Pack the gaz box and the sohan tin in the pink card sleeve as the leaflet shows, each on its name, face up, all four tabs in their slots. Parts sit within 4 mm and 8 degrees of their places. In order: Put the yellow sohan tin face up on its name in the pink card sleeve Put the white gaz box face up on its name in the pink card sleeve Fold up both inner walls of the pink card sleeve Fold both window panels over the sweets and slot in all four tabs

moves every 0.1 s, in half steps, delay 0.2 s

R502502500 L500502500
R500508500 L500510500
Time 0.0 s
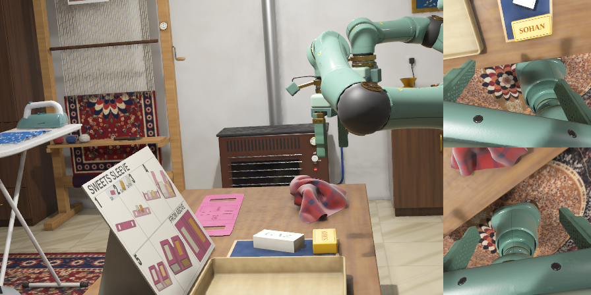C510 R596563704501600500553500585110e656511744 L557570608500600500553500585110e560539539

R498524500e493520505 L500524500e500502498
R498542500e490540510 L500540500e498512498
R500548502e489548514 L498548502e494528499
R500542500e491542512 L500542502e494528501
R504532499e494534509 L502530498e494526499
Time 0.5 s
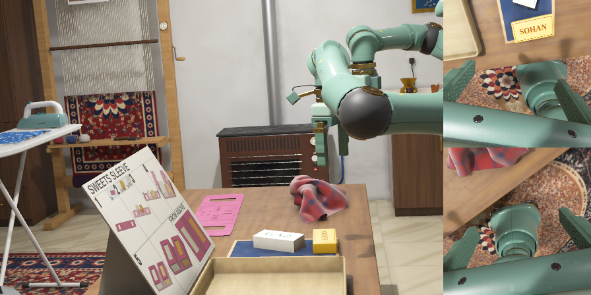C510 R595570704501600500553500585110e655517746 L557576608500600500553500585110e560541539

R505514497e497520505 L505514497
R502502498e500502500
R502498498
hold
hold
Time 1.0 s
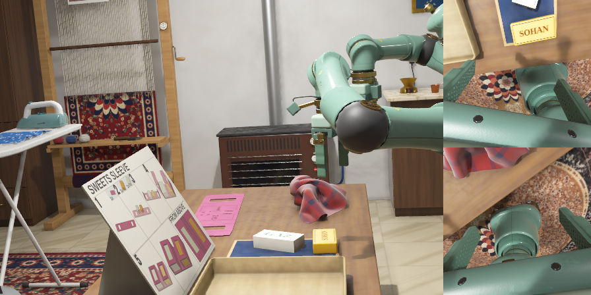C510 R596574704501600500553500585110e653525748 L557581608500600500553500585110e559547538

R500504500 L500510502500508500470
L498516502500516500500
L495528503500530500500
L492538506500542500500
L490546510500554500500
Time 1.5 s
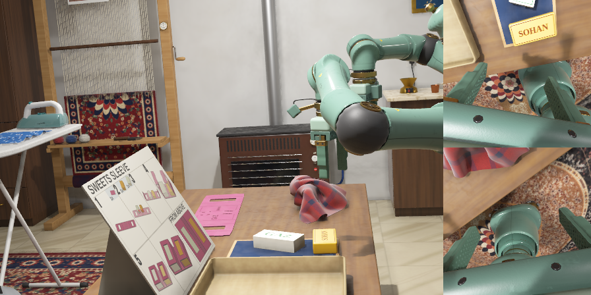C510 R596575704501600500553500585110e653524748 L556583608500600500560500580080e558548538

L488550509500560500500
L488552509500562500500
L488550509500562502500
L490550510500562502500
L490552510500560500500
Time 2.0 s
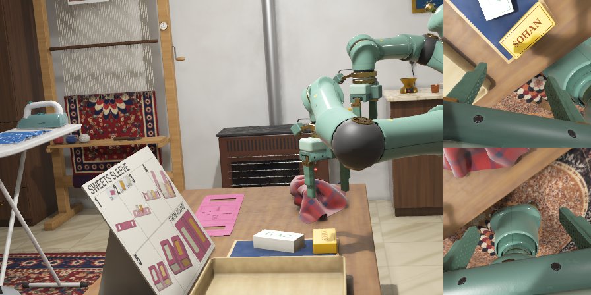C510 R596575704501600500553500585110e653524748 L553595611501600500593499537080e557555540

L491554512500552500500
L494556517502542500500
L499554520502526500500
L501550521500512500500
L502540517
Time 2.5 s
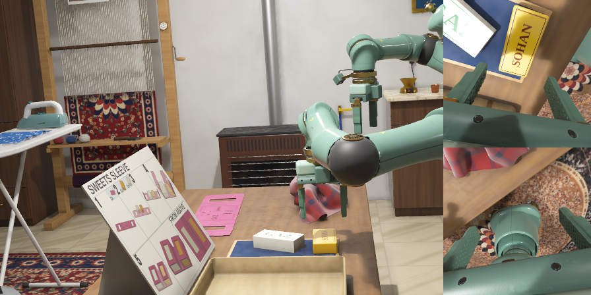C510 R596575704501600500553500585110e653524748 L551610615501600500599499490080e555563543

L502526511
L501512504502500502500
L502504500
hold
hold
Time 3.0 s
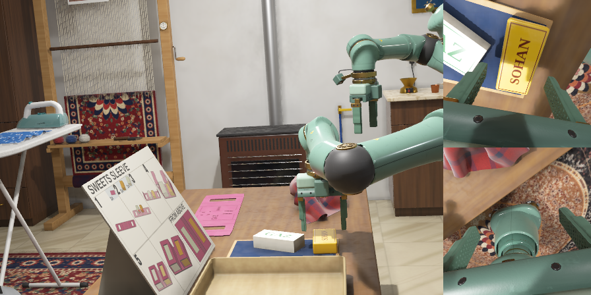C510 R596575704501600500553500585110e653524748 L551617618500600500599500486080e553568546

L501508496500500500490
L500514492
L500522490
L500530492
L501532494
L501532496
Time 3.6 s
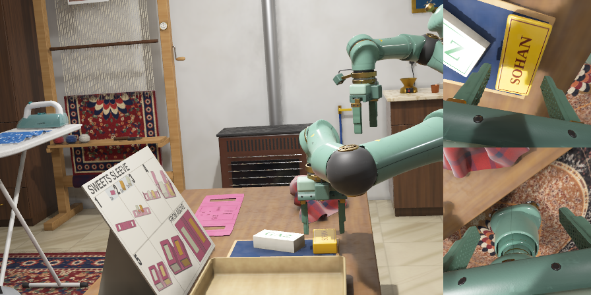C510 R596575704501600500553500585110e653524748 L551619617500600500599500486070e554568545

L500526498500500500500
L500518500
hold
hold
L502502500500500500460
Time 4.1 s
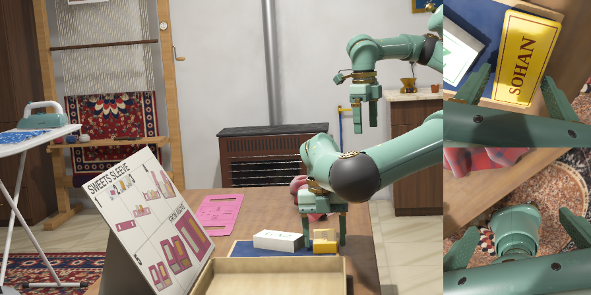C510 R596575704501600500553500585110e653524748 L551626616500600500599500486070e555571544

L502502500500500500460
L500502500500500500460
L500502498500500500490
L500500498500500500490
L500488500500500500490
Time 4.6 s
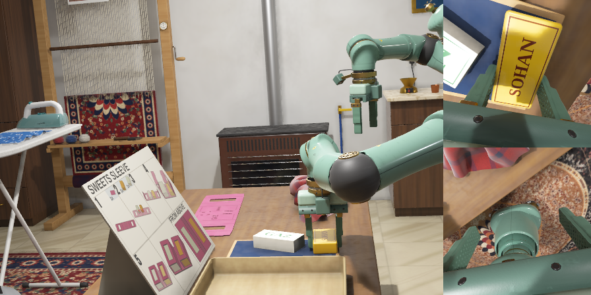C510 R596575704501600500553500585110e653524748 L551626617500600500599500486055e555571544

L500472500
L500452502
L499434504
L498422508
L495416511
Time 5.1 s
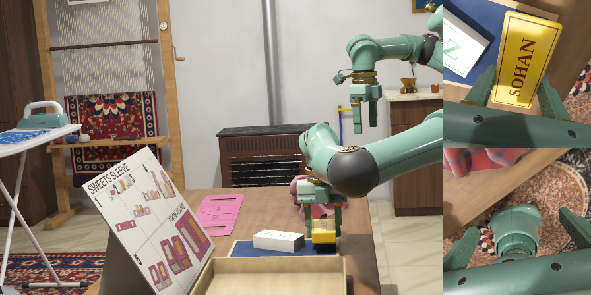C510 R596575704501600500553500585110e653524748 L550618617500600500599500486055e555569544

L493430511
L496452507
L499474504
hold
hold
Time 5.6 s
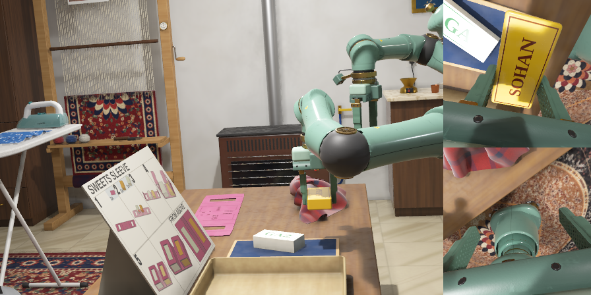C510 R596575704501600500553500585110e653524748 L549600619500600500599500486055e552560548

L500502500
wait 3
L502502498
hold
L500502500
L500502500
hold
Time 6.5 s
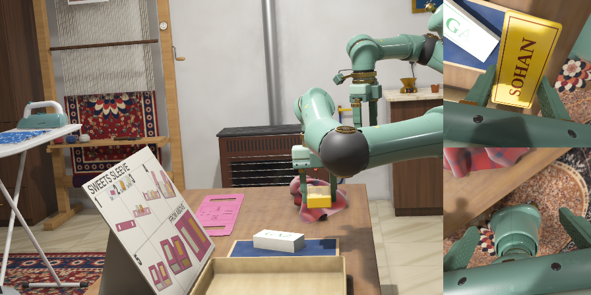C510 R596575704501600500553500585110e653524748 L549600619500600500599500486055e552560548

hold
B502498502
B504495504
B506492506
B508490508
B510488510
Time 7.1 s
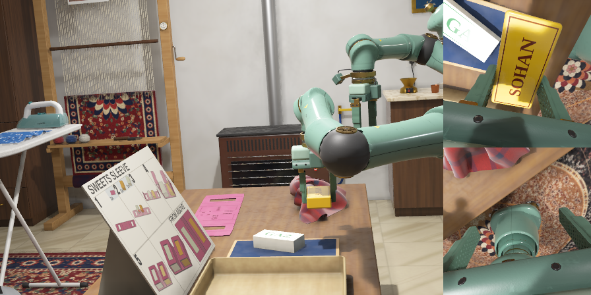C510 R595575705501600500553500585110e652524749 L549600619500600500599500487055e552560549

B512485512
B515483514
B516481515
B517480516
B519478518
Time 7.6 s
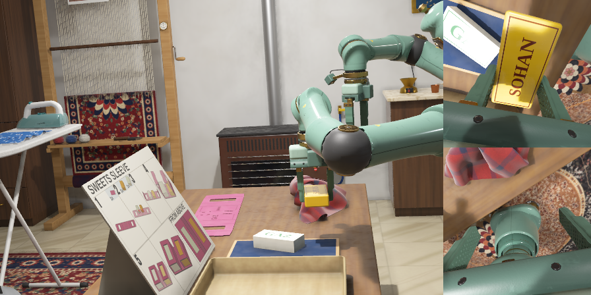C510 R590575711501600500549500587110e645524758 L548600623500600500600500491055e554560553

B520476519
B522474521
B523474522
B523473522
B523472522
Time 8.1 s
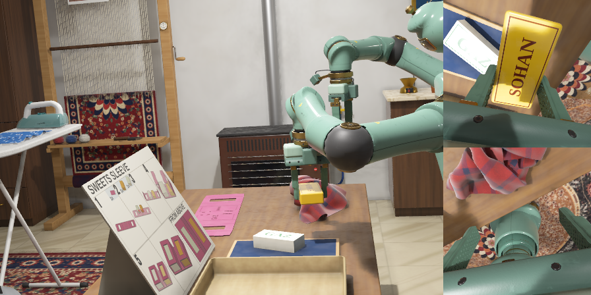C510 R580575722501600500542500591110e630524774 L545600631500600500600500499055e557560562

B524472523
B524472523
B524472523
B524472522
B524472522
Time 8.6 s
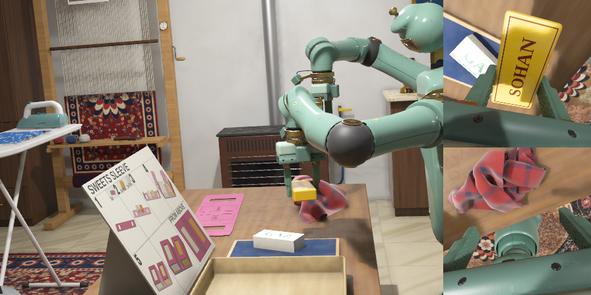C510 R570575732501600500535500594110e617524787 L541600639500600500600500507055e559560570

B524473522
B523474522
B521475521
B520476519
B518478517
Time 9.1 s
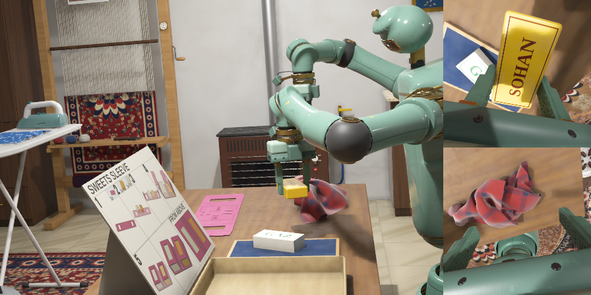C510 R557575742501600500527500596110e600524800 L537601647500600499599500515055e560560579

B517479517
B515482515
B514484513
B512486511
B510488509
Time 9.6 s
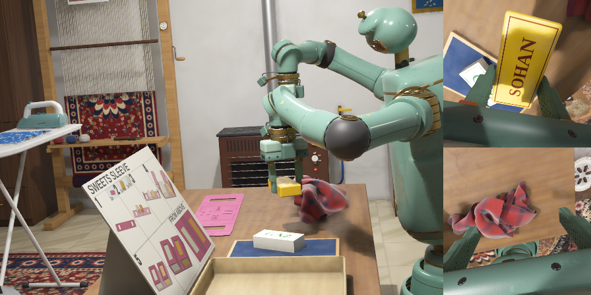C510 R546575749501600500520500598110e583524811 L533601653500600500597500522055e560560588

B508490508
B506493506
B504496503
L502502498502500500500
hold
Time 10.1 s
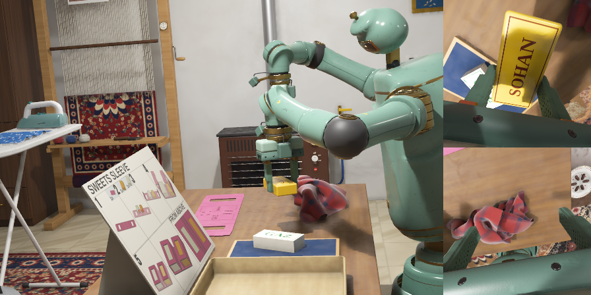C510 R542575752501600500517500599110e578524815 L531600656500600500597500525055e560560591

L502500500
hold
hold
hold
hold
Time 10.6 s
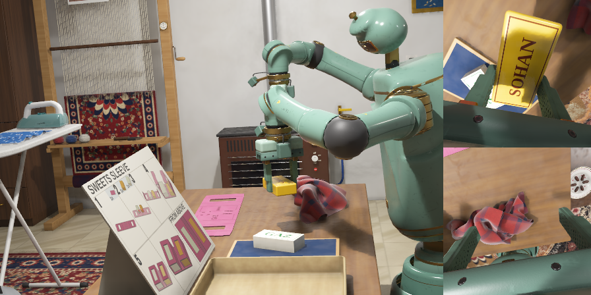C510 R541575752501600500517500599110e577524815 L531600656500600500597500525055e560560591

R502502498
R503502497496502499500
R506504491493504496500e503498503
R507504485489508495500e503498503
R511502480485512495500e503502505
R512502476481514492500e506500508
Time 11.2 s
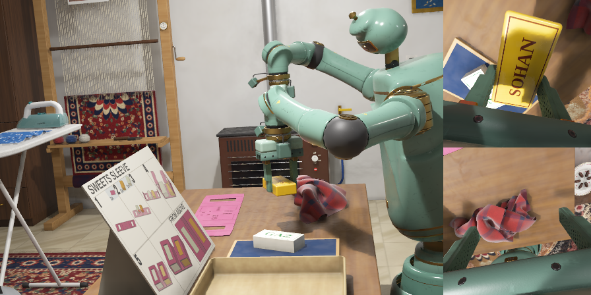C510 R542575751503600496519503598110e577525815 L531600656500600500597500525055e560560591

R513500470476516488500e506504510
R514498464472522488500e508502510
R516494458469526485500e508506512
R517486453466530480500e508506512
R516478448461534475500e511508517
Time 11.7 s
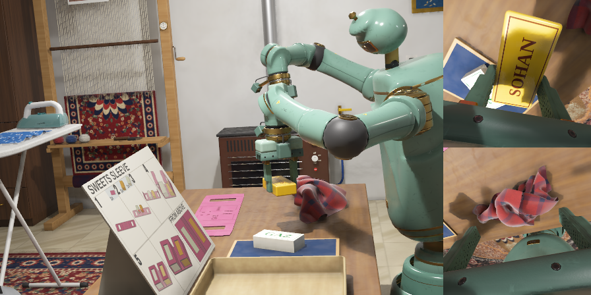C510 R545574743510596474537520591110e579526817 L531601656500600500597500525055e560560591

R512470447458540470500e512510519
R506460446455546465500e509514516
R497448448452550460500e512514519
R488438452451552454500e516514522
R476430460449556445500e514518522
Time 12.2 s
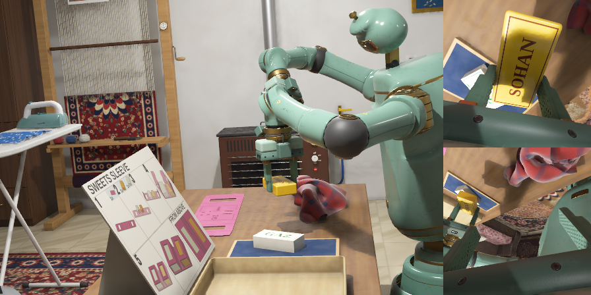C510 R547566728517575436574534559110e581529822 L531600656500600500597500525055e561560591

R460422468446560439500e516518522
R444416483444564432500e519516523
R432420503443564426500e519522527
R417428524440564421500e519520525
R404440544439566414500
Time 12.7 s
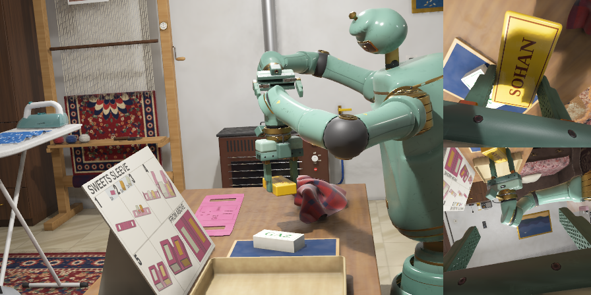C510 R537545720500530404600494498110e584533827 L531600656500600500597500525055e560560591

R393456564437566408500
R391480584435564405500
R393506601433564405500
R402534615432566402500
R419560623432564401500
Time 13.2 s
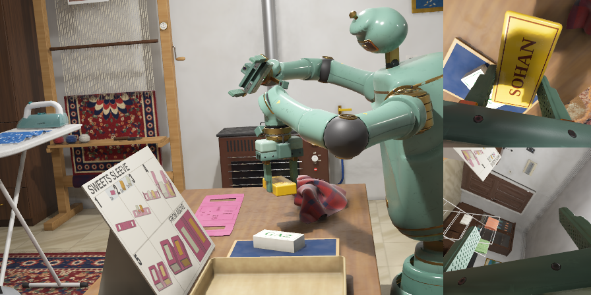C510 R509533736450497414546415476110e589539833 L531601656500600500597500525055e561560591

R437586625432564401500e525512518
R458606622435564405500e523518517
R468614616444566411500e508516508
R462596602461564428500e487512495
R458576587480560442500e465510482
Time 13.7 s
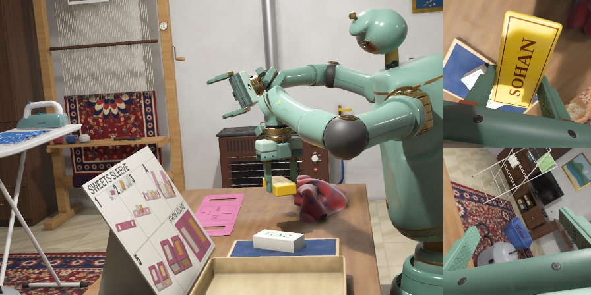C510 R491554769414522454460415535110e596544838 L531601656500600500597500525055e560560591

R462566576491554451500e456512476
R474564568492550453500e455514473
R487562557490548455500e457514472
R495562540487548456500e451516464
R499564520482548455500e446520457
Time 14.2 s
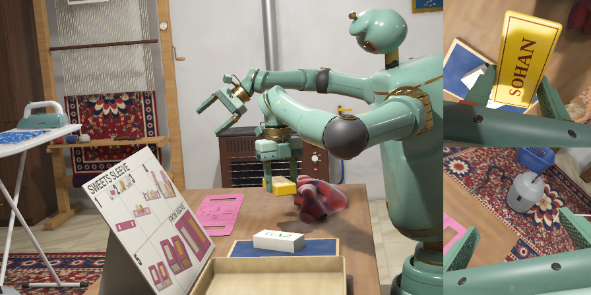C510 R482574791421561492453449572110e588549834 L531601656500600500597500525055e560560591

R503566503477548456500e445524453
R508566492479546456500e444524446
R516564483483540459500e452524448
R523558479484536462500e460524452
R526554477488532464500e466524453
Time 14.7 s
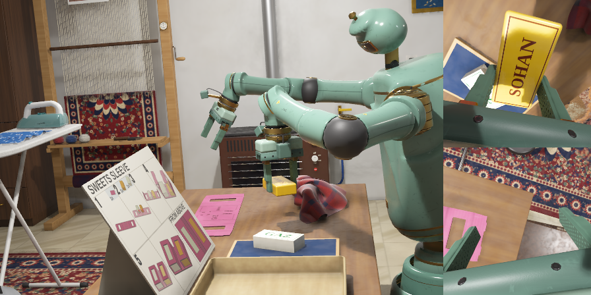C510 R483593793457590506477483596110e572557820 L531600656500600500597500525055e560560591

R526550477489526467500e469522456
R526544475491522469500e474520459
R524540475494520474500e479516465
R521536472493518476500e480514463
R517532471494516480500e483512465
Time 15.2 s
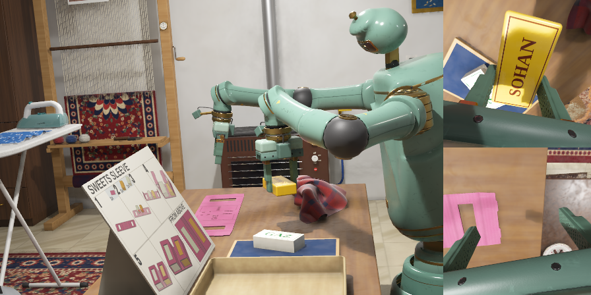C510 R489604787485599503497496600110e565563811 L531601656500600500597500525055e560560591

R512526474495514487500e486510472
R509518479498510491500e490506479
R505512487499506494500
hold
hold
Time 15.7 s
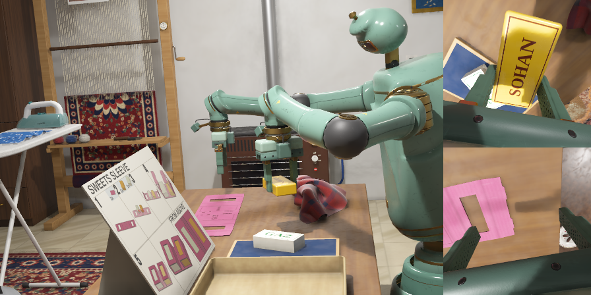C510 R493611780499600500510500600110e561567803 L531600656500600500597500525055e560560591

R502500500
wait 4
R502502500
hold
hold
R502502500500500500460 L500502502
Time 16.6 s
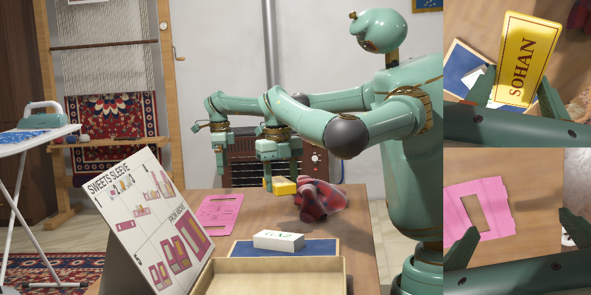C510 R493611780500600500510500599110e561567802 L531601656500600500597500525055e560560591

R502510500500500500460 L495502511500494500500
R502520500500500500460 L488504526500486500500
R502534500498500500460 L477508548500476500500
R502548498498502500460 L466512568500466500500
R504554499500502500465 L458514585502456502500
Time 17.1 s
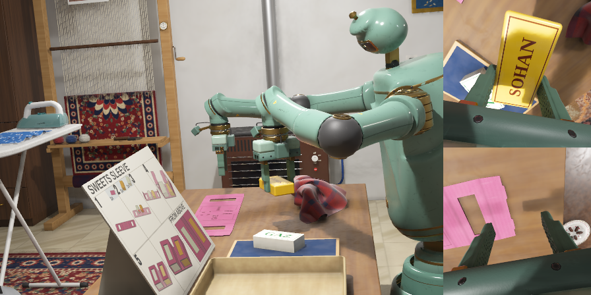C510 R493614780500600500510500599049e561568802 L529601660501600500595499532055e558560593

R504550499 L453514590502452502500
R504538501500502502500 L452514596502450502500
R502526500 L454514596502450502500
R502512500 L454514596502452502500
L454514594502454502500
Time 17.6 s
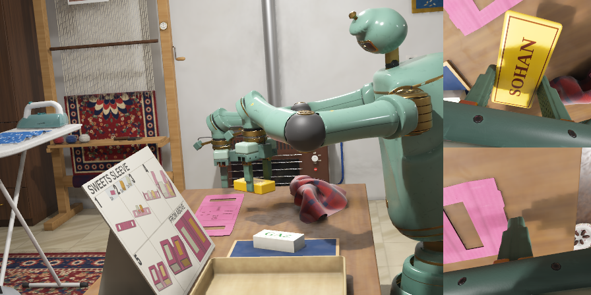C510 R494626780500600500512500599000e563575802 L516605683501600500572500569055e542559613

L460518595502456502500e472502596
L464522596502458502500
L466526597502462500500
L468526595502466502500
L473526590502468502500
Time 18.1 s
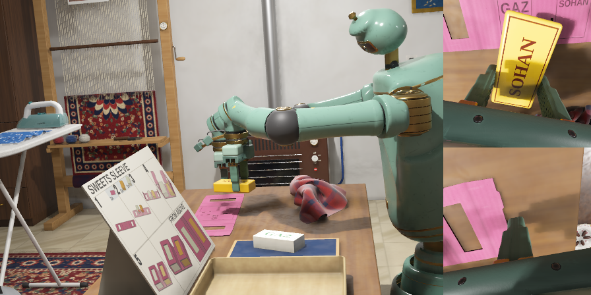C510 R494627780500600500512500599000e563576802 L504610709501600499538500593055e533559641

L476524581502470502500
L482516560502478502500
L490510537502486502500
L495504515
L499502504
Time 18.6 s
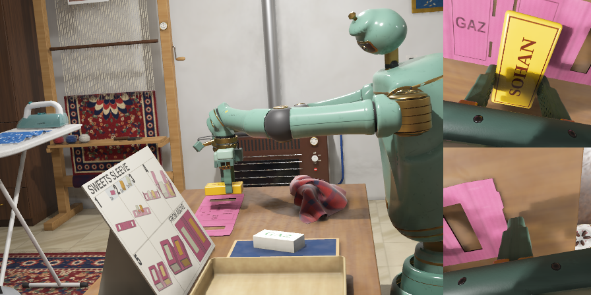C510 R494627780500600500512500599000e563576802 L497615730500600500513500599055e534561667

hold
hold
L493506503
L487512505
R500502500 L482524506
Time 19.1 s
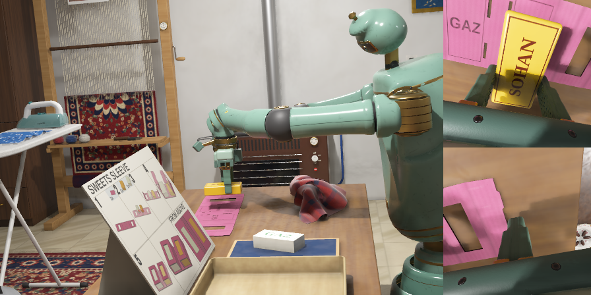C510 R494627780500600500512500599000e563576802 L497616731500600500512500599055e535561669

L482534506500500500500
L487538503
L496536501
L500530500
L502522500
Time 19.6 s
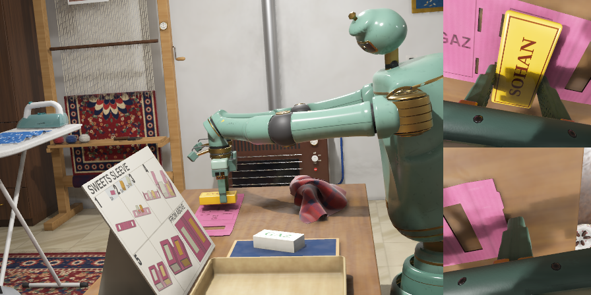C510 R494627780500600500512500599000e563576802 L492624733500600500512500599055e537566676

L500512500
L500506500
L502504500
hold
hold
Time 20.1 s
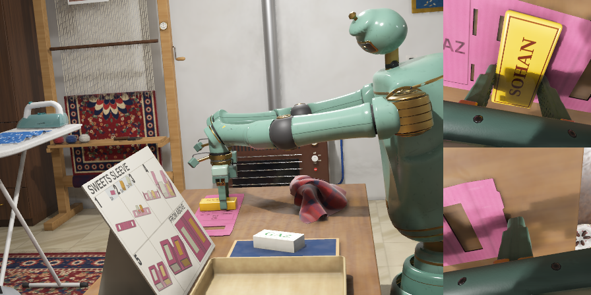C510 R494627780500600500512500599000e563576802 L492628733500600500512500599055e537568676

L500500500500500500500
hold
hold
hold
L502502500500500500518
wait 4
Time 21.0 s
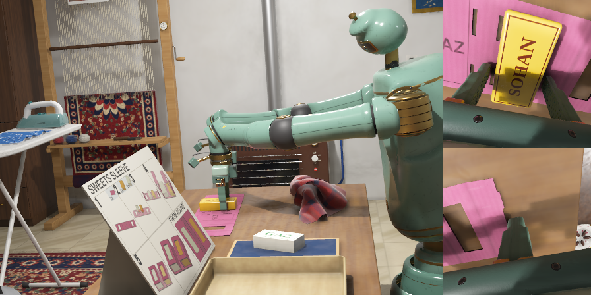C510 R494627780500600500512500599000e563576802 L492628733500600500512500599073e537568676

hold
L500490498
L500478498
L503458497498502500500
L505442489
L511444470500504500500
L518458447500506500508
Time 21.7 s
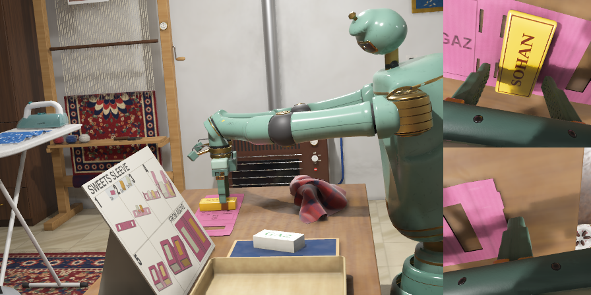C510 R494627780500600500512500599000e563576802 L492621732500600499513501599073e537566675

L526474422500508498500
L534486405500510498500
L537494400500512498500
L538496398500512498500
L538496396498512498500
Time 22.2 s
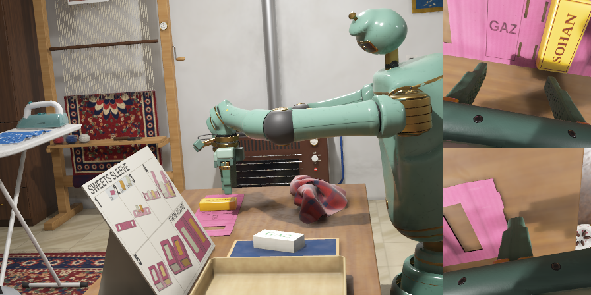C510 R494627780500600500512500599000e563576802 L499612713499600500520500598081e533561652

L538494394498512498500
L538494396498512500500
L538496396498514500500
L538496396498512498500
L540496396498512498500
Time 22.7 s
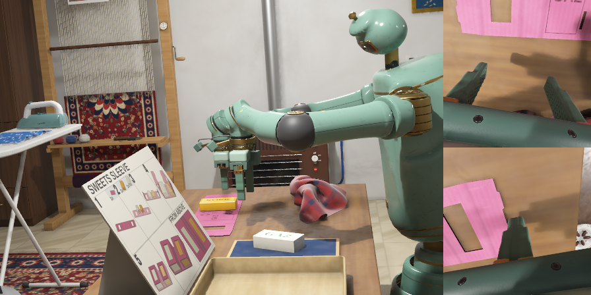C510 R494627780500600500512500599000e563576802 L509610685499600500531500595081e538560622

L540496396498512498500
L538496398498512498500
L538496394498512498500
L540496396498512498500
L540496396500512498500
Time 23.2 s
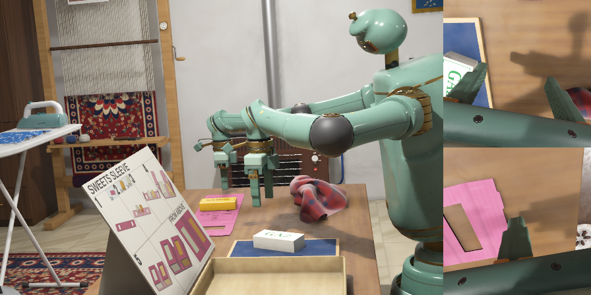C510 R494627780500600500512500599000e563576802 L519608657500600500542500591081e554559597

L538496396500512498500
L537496402498512500500
L534498413498510500500
L525500436498508498500
L515500460
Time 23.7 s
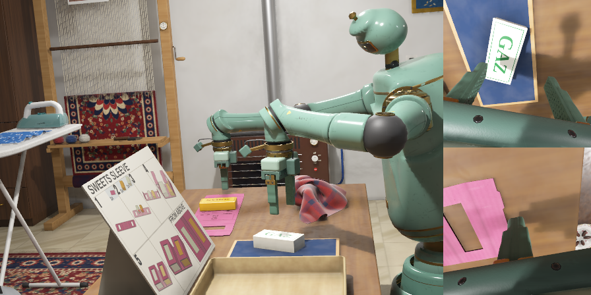C510 R494627779500600500512500599000e563576802 L530607628500600500553500585081e582558578

L506502481
L503502495
hold
hold
L496510501
L488522506500502500500
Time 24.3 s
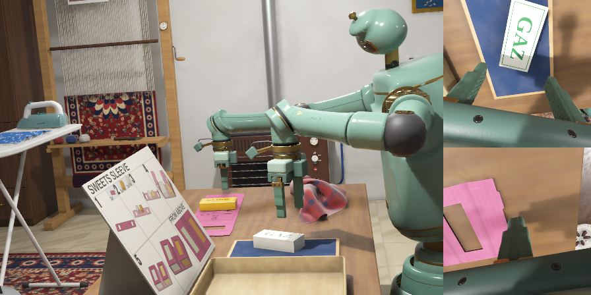C510 R494627779500600500512500599000e563576802 L532606623501600500554500584081e587558576

L481536510
L477544513500502502500
L481536512
L488524509
L493512505
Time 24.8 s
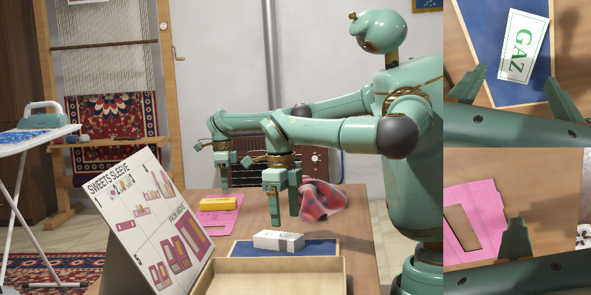C510 R494627779500600500512500599000e563576802 L528613625500600500555500583081e583560578

hold
hold
L502502498
L502504500500500500496
L497510503
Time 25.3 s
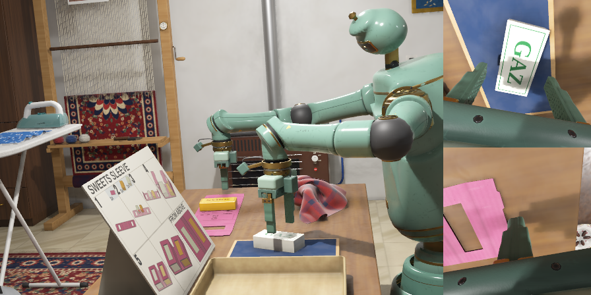C510 R494627779500600500512500599000e563576802 L526616626500600500555500583081e580560579

L493516505
L493526505
L492532506
L497534505
L500532502
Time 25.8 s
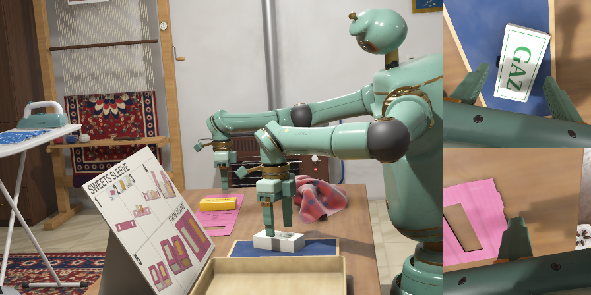C510 R494627780500600500512500599000e563576802 L525619627500600500555500583077e579561579

L502526498502502500500
L500518498
L500508500500500500500
hold
L502502500
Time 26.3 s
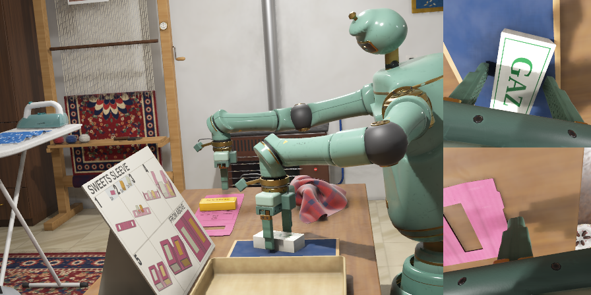C510 R494627779500600500512500599000e563576802 L524626628500600500556500583077e578563580

L502502498500500500460
L500502498500500500460
L500502500500500500460
L502502500500500500490
L502500500500500500490
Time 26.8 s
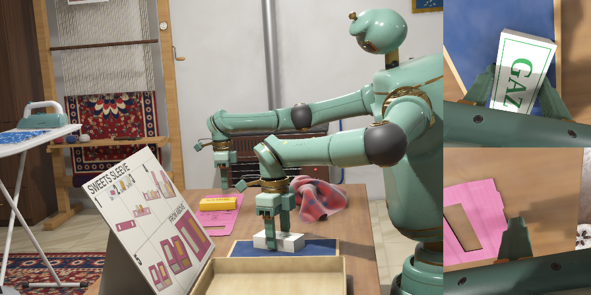C510 R494627779500600500512500599000e563576802 L524627628500600500556500583055e578563580

L500486500500500500490
L500468502
L499448506
L498434508
L497436512500500500500
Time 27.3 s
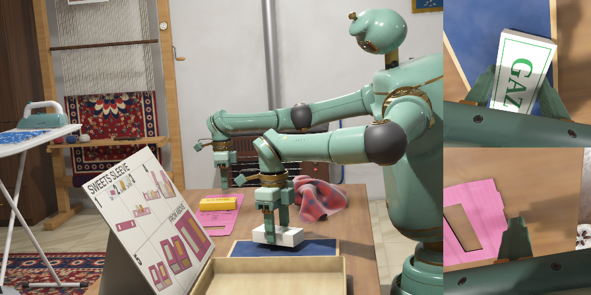C510 R494627779500600500512500599000e563576802 L524622628500600500556500583055e578562580

L497452514
L496474509
hold
hold
hold
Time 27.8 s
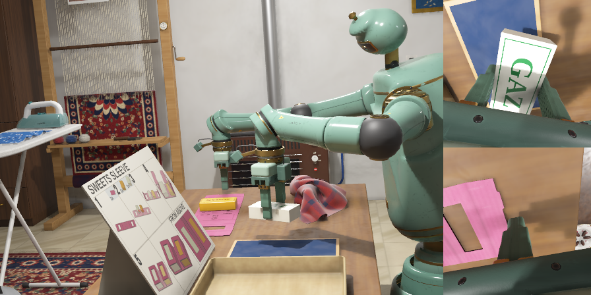C510 R494627779500600500512500599000e563576802 L523609630500600500556500583055e576560581

L497502514500498500500
L489504528500494500500
L478506552500492500500
L469506575500488502500e438496539
L461506592500486502500e424494555
L459508597502484500500
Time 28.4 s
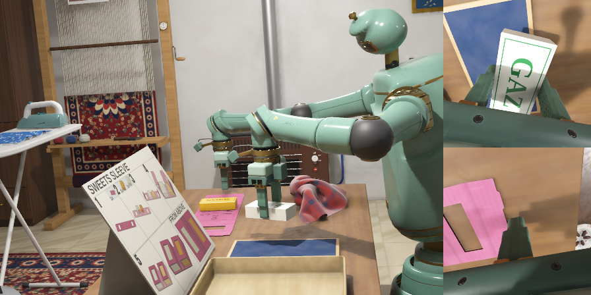C510 R494627779500600500512500599000e563576802 L520610637501600500553499585055e570561584

L459510599502484500500
L459508599502484502500
L459506599502482502500
L457508601500482502500
L457508599500484502500
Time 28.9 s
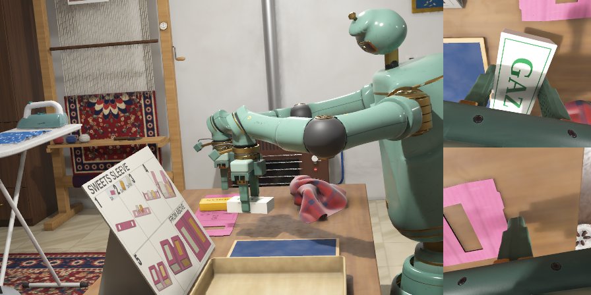C510 R494627779500600500512500599000e563576802 L509612662501600500540500592055e549561603

L459508599502484502500
L459508599502484500500
L459508599502484500500
L462508594502484502500
L467508581502486502500
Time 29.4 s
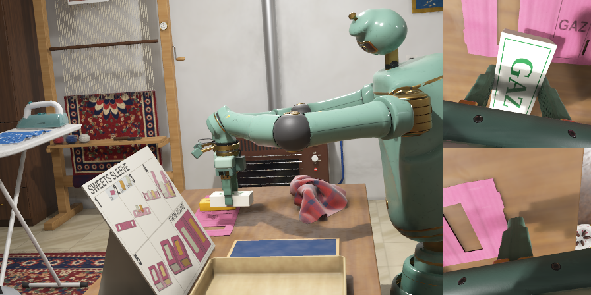C510 R494627779500600500512500599000e563576802 L497614690501600500524500597055e536560629

L477506558502490502500
L486504536502494502500
L492502517
hold
hold
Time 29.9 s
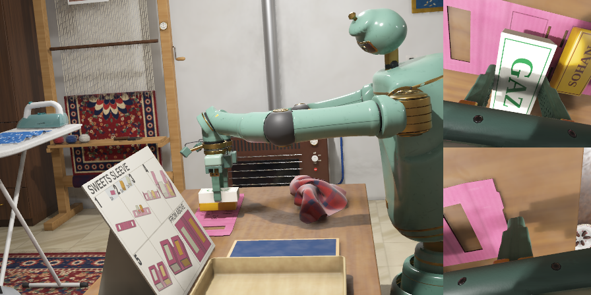C510 R494627780500600500512500599000e563576802 L489615709500600500513500599055e533561652

hold
L496506501
L489514502498498500500
L485528501
L485538501
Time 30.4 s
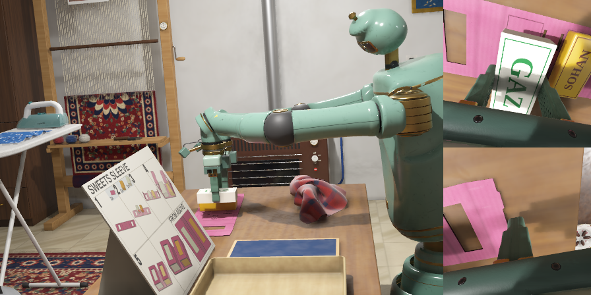C510 R494627780500600500512500599000e563576802 L488616710500600501513499599055e533562652

L491540502
L498536500
L500528498
L502520500
L502512500
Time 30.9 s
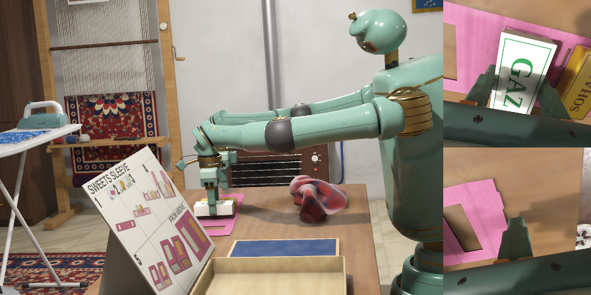C510 R494627780500600500512500599000e563576802 L485626710500600500512500599055e533567656

L502506500
hold
hold
L500502500500500500518
hold
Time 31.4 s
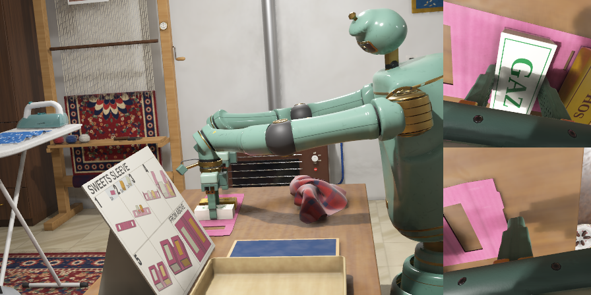C510 R494627780500600500512500599000e563576802 L485628710500600500512500599055e533568657

hold
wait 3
L502490500
L502478498
L501460496
L498446491
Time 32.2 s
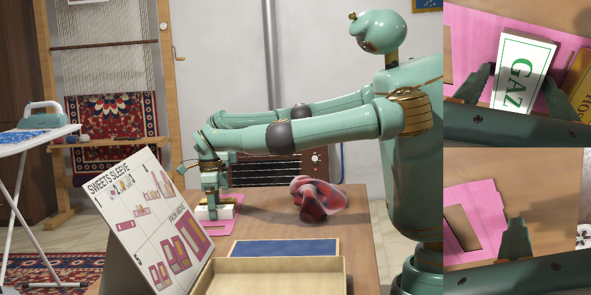C510 R494627780500600500512500599000e563576802 L485627710500600500513500599073e533568657

L496450472
L495462452500500500460
L490480426500500500460
L488496409500500500460
L490506401500500500464
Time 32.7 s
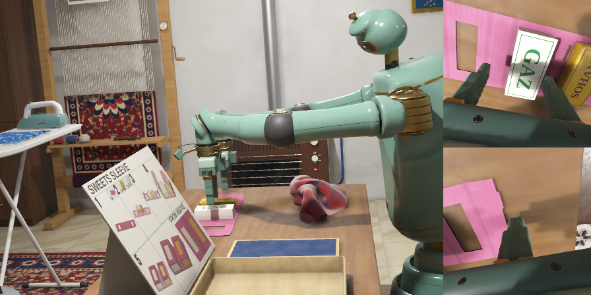C510 R494627780500600500512500599000e563576802 L484615704500600500512500599067e533562650

L490512401
L490522418
L493532433
L497540452498498500500
L497542469
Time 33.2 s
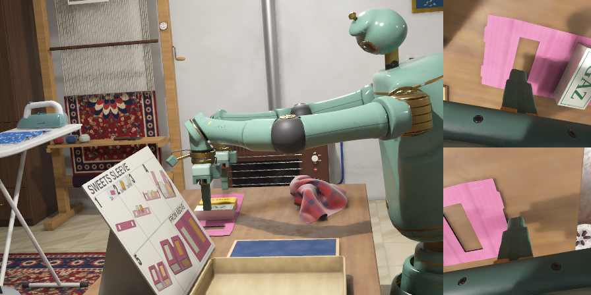C510 R494627779500600500512500599000e563576802 L480618677500600500512500599000e536565629

L498534481
L500522490500500500500
hold
hold
hold
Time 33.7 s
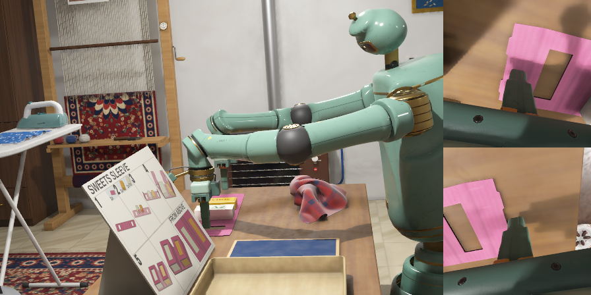C510 R494627780500600500512500599000e563576802 L480626671500600500512500599000e537569627

hold
R500506498 L500506500
R500512498 L500512502
R500516498500498500500 L500518502
R500516500 L500520502
R500514500 L500518500
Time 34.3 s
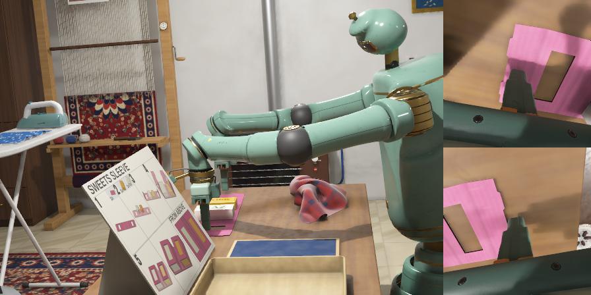C510 R494628779500600499512500599000e563577802 L479628671500600500512500599000e537570627

R502510500 L502516500
R500510500 L502516500
L502520500500502498500
hold
hold
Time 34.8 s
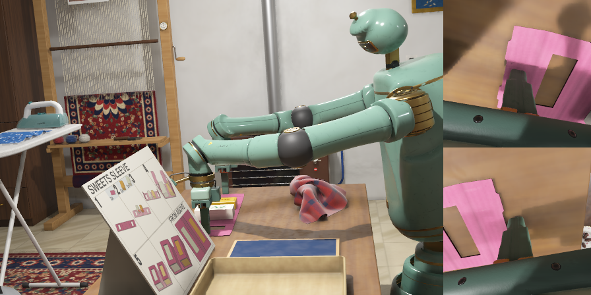C510 R494631779500600499511501599000e563578801 L479630671499600500512500599000e537570628

R499504496
R498504491 L502522500
R497504487
R496504489
R497502493 L502524500
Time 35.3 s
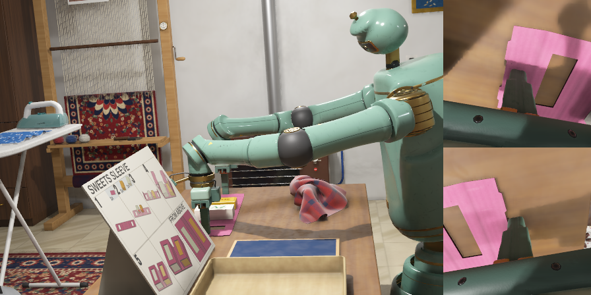C510 R494631778500600500511500599000e563578801 L479630671499600500512500599000e537571628

R497500493500500500500
R497494493
R496488491
R496482489
R495480485
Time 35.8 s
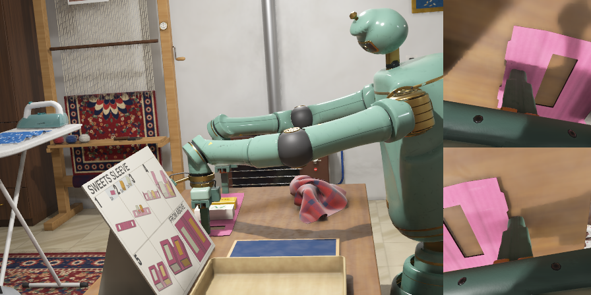C510 R494630778500600501511499599000e562577800 L479630671499600500512500599000e537571628

R496484481
R495486476
R494488472
R493492466
R494500474
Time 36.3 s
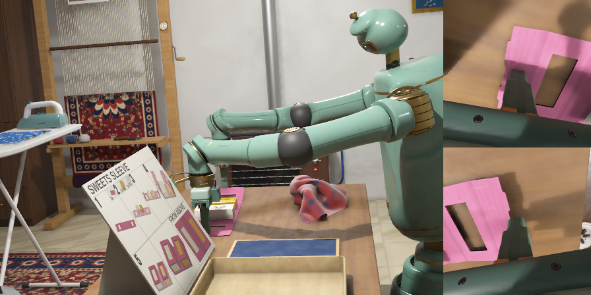C510 R494625776500600502512498599000e561575800 L479630671499600499512501599000e537571628

R495508478
R495518478494500501500
R497524479485500501500
R496524481466500505500
R495520485451500507500
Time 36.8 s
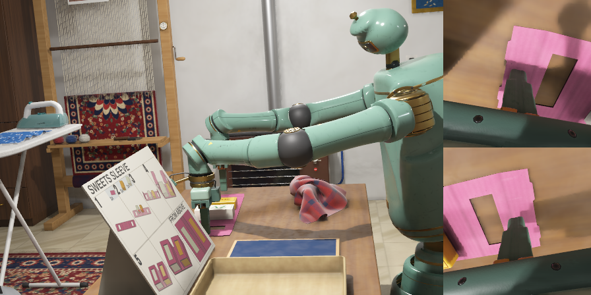C510 R493626768500600497511503599000e560575796 L479630671499600500512500599000e537571628

R495520493454500506500
R497520497469500503500
R498518498483500502500
R498522500
R498522500500500498500
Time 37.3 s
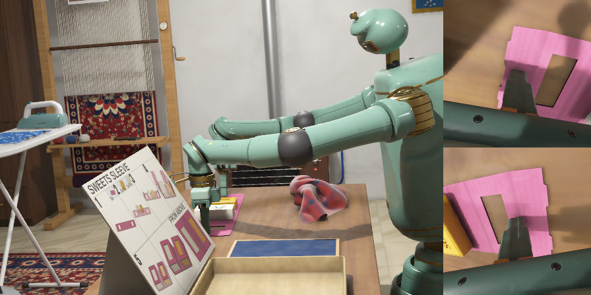C510 R492630765495593463510537592000e565583802 L479630671499600500512500599000e537571628

hold
hold
R498516498515500497500
R498510498530500496500
R499504496540500495500
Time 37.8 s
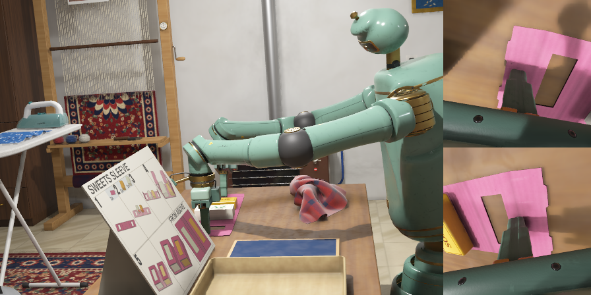C510 R492630765495593463510537592000e565583802 L479630671499600500512500599000e537571628

R499496496545500494500
R500490508538500494500
R500490527525500498500
R503496540513500499500
R504500546
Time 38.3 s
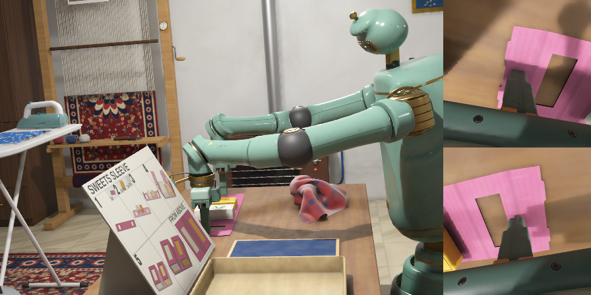C510 R493628766500600497511503599000e560577795 L479630671499600500512500599000e537571628

R504506546
R503512542
R502516529
R499518512
R497518503
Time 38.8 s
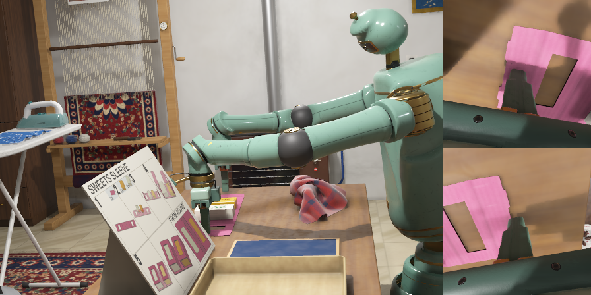C510 R494628778500600500511500599000e562577801 L479630671499600500513500599000e537571628

R498516500
R498512498
R497506493
R496506489
R497506487
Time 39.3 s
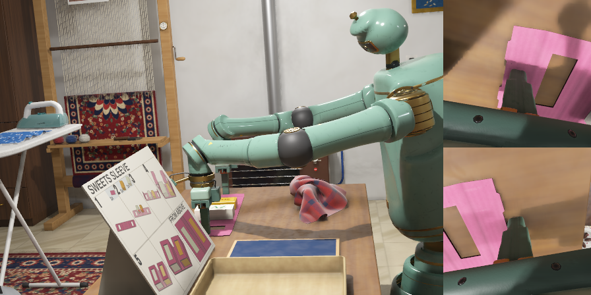C510 R494631778500600500511500599000e563578801 L479630671499600500513500599000e537571628

R496506489
hold
R498502491
R498500491
R496494491
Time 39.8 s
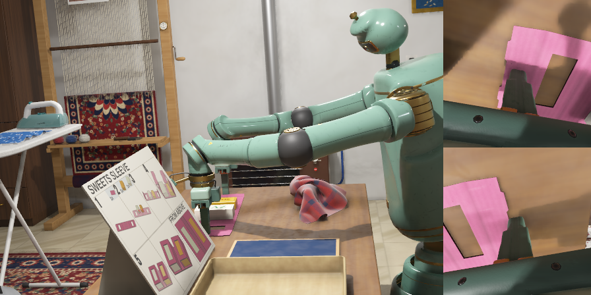C510 R494631778500600501511499599000e562578800 L479630671499600500513500599000e537571628

R496488489
R497482487
R496482483
R495484478
R494488472
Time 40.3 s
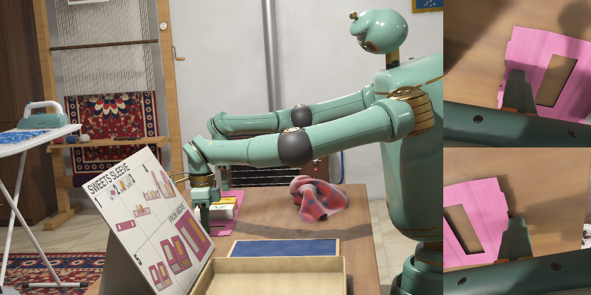C510 R494627777500600501511499599000e562577800 L479630671499600499513501599000e537571628

R495490468
R494494464
R493502457
R494512455
R495524466489500502500
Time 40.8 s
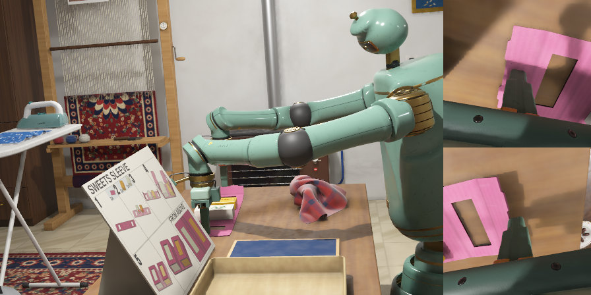C510 R493624774500600502512498599000e561574799 L479630671499600499512501599000e537571628

R496532474481500502500
R494526480462498504500
R496526481450498505500
R496526489456500504500
R497526493469500503500
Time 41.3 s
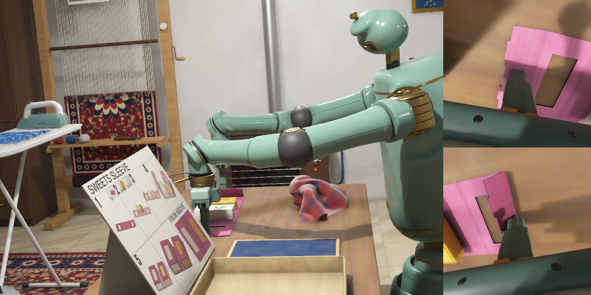C510 R492627766498598482511518598000e561578798 L479630671499600500512500599000e537571628

R498526498483500502500
R500524502
R499522504
hold
hold
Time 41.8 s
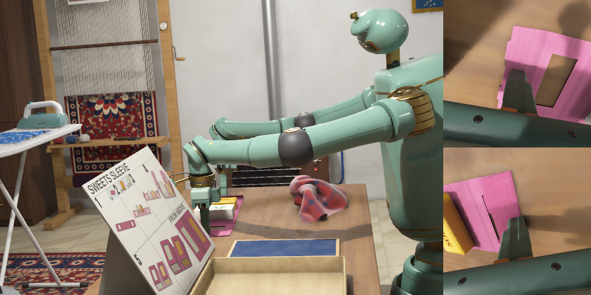C510 R492630765495592461510539592000e565584802 L479630671499600500512500599000e537571628

L502518502
R499524504 L502510500
R499526504 L500500500
R501528506 L499490494
L497486479
L493494466
L493506466
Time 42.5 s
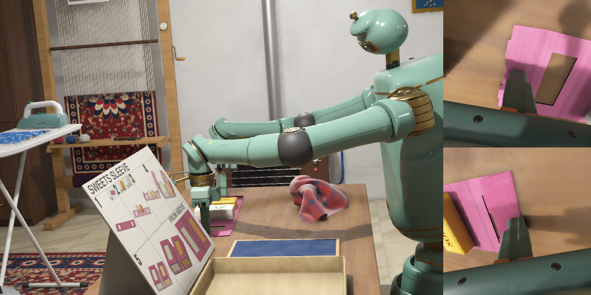C510 R492630765495592461510539591000e565584802 L479628670500600500513500599000e537570627

L496514474
L495518487
L497520497
L499516504
L499510506
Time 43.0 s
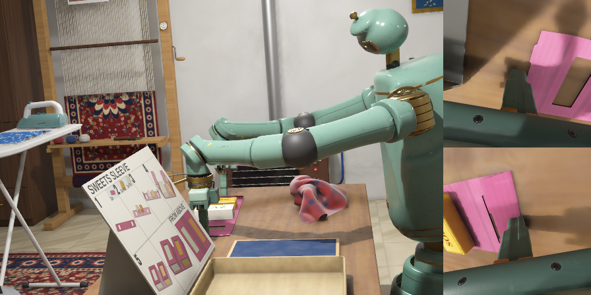C510 R492630765495592461510539591000e565584802 L478629663500600500513500599000e539570623

L500506510
L499504512
L498504510
L498502508
L498496508
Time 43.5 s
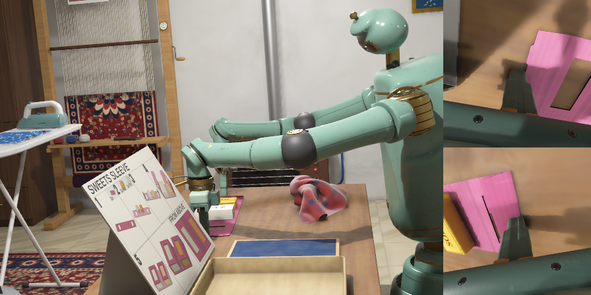C510 R492630765495592461510539591000e565584802 L479630664500600500512500599000e538571624

L498490508
L498486510
L499484514
L500484518
L499486522
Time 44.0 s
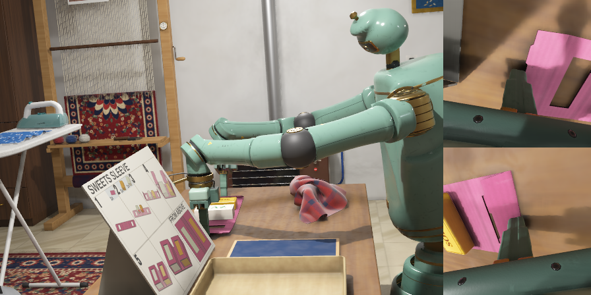C510 R492630765495592461510539591000e565584802 L479628664500600499512501599000e538570624

L500490527
L501492531
L504498538
L505504542
L506510546
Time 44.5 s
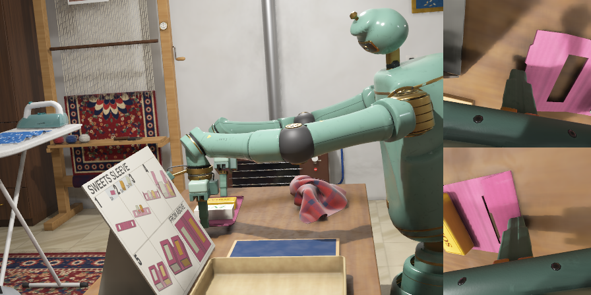C510 R492630765495592462510538592000e565584802 L479623666500600498512502599000e537567626

R501526496 L503518542
L504528538
L503526531
L502528527
L500532516
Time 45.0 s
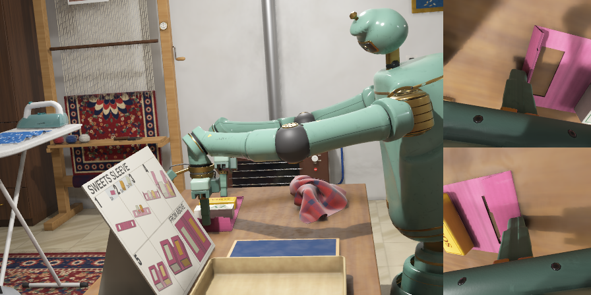C510 R492630766495592462510538592000e565584802 L480625675500600499512501599000e536568630

L501528506
L500524500
hold
hold
R501522496502500498500 L498512498
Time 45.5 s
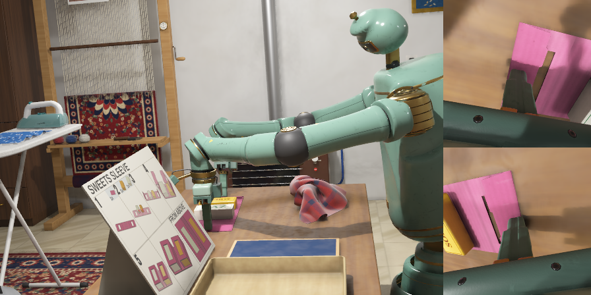C510 R492630766495592462510538592000e565584802 L480629679500600500513500599000e536571633

R501516496505500497500 L498508500
R501508496507500497500 L498504500
R499500496509500498500 L498498500
R500494498517500498500 L498492498
R501488504529500498500 L498486491
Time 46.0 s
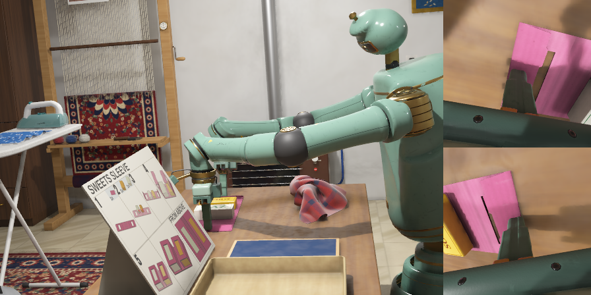C510 R492630766496594465511535593000e565583802 L480629679500600500513500599000e536571633

R503488513535500498500 L498486481
R506492518536500496500 L502490472
R517500516530500496500 L511500470
R528506512521500497500 L521508472e510492463
R535510508511500498500 L531514480
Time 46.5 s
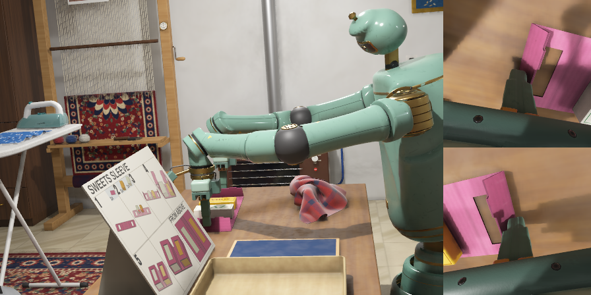C510 R493627768499600493511507599000e562578799 L480625675500600500513500599000e536569630

R539514499504500499500 L537516490
R534514495 L534516495
R526510496 L528512496500500500500
R515506499 L515508497
hold
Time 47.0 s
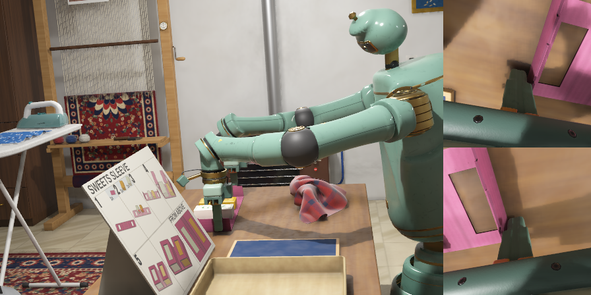C510 R502629769500600500511500599000e565579805 L488628671500600500512500599000e539569621

hold
hold
R500502498
hold
hold
R500504498
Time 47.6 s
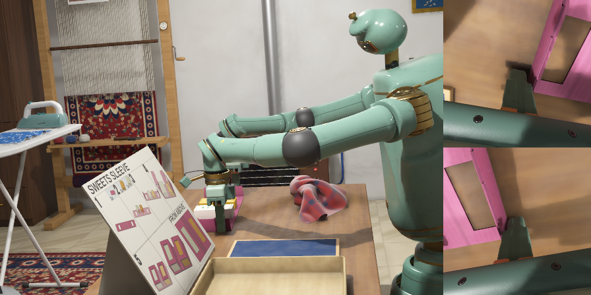C510 R503630769500600500511500599000e566580806 L490629671500600500512500599000e540569619

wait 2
R500502500
hold
R500502498 L502504502
R499504496 L503506507
R499508496 L502508509
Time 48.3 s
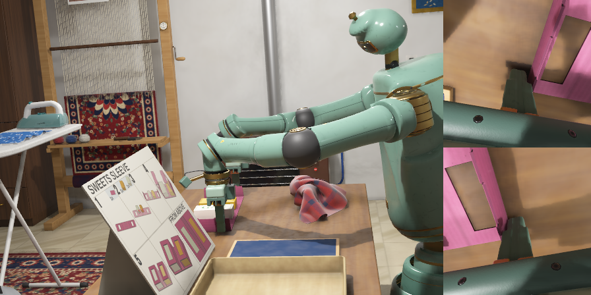C510 R503630769500600500511500599000e565580805 L490629671500600500512500599000e540569619

R499508496 L502508511
R499508494 L502506511
R501504494 L501502506
R501498494498502500500 L501494506
R500488492 L503484507
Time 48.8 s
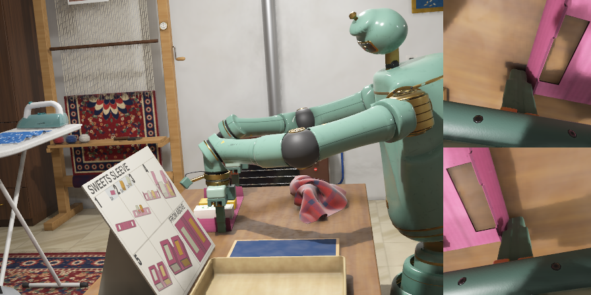C510 R503630768500600501512499599000e565580805 L490630673500600500512500599000e539570621

R500474490 L504474509
R501468486 L503468513
R500464482 L502464519
R498462475 L502462525
R497462469 L505460532
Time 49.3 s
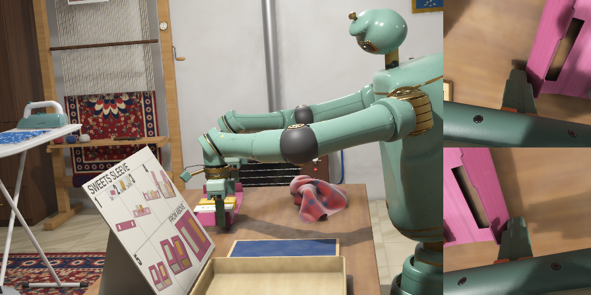C510 R503624767500600501513499599000e564576805 L490624673500600499512501599000e539566621

R496462462 L506462536
R498474471 L504474530
R500492490 L502492509
R502510517 L499510485
R505526534 L497528467
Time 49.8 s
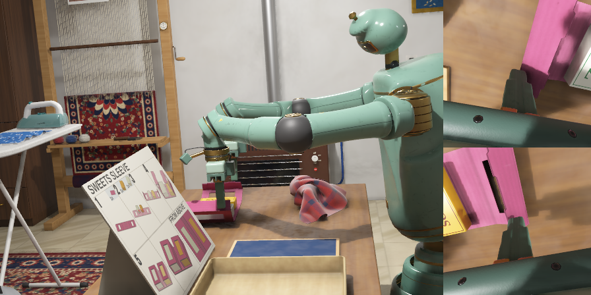C510 R502615761500600500512500599000e561571801 L491615680500600499512501599000e537561625

R506542538 L495540460
R507550534 L496550464
R505548522 L499548475
R503552513 L501550488
R501556504 L502552500
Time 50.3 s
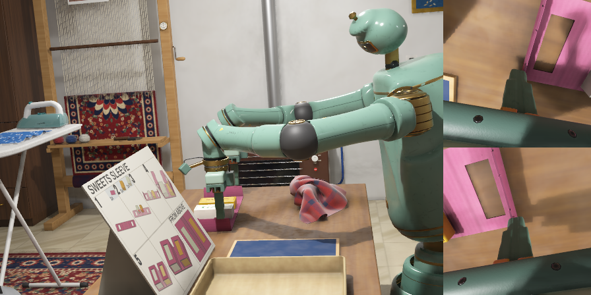C510 R503621768499600499512501599000e564575806 L490621673500600500512500599000e539565620

hold
hold
hold
hold
hold
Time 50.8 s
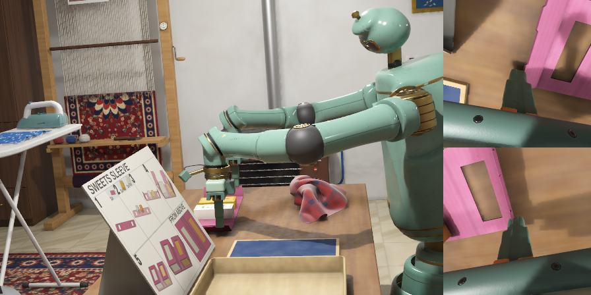C510 R503623769498600499512501599000e565576807 L489625667498600498511502599000e541567618

hold
hold
hold
hold
R503542503 L498500502
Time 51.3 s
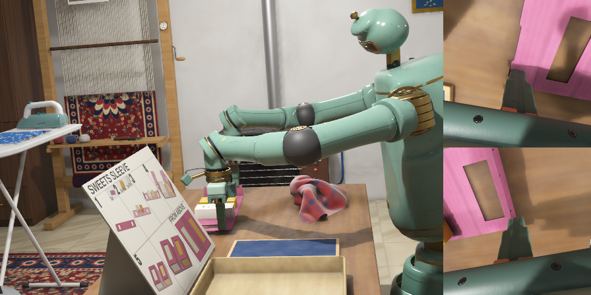C510 R503623770498600499512501599000e565576807 L490627671500600500513500599000e540569620

R502534502 L498494502
R502522502501500494500 L498488502
R500510502 L500484502500498500500
R499500504501500496500 L500480500
R499488504 L499478496
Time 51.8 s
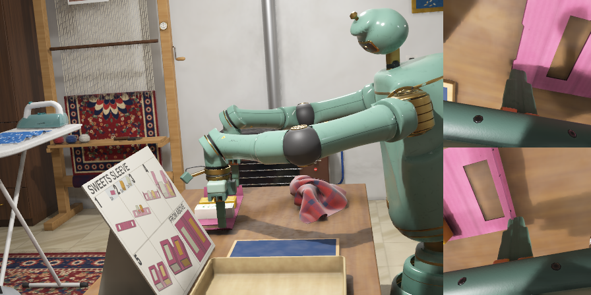C510 R503623770498600500511501599000e565576807 L490625671500600500512500599000e540568619

R502484509 L499480487
R503488513 L499486477
R504496517 L499496475
R503500515 L499504479
R502502509
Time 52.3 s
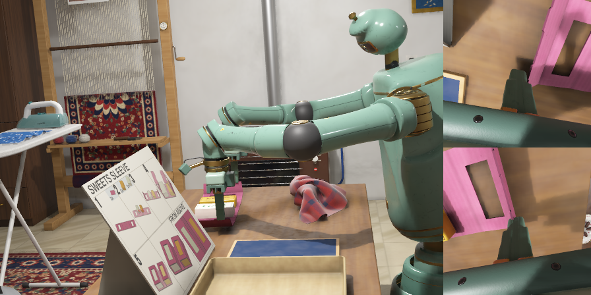C510 R502620772499600500511500599000e565574808 L490620668500600500512500599000e541564616

L501504496
hold
R502504500
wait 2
R502504502
R503504503
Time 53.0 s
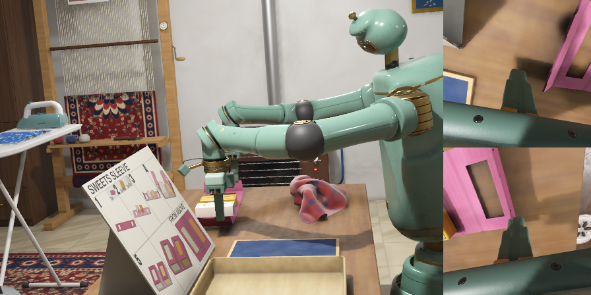C510 R503619774499600500511500599000e566574809 L490620665500600500512500599000e542564615

hold
hold
hold
R502504500500500498516
hold
hold
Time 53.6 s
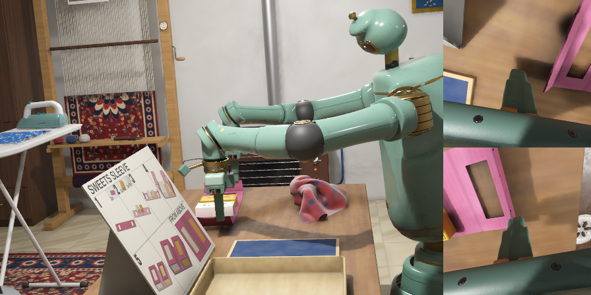C510 R503620774499600500511500599000e566574810 L490620665500600500512500599000e542565615

hold
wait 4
R500500498
hold
hold
hold
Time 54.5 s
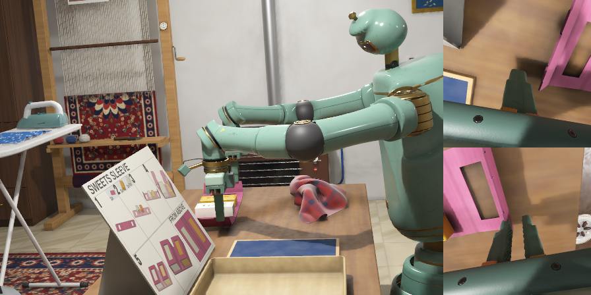C510 R503620774499600500511500599016e566574810 L490620666500600500512500599000e542565615

L500506508
L500510516
L501514523
L502514527
L504506528
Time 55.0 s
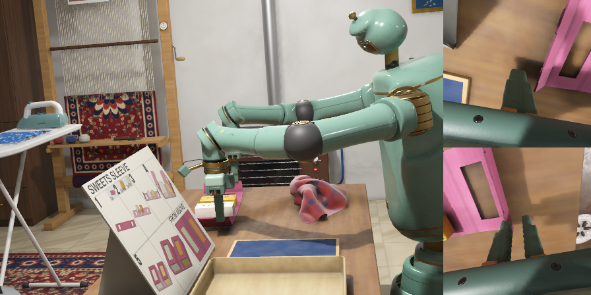C510 R503620774500600500511500599016e566574809 L490621668500600500511500599000e541565616

L504498526
L502494525
L502494525
L502496525
L504500526
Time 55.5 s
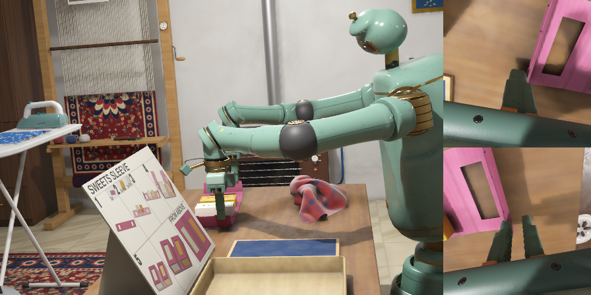C510 R503620774499600500511500599016e566574809 L490621675500600500512500599000e539565621

L504504526
L505506524
L502508517
L501508513
hold
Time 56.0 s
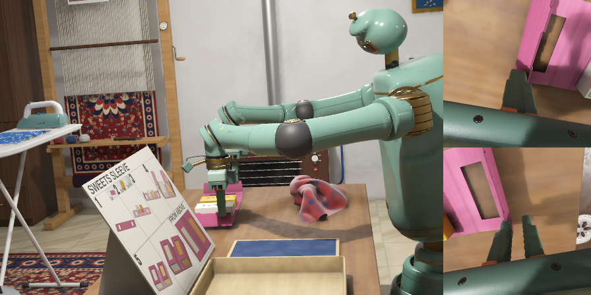C510 R503620774499600500511500599016e566574809 L491621681500600500511500599000e537565625

L500502498
L500500490
L500498482
L498504475
L498514473
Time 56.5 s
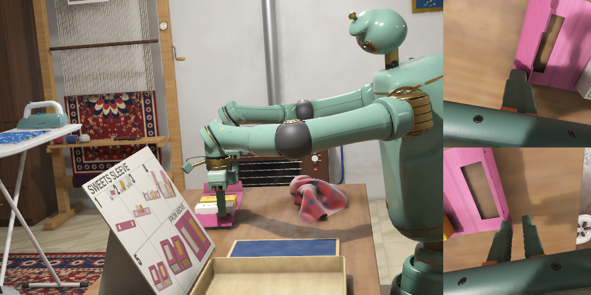C510 R503620774499600500511500599016e566574810 L491621681500600500511500599000e537565626

L499524477
L499528485
L499530494
L500526498
L502516500
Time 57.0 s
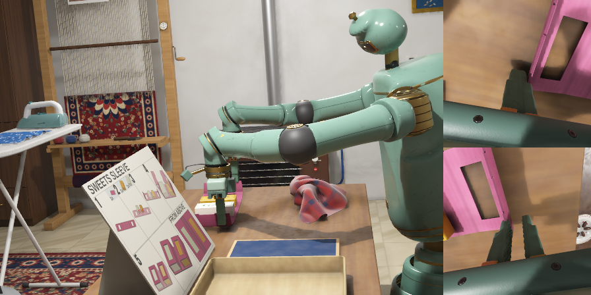C510 R503620774499600500511500599016e566574809 L490626676500600500512500599000e539567622

hold
hold
L500502498
L501496494
L500488490
L499482487
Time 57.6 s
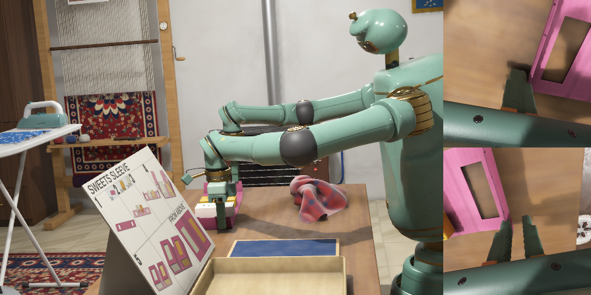C510 R503620774499600500511500599016e566574810 L490628676500600500512500599000e539569622

L498482489
L500486492
hold
hold
hold
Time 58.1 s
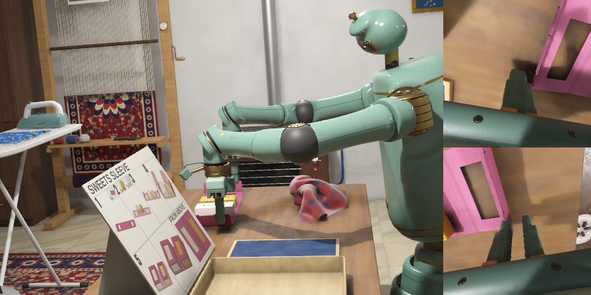C510 R503620774499600500511500599016e566574809 L490624673500600500512500599000e539567620

L503498507
L505496515
L505494522
L504496526
L504500528
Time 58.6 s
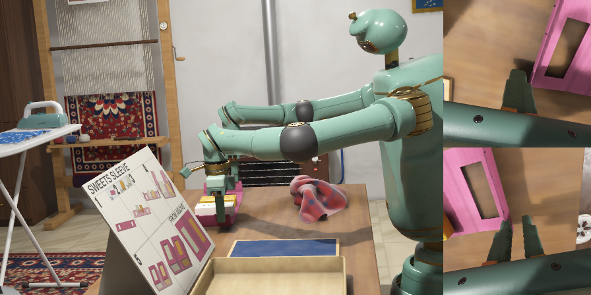C510 R503620774499600500511500599016e566574809 L490623674500600500512500599000e539566621

L504506528
L504514526
L503522521
L503526515
L502526511
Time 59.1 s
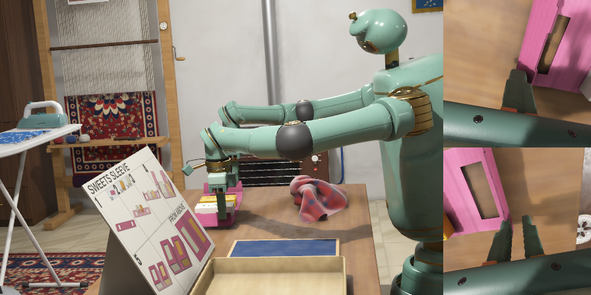C510 R503620774499600500511500599016e566574810 L491624682500600500511500599000e537567626

L503526507
L503522505
L502518502
L502518500
L502518500498500498500
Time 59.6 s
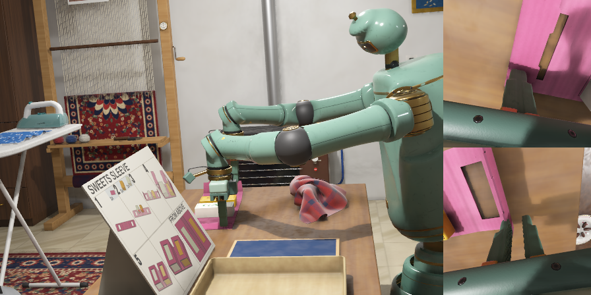C510 R503620774499600500511500599016e566574810 L491629684500600500512500599000e537569628

hold
hold
hold
R500506498
R501510496
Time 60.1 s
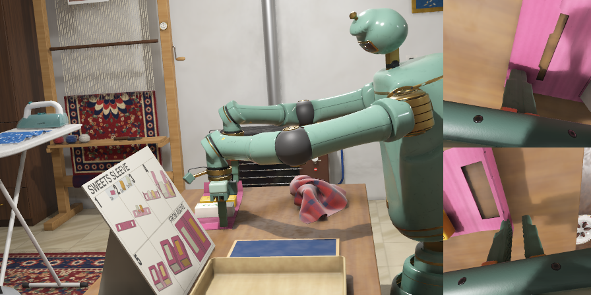C510 R503620774499600500511500599016e566574809 L491629684500600499512501599000e537570628

R499514496499500496500
R500516492
R499514487
R498512483
R499510479
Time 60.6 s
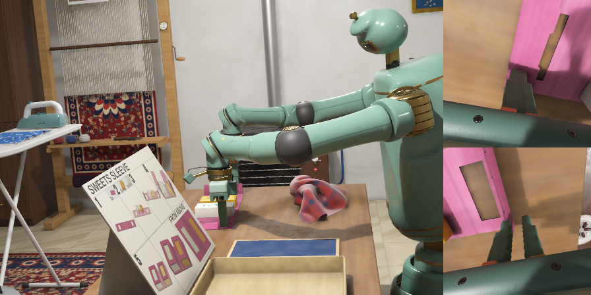C510 R503622773499600501511499599015e566575809 L491629684500600499512501599000e537570628

R497510477
R497512477
R497514477
R499514479
R498514483
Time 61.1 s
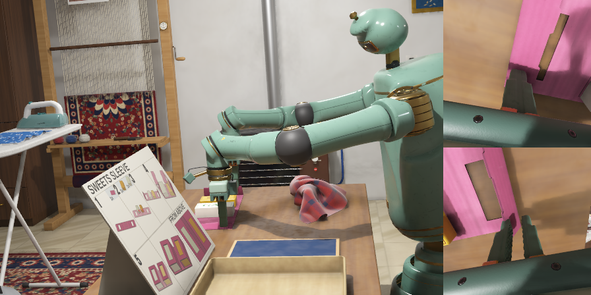C510 R503623771500600502511498599015e565575806 L491629684500600499512501599000e537570628

R499512485
hold
hold
hold
R498510489
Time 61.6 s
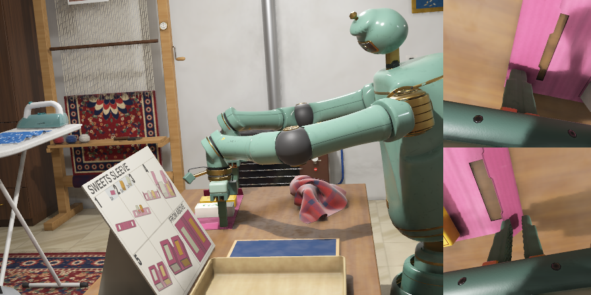C510 R502624769500600502511498599015e564576805 L491629684500600499512501599000e537570628

R499512487
R499514485
R499518485
R499518487
R500512492
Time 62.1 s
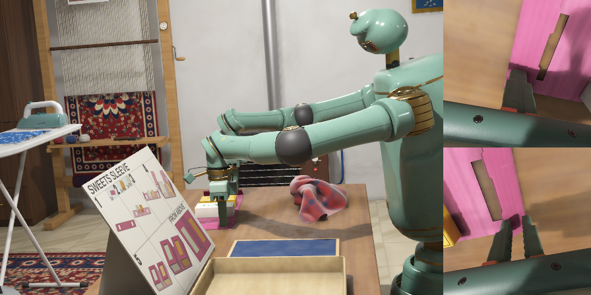C510 R502626768501600501511499599016e564576804 L491629684500600499512501599000e537570628

R499510494
R499510496
hold
hold
hold
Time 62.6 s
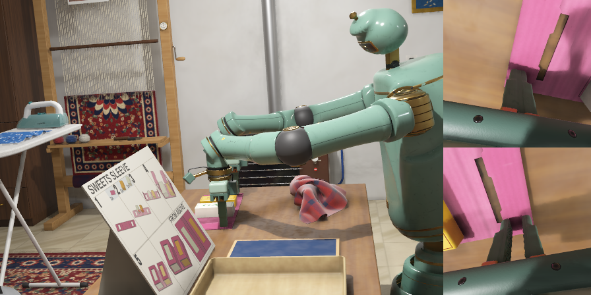C510 R502628766501600500511500599016e564578803 L491629684500600500512500599000e537570628

R499502504500500500484 L502512500
R498502508 L500506500
R499500514 L501496496
R500496518 L500488492
R503492521 L498482483
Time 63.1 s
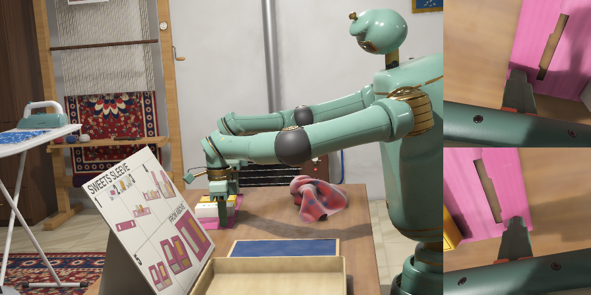C510 R502628767501600500511500599000e564578804 L491629684500600499512500599000e537569628

R505490524 L497482477
R504498530 L496492470
R503506531 L497502469
R503516523 L499514477
R504522509 L500522490
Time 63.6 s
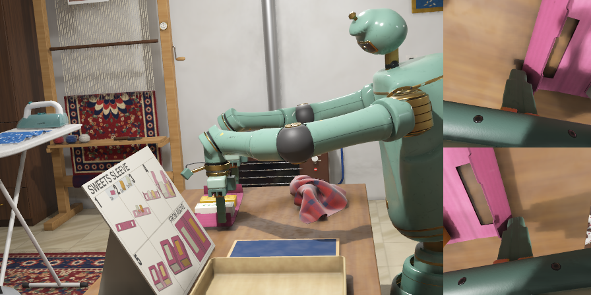C510 R503626774501600500511500599000e566577808 L490625678500600499512501599000e538567624

R502518502 L501518496
hold
hold
hold
R501506496 L501508504
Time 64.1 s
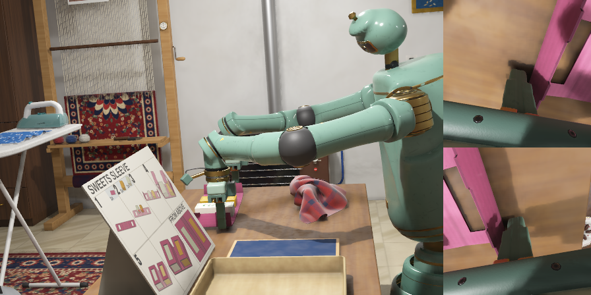C510 R503629776501600500511500599000e567578809 L490628676501600499512500599000e539569623

R500512490 L502512509502502500500
R501512488 L501512513
R501508488 L501508513
R500504492 L502504509
R501502496 L501500504
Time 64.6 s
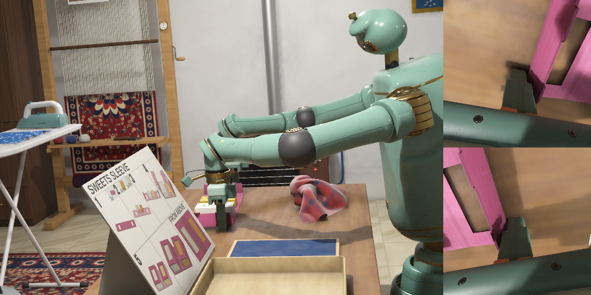C510 R503630774501600500511500599000e567579808 L490630678500600500513500599000e538570623

R499494494 L501494504
R500488492 L503486507
R500482492 L502480509
R501478488 L502478511
R499474485 L503474515
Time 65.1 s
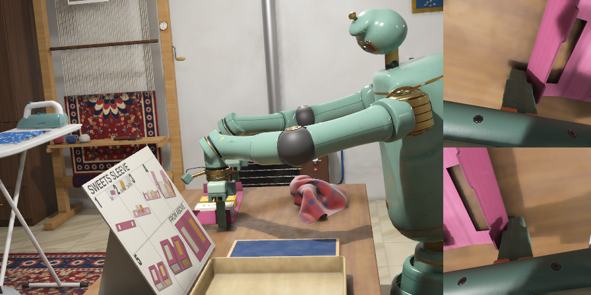C510 R503629773501600501511499599000e566578808 L490627678500600500512500599000e538569624

R498472481 L504470517
R498468475498500502500 L505468524502500500500
R499466469496500501500 L505466530504500501500
R496466462491500502500 L506466538508502500500
R496468454489500502500 L506468545513500499500
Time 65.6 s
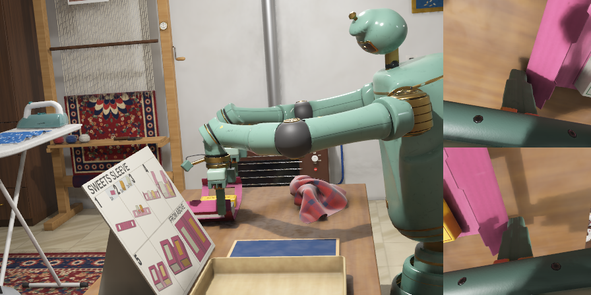C510 R502620769500600500512500599000e564574807 L491619682500600500512500599000e537565626

R495470450487500501500 L507470549515500499500
R495476448485500503500 L507472549515500499500
R495480452483500502500 L508478547517500498500
R495486458483500502500 L507488543515500497500
R497508477 L503510523510500500500
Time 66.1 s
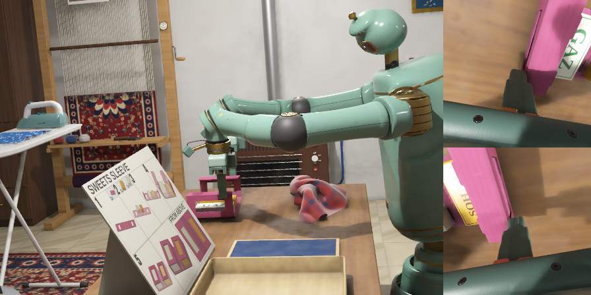C510 R501611756499599488511512599000e561570802 L493610696501599513512487598000e535561631

R501528496496500501500 L501528506
R502536502 L501536496
R501532504 L501534494
R501520504 L501520496
hold
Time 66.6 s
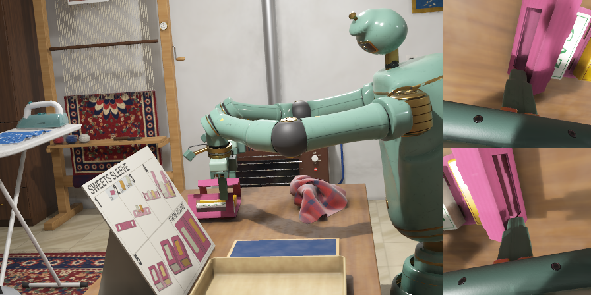C510 R500616753498598483511517598000e562573801 L493615698501598517512483598000e535565631

hold
hold
R499498494 L501498506500500498500
R499494487498500502500 L504494511502500498500
R498490481494500501500 L504490517506500499500
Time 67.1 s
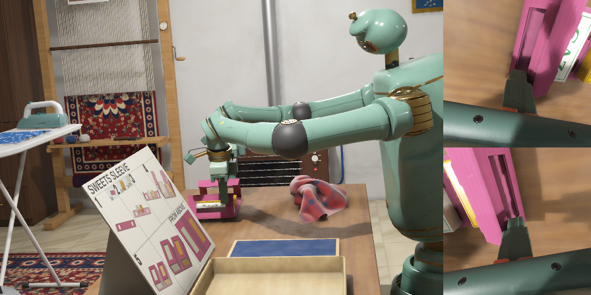C510 R500617754498598483511517598000e562574802 L493616698502598518512482598000e536566630

R499488477494500501500 L505488524506500499500
R499488477496500501500 L503490521506500499500
R500492482496500501500 L503494515
R500496490 L502498509
hold
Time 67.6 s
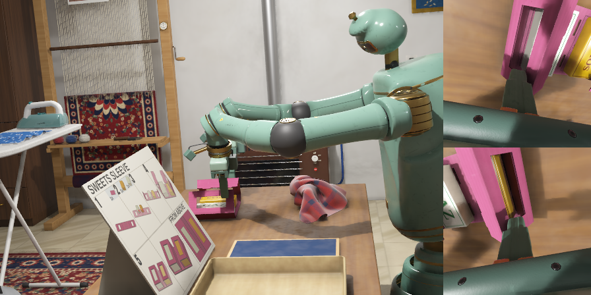C510 R500614749498598479511521597000e561573800 L494613703503598522512478597000e535565632

hold
hold
R501502504 L501500496
R500500508 L502500492
R501500513 L501498488
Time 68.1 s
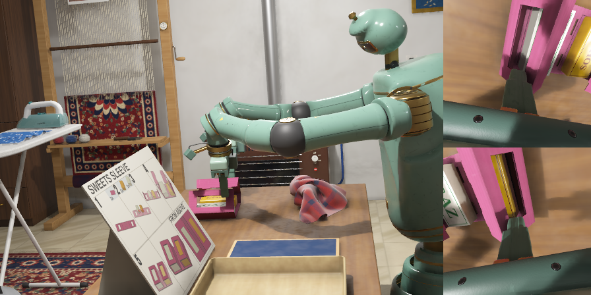C510 R500614748498598478511522597000e561573799 L494613703503597522512478597000e535565633

R501498513 L499498487502500500500
R502498502496500501500 L500498498504500501500
R499498487491500502500 L504500511506500499500
R499500475489500502500 L505500524511500498500
R499502469489500502500 L505502532513500499500
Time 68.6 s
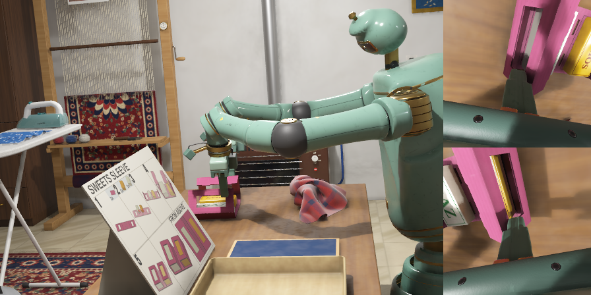C510 R500613750497597476511524596000e562573801 L493612702503597524512476596000e535565631

R497506467489500502500 L505506532513500499500
R497508469489500502500 L505508530511500498500
R498508473490500500500 L504508526508500500500
R500508482494500501500 L504506517506500499500
L502504509
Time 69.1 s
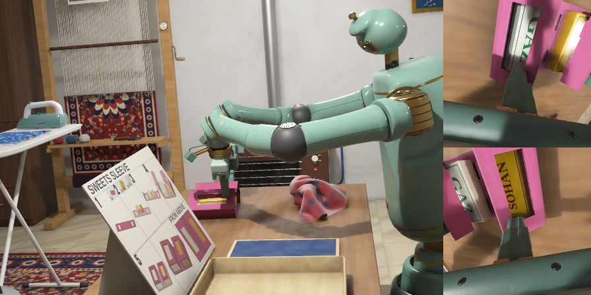C510 R499614742496594467511533594000e561576799 L494613710504594534511466593000e535568633

L502504502502500500500
R500502498498500500500
hold
hold
R502498511 L502498490
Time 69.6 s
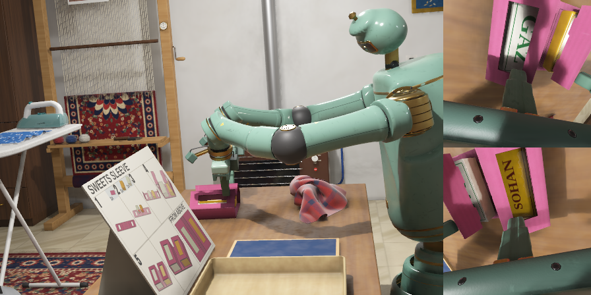C510 R499615740496593464511536593000e561577798 L495614711504593536511464593000e535569634

R503494521498500502500 L501494480502500498500
R505492534496500501500e511504523 L497492467504498499500
R505492542494498501500 L497492458506498499500
R504498546494498501500 L496496454506500499500
R506504546496500501500 L494504454506500499500
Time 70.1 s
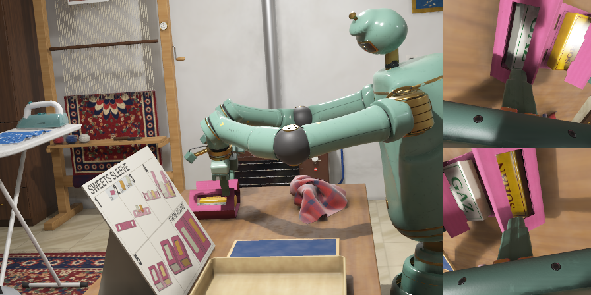C510 R499613746496592462510538592000e563578801 L494612706504592538510462592000e536569630

R506510546496500501500 L496512454504500499500
R507516543494500501500 L498518456504500499500
R505524532 L497524469504500501500
R502530519498500500500 L498530481502500500500
R501528506 L499528494
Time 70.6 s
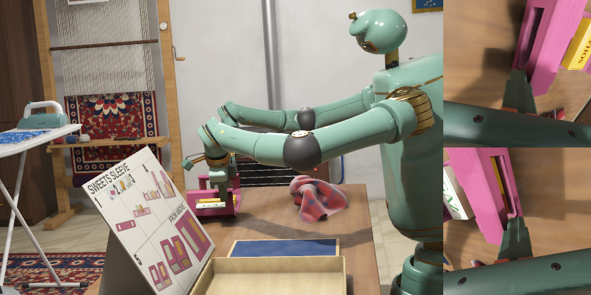C510 R500615758495590457510543590000e568580809 L493614694505590543510457590000e540571619

R500522498 L502524502
R500514498 L501512504
L502506502
hold
hold
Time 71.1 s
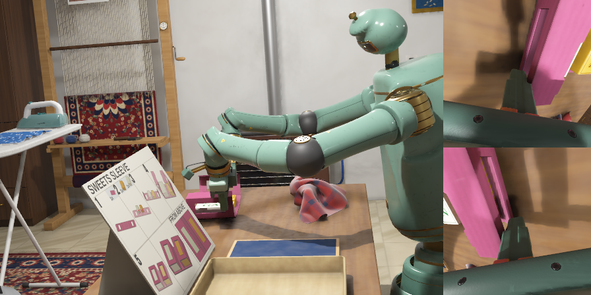C510 R500620759496590457510544590000e569584810 L493619693504590543510456589000e542574618

hold
L501504496506500499500
L499504494511498498500
R502500498 L499508494513498499500
L500510498511500498500
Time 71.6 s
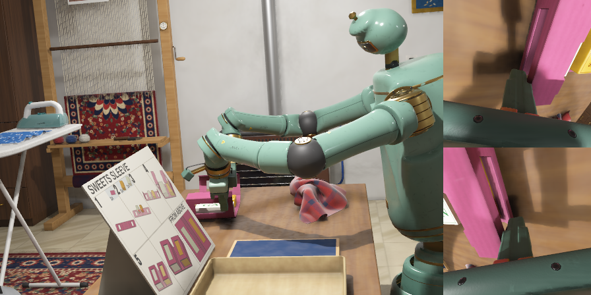C510 R500620759496590457510544590000e569584810 L493619692505589546510454588000e542575617

L502508500506500499500
hold
hold
L501504494
R500502500 L501504488
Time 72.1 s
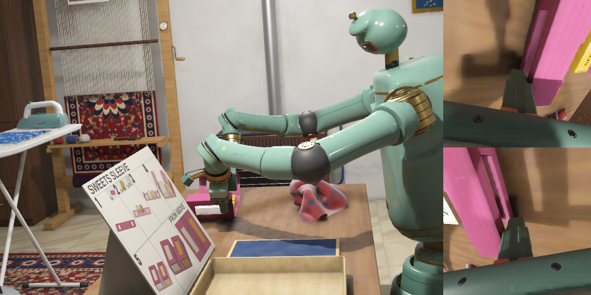C510 R501620759496590457510544590000e569584810 L492620692505585552509448585000e544577615

L499504485
L499502485
L499500494498500500500
L501498504494500501500
L503494515491500502500
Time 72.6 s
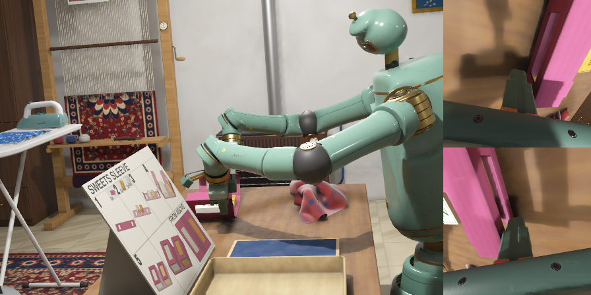C510 R500620759496590457510544590000e569584810 L492621689505586551509448585000e545577614

L503492521489500502500
L504494519492500500500
L501496515494500501500
hold
L502500502
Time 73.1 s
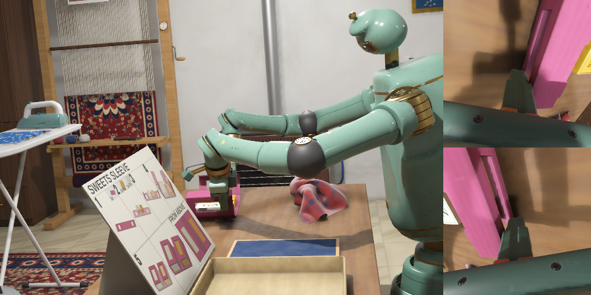C510 R500620759496590457510543590000e569584810 L492619693504590544509456589000e542575618

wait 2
R500502498 L503502503
R499500494 L505504507498500500500
R497498487504500501500 L505500515494500501500
R496494481510500500500 L503494521489500502500
R498490475515500499500 L504492526485500501500
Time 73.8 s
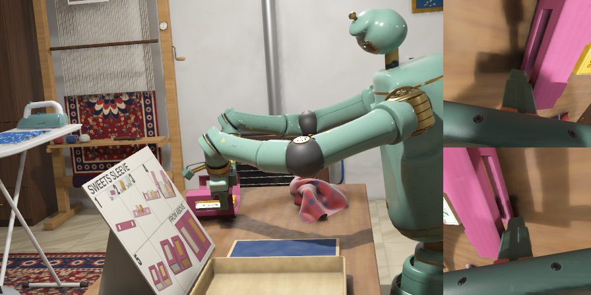C510 R500620758496590457510543590000e569583809 L493619694505590543510456589000e541575619

R498490471519500498500 L504492528481500502500
R499492469521500499500 L504492530479500503500
R499494469521500499500 L503494531479500503500
R499498469519500498500 L505498532481500502500
R497502469515500497500 L505500532485500501500
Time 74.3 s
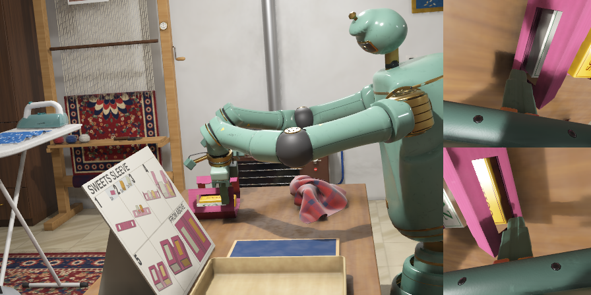C510 R499617752497595471510530595000e564578803 L494617701503596529510471595000e537569628

R498504473509500498500 L504502526490500500500
R500504482504500499500 L504504519496500501500
R500502490 L502504511
hold
hold
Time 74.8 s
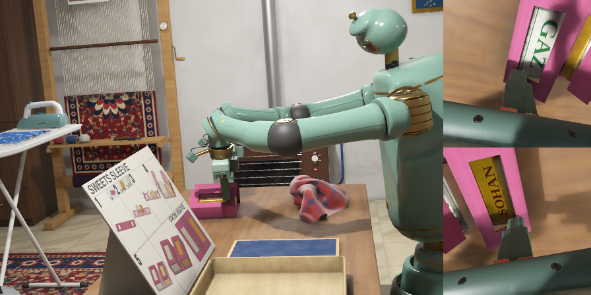C510 R499618745499598482510518598000e559575794 L494617708502598517510483598000e534566639

hold
hold
R501504496 L503504507
R500508490 L504508511
R499512485 L503514515
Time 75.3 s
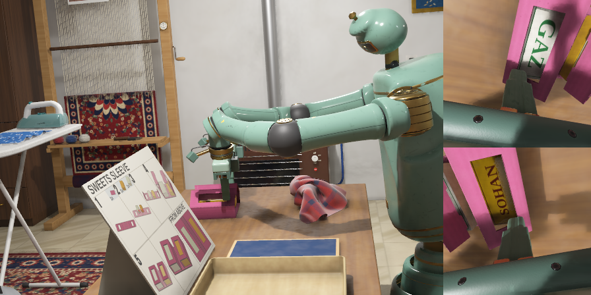C510 R499617744498598482510518598000e559575794 L494617709502598517510482598000e534566639

R499514485 L502516517
R500512490 L502514511
R501510496 L501510504
hold
hold
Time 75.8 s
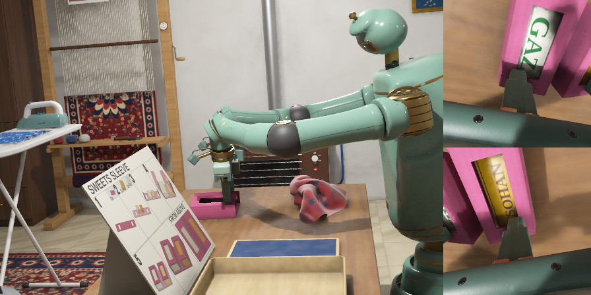C510 R498620741498598482510518598000e559576792 L495619712502598518510482598000e534567642

hold
R501506496 L502506500
L502506502
R501508496 L502508502
R501510496 L502510500
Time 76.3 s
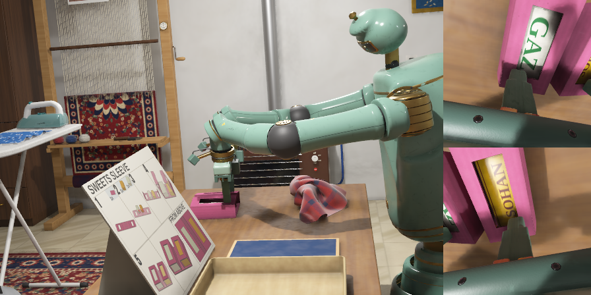C510 R498620741498598482510518598000e559576791 L495619712502598518510482598000e534568642

R501512496 L500512500
R500514498 L500514498
R502514500 L500514498
R502516500 L500516498
hold
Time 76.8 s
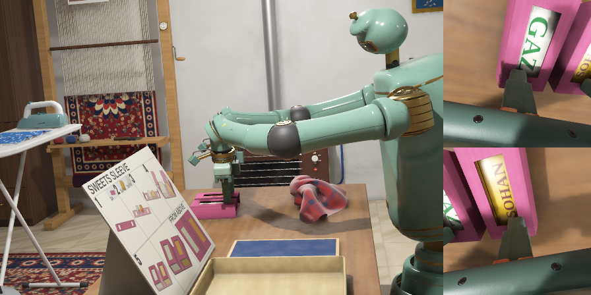C510 R498621740498598482510518598000e559576791 L495620713501598518510482598000e534568642

hold
R502512500 L500512498
R502506500 L500506498
R501494504 L499494494
R504478511 L499478487
R505458522 L499458477500502500500
R507442532 L502444466
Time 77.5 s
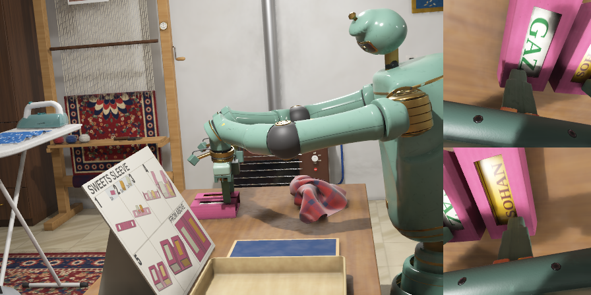C510 R498620741499598482510518598000e558576791 L495619712502598518510482598000e534568642

R512438546 L503438451
R516438555500500500540 L503438443500500500540
R521444554500498500540 L507444444498500500540
R522454548500500500540 L510454449498500500540
R517470535500500498540 L508468463500500498540
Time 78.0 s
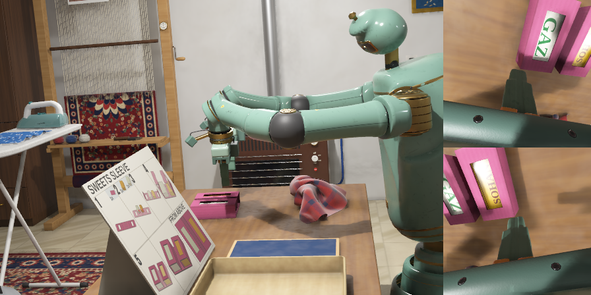C510 R501604752498598482510518598013e560568801 L495603700501598518511482598013e535559633

R510484521500500498540 L505482477500500498540
R504494509500500498540 L503494488500500500540
R502500502500500500530 L501500496498500500530
R502502500
L502502500500500500500
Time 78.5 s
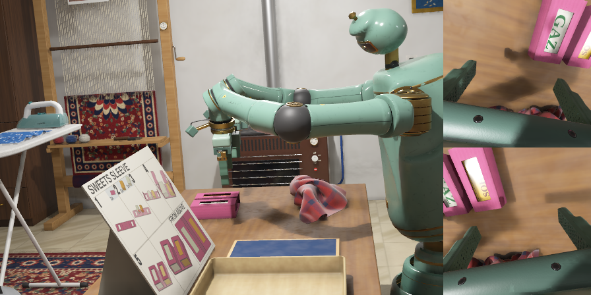C510 R504597759498598482510518598110e563563808 L496597693502598518511482598110e537555625

hold
hold
hold
hold
hold
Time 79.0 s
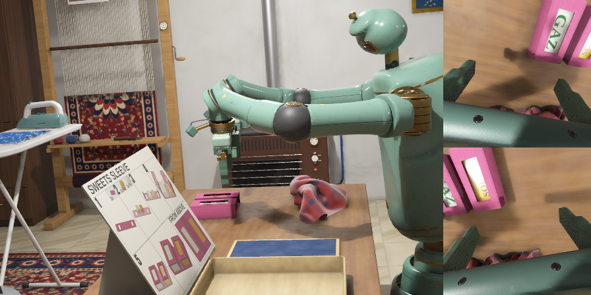C510 R504597759498598482510518598110e563563808 L496597693502598517511482598110e537555625

hold
hold
hold
hold
hold
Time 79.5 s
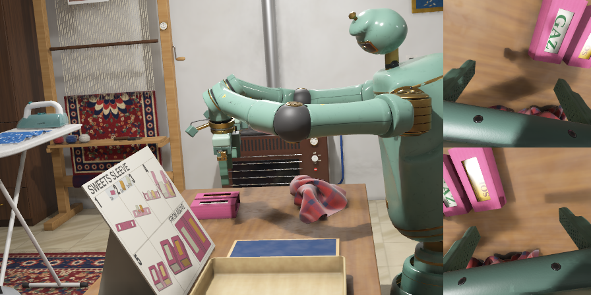C510 R504597759498598482510518598110e563563808 L496597693502598517511483598110e537555625

done
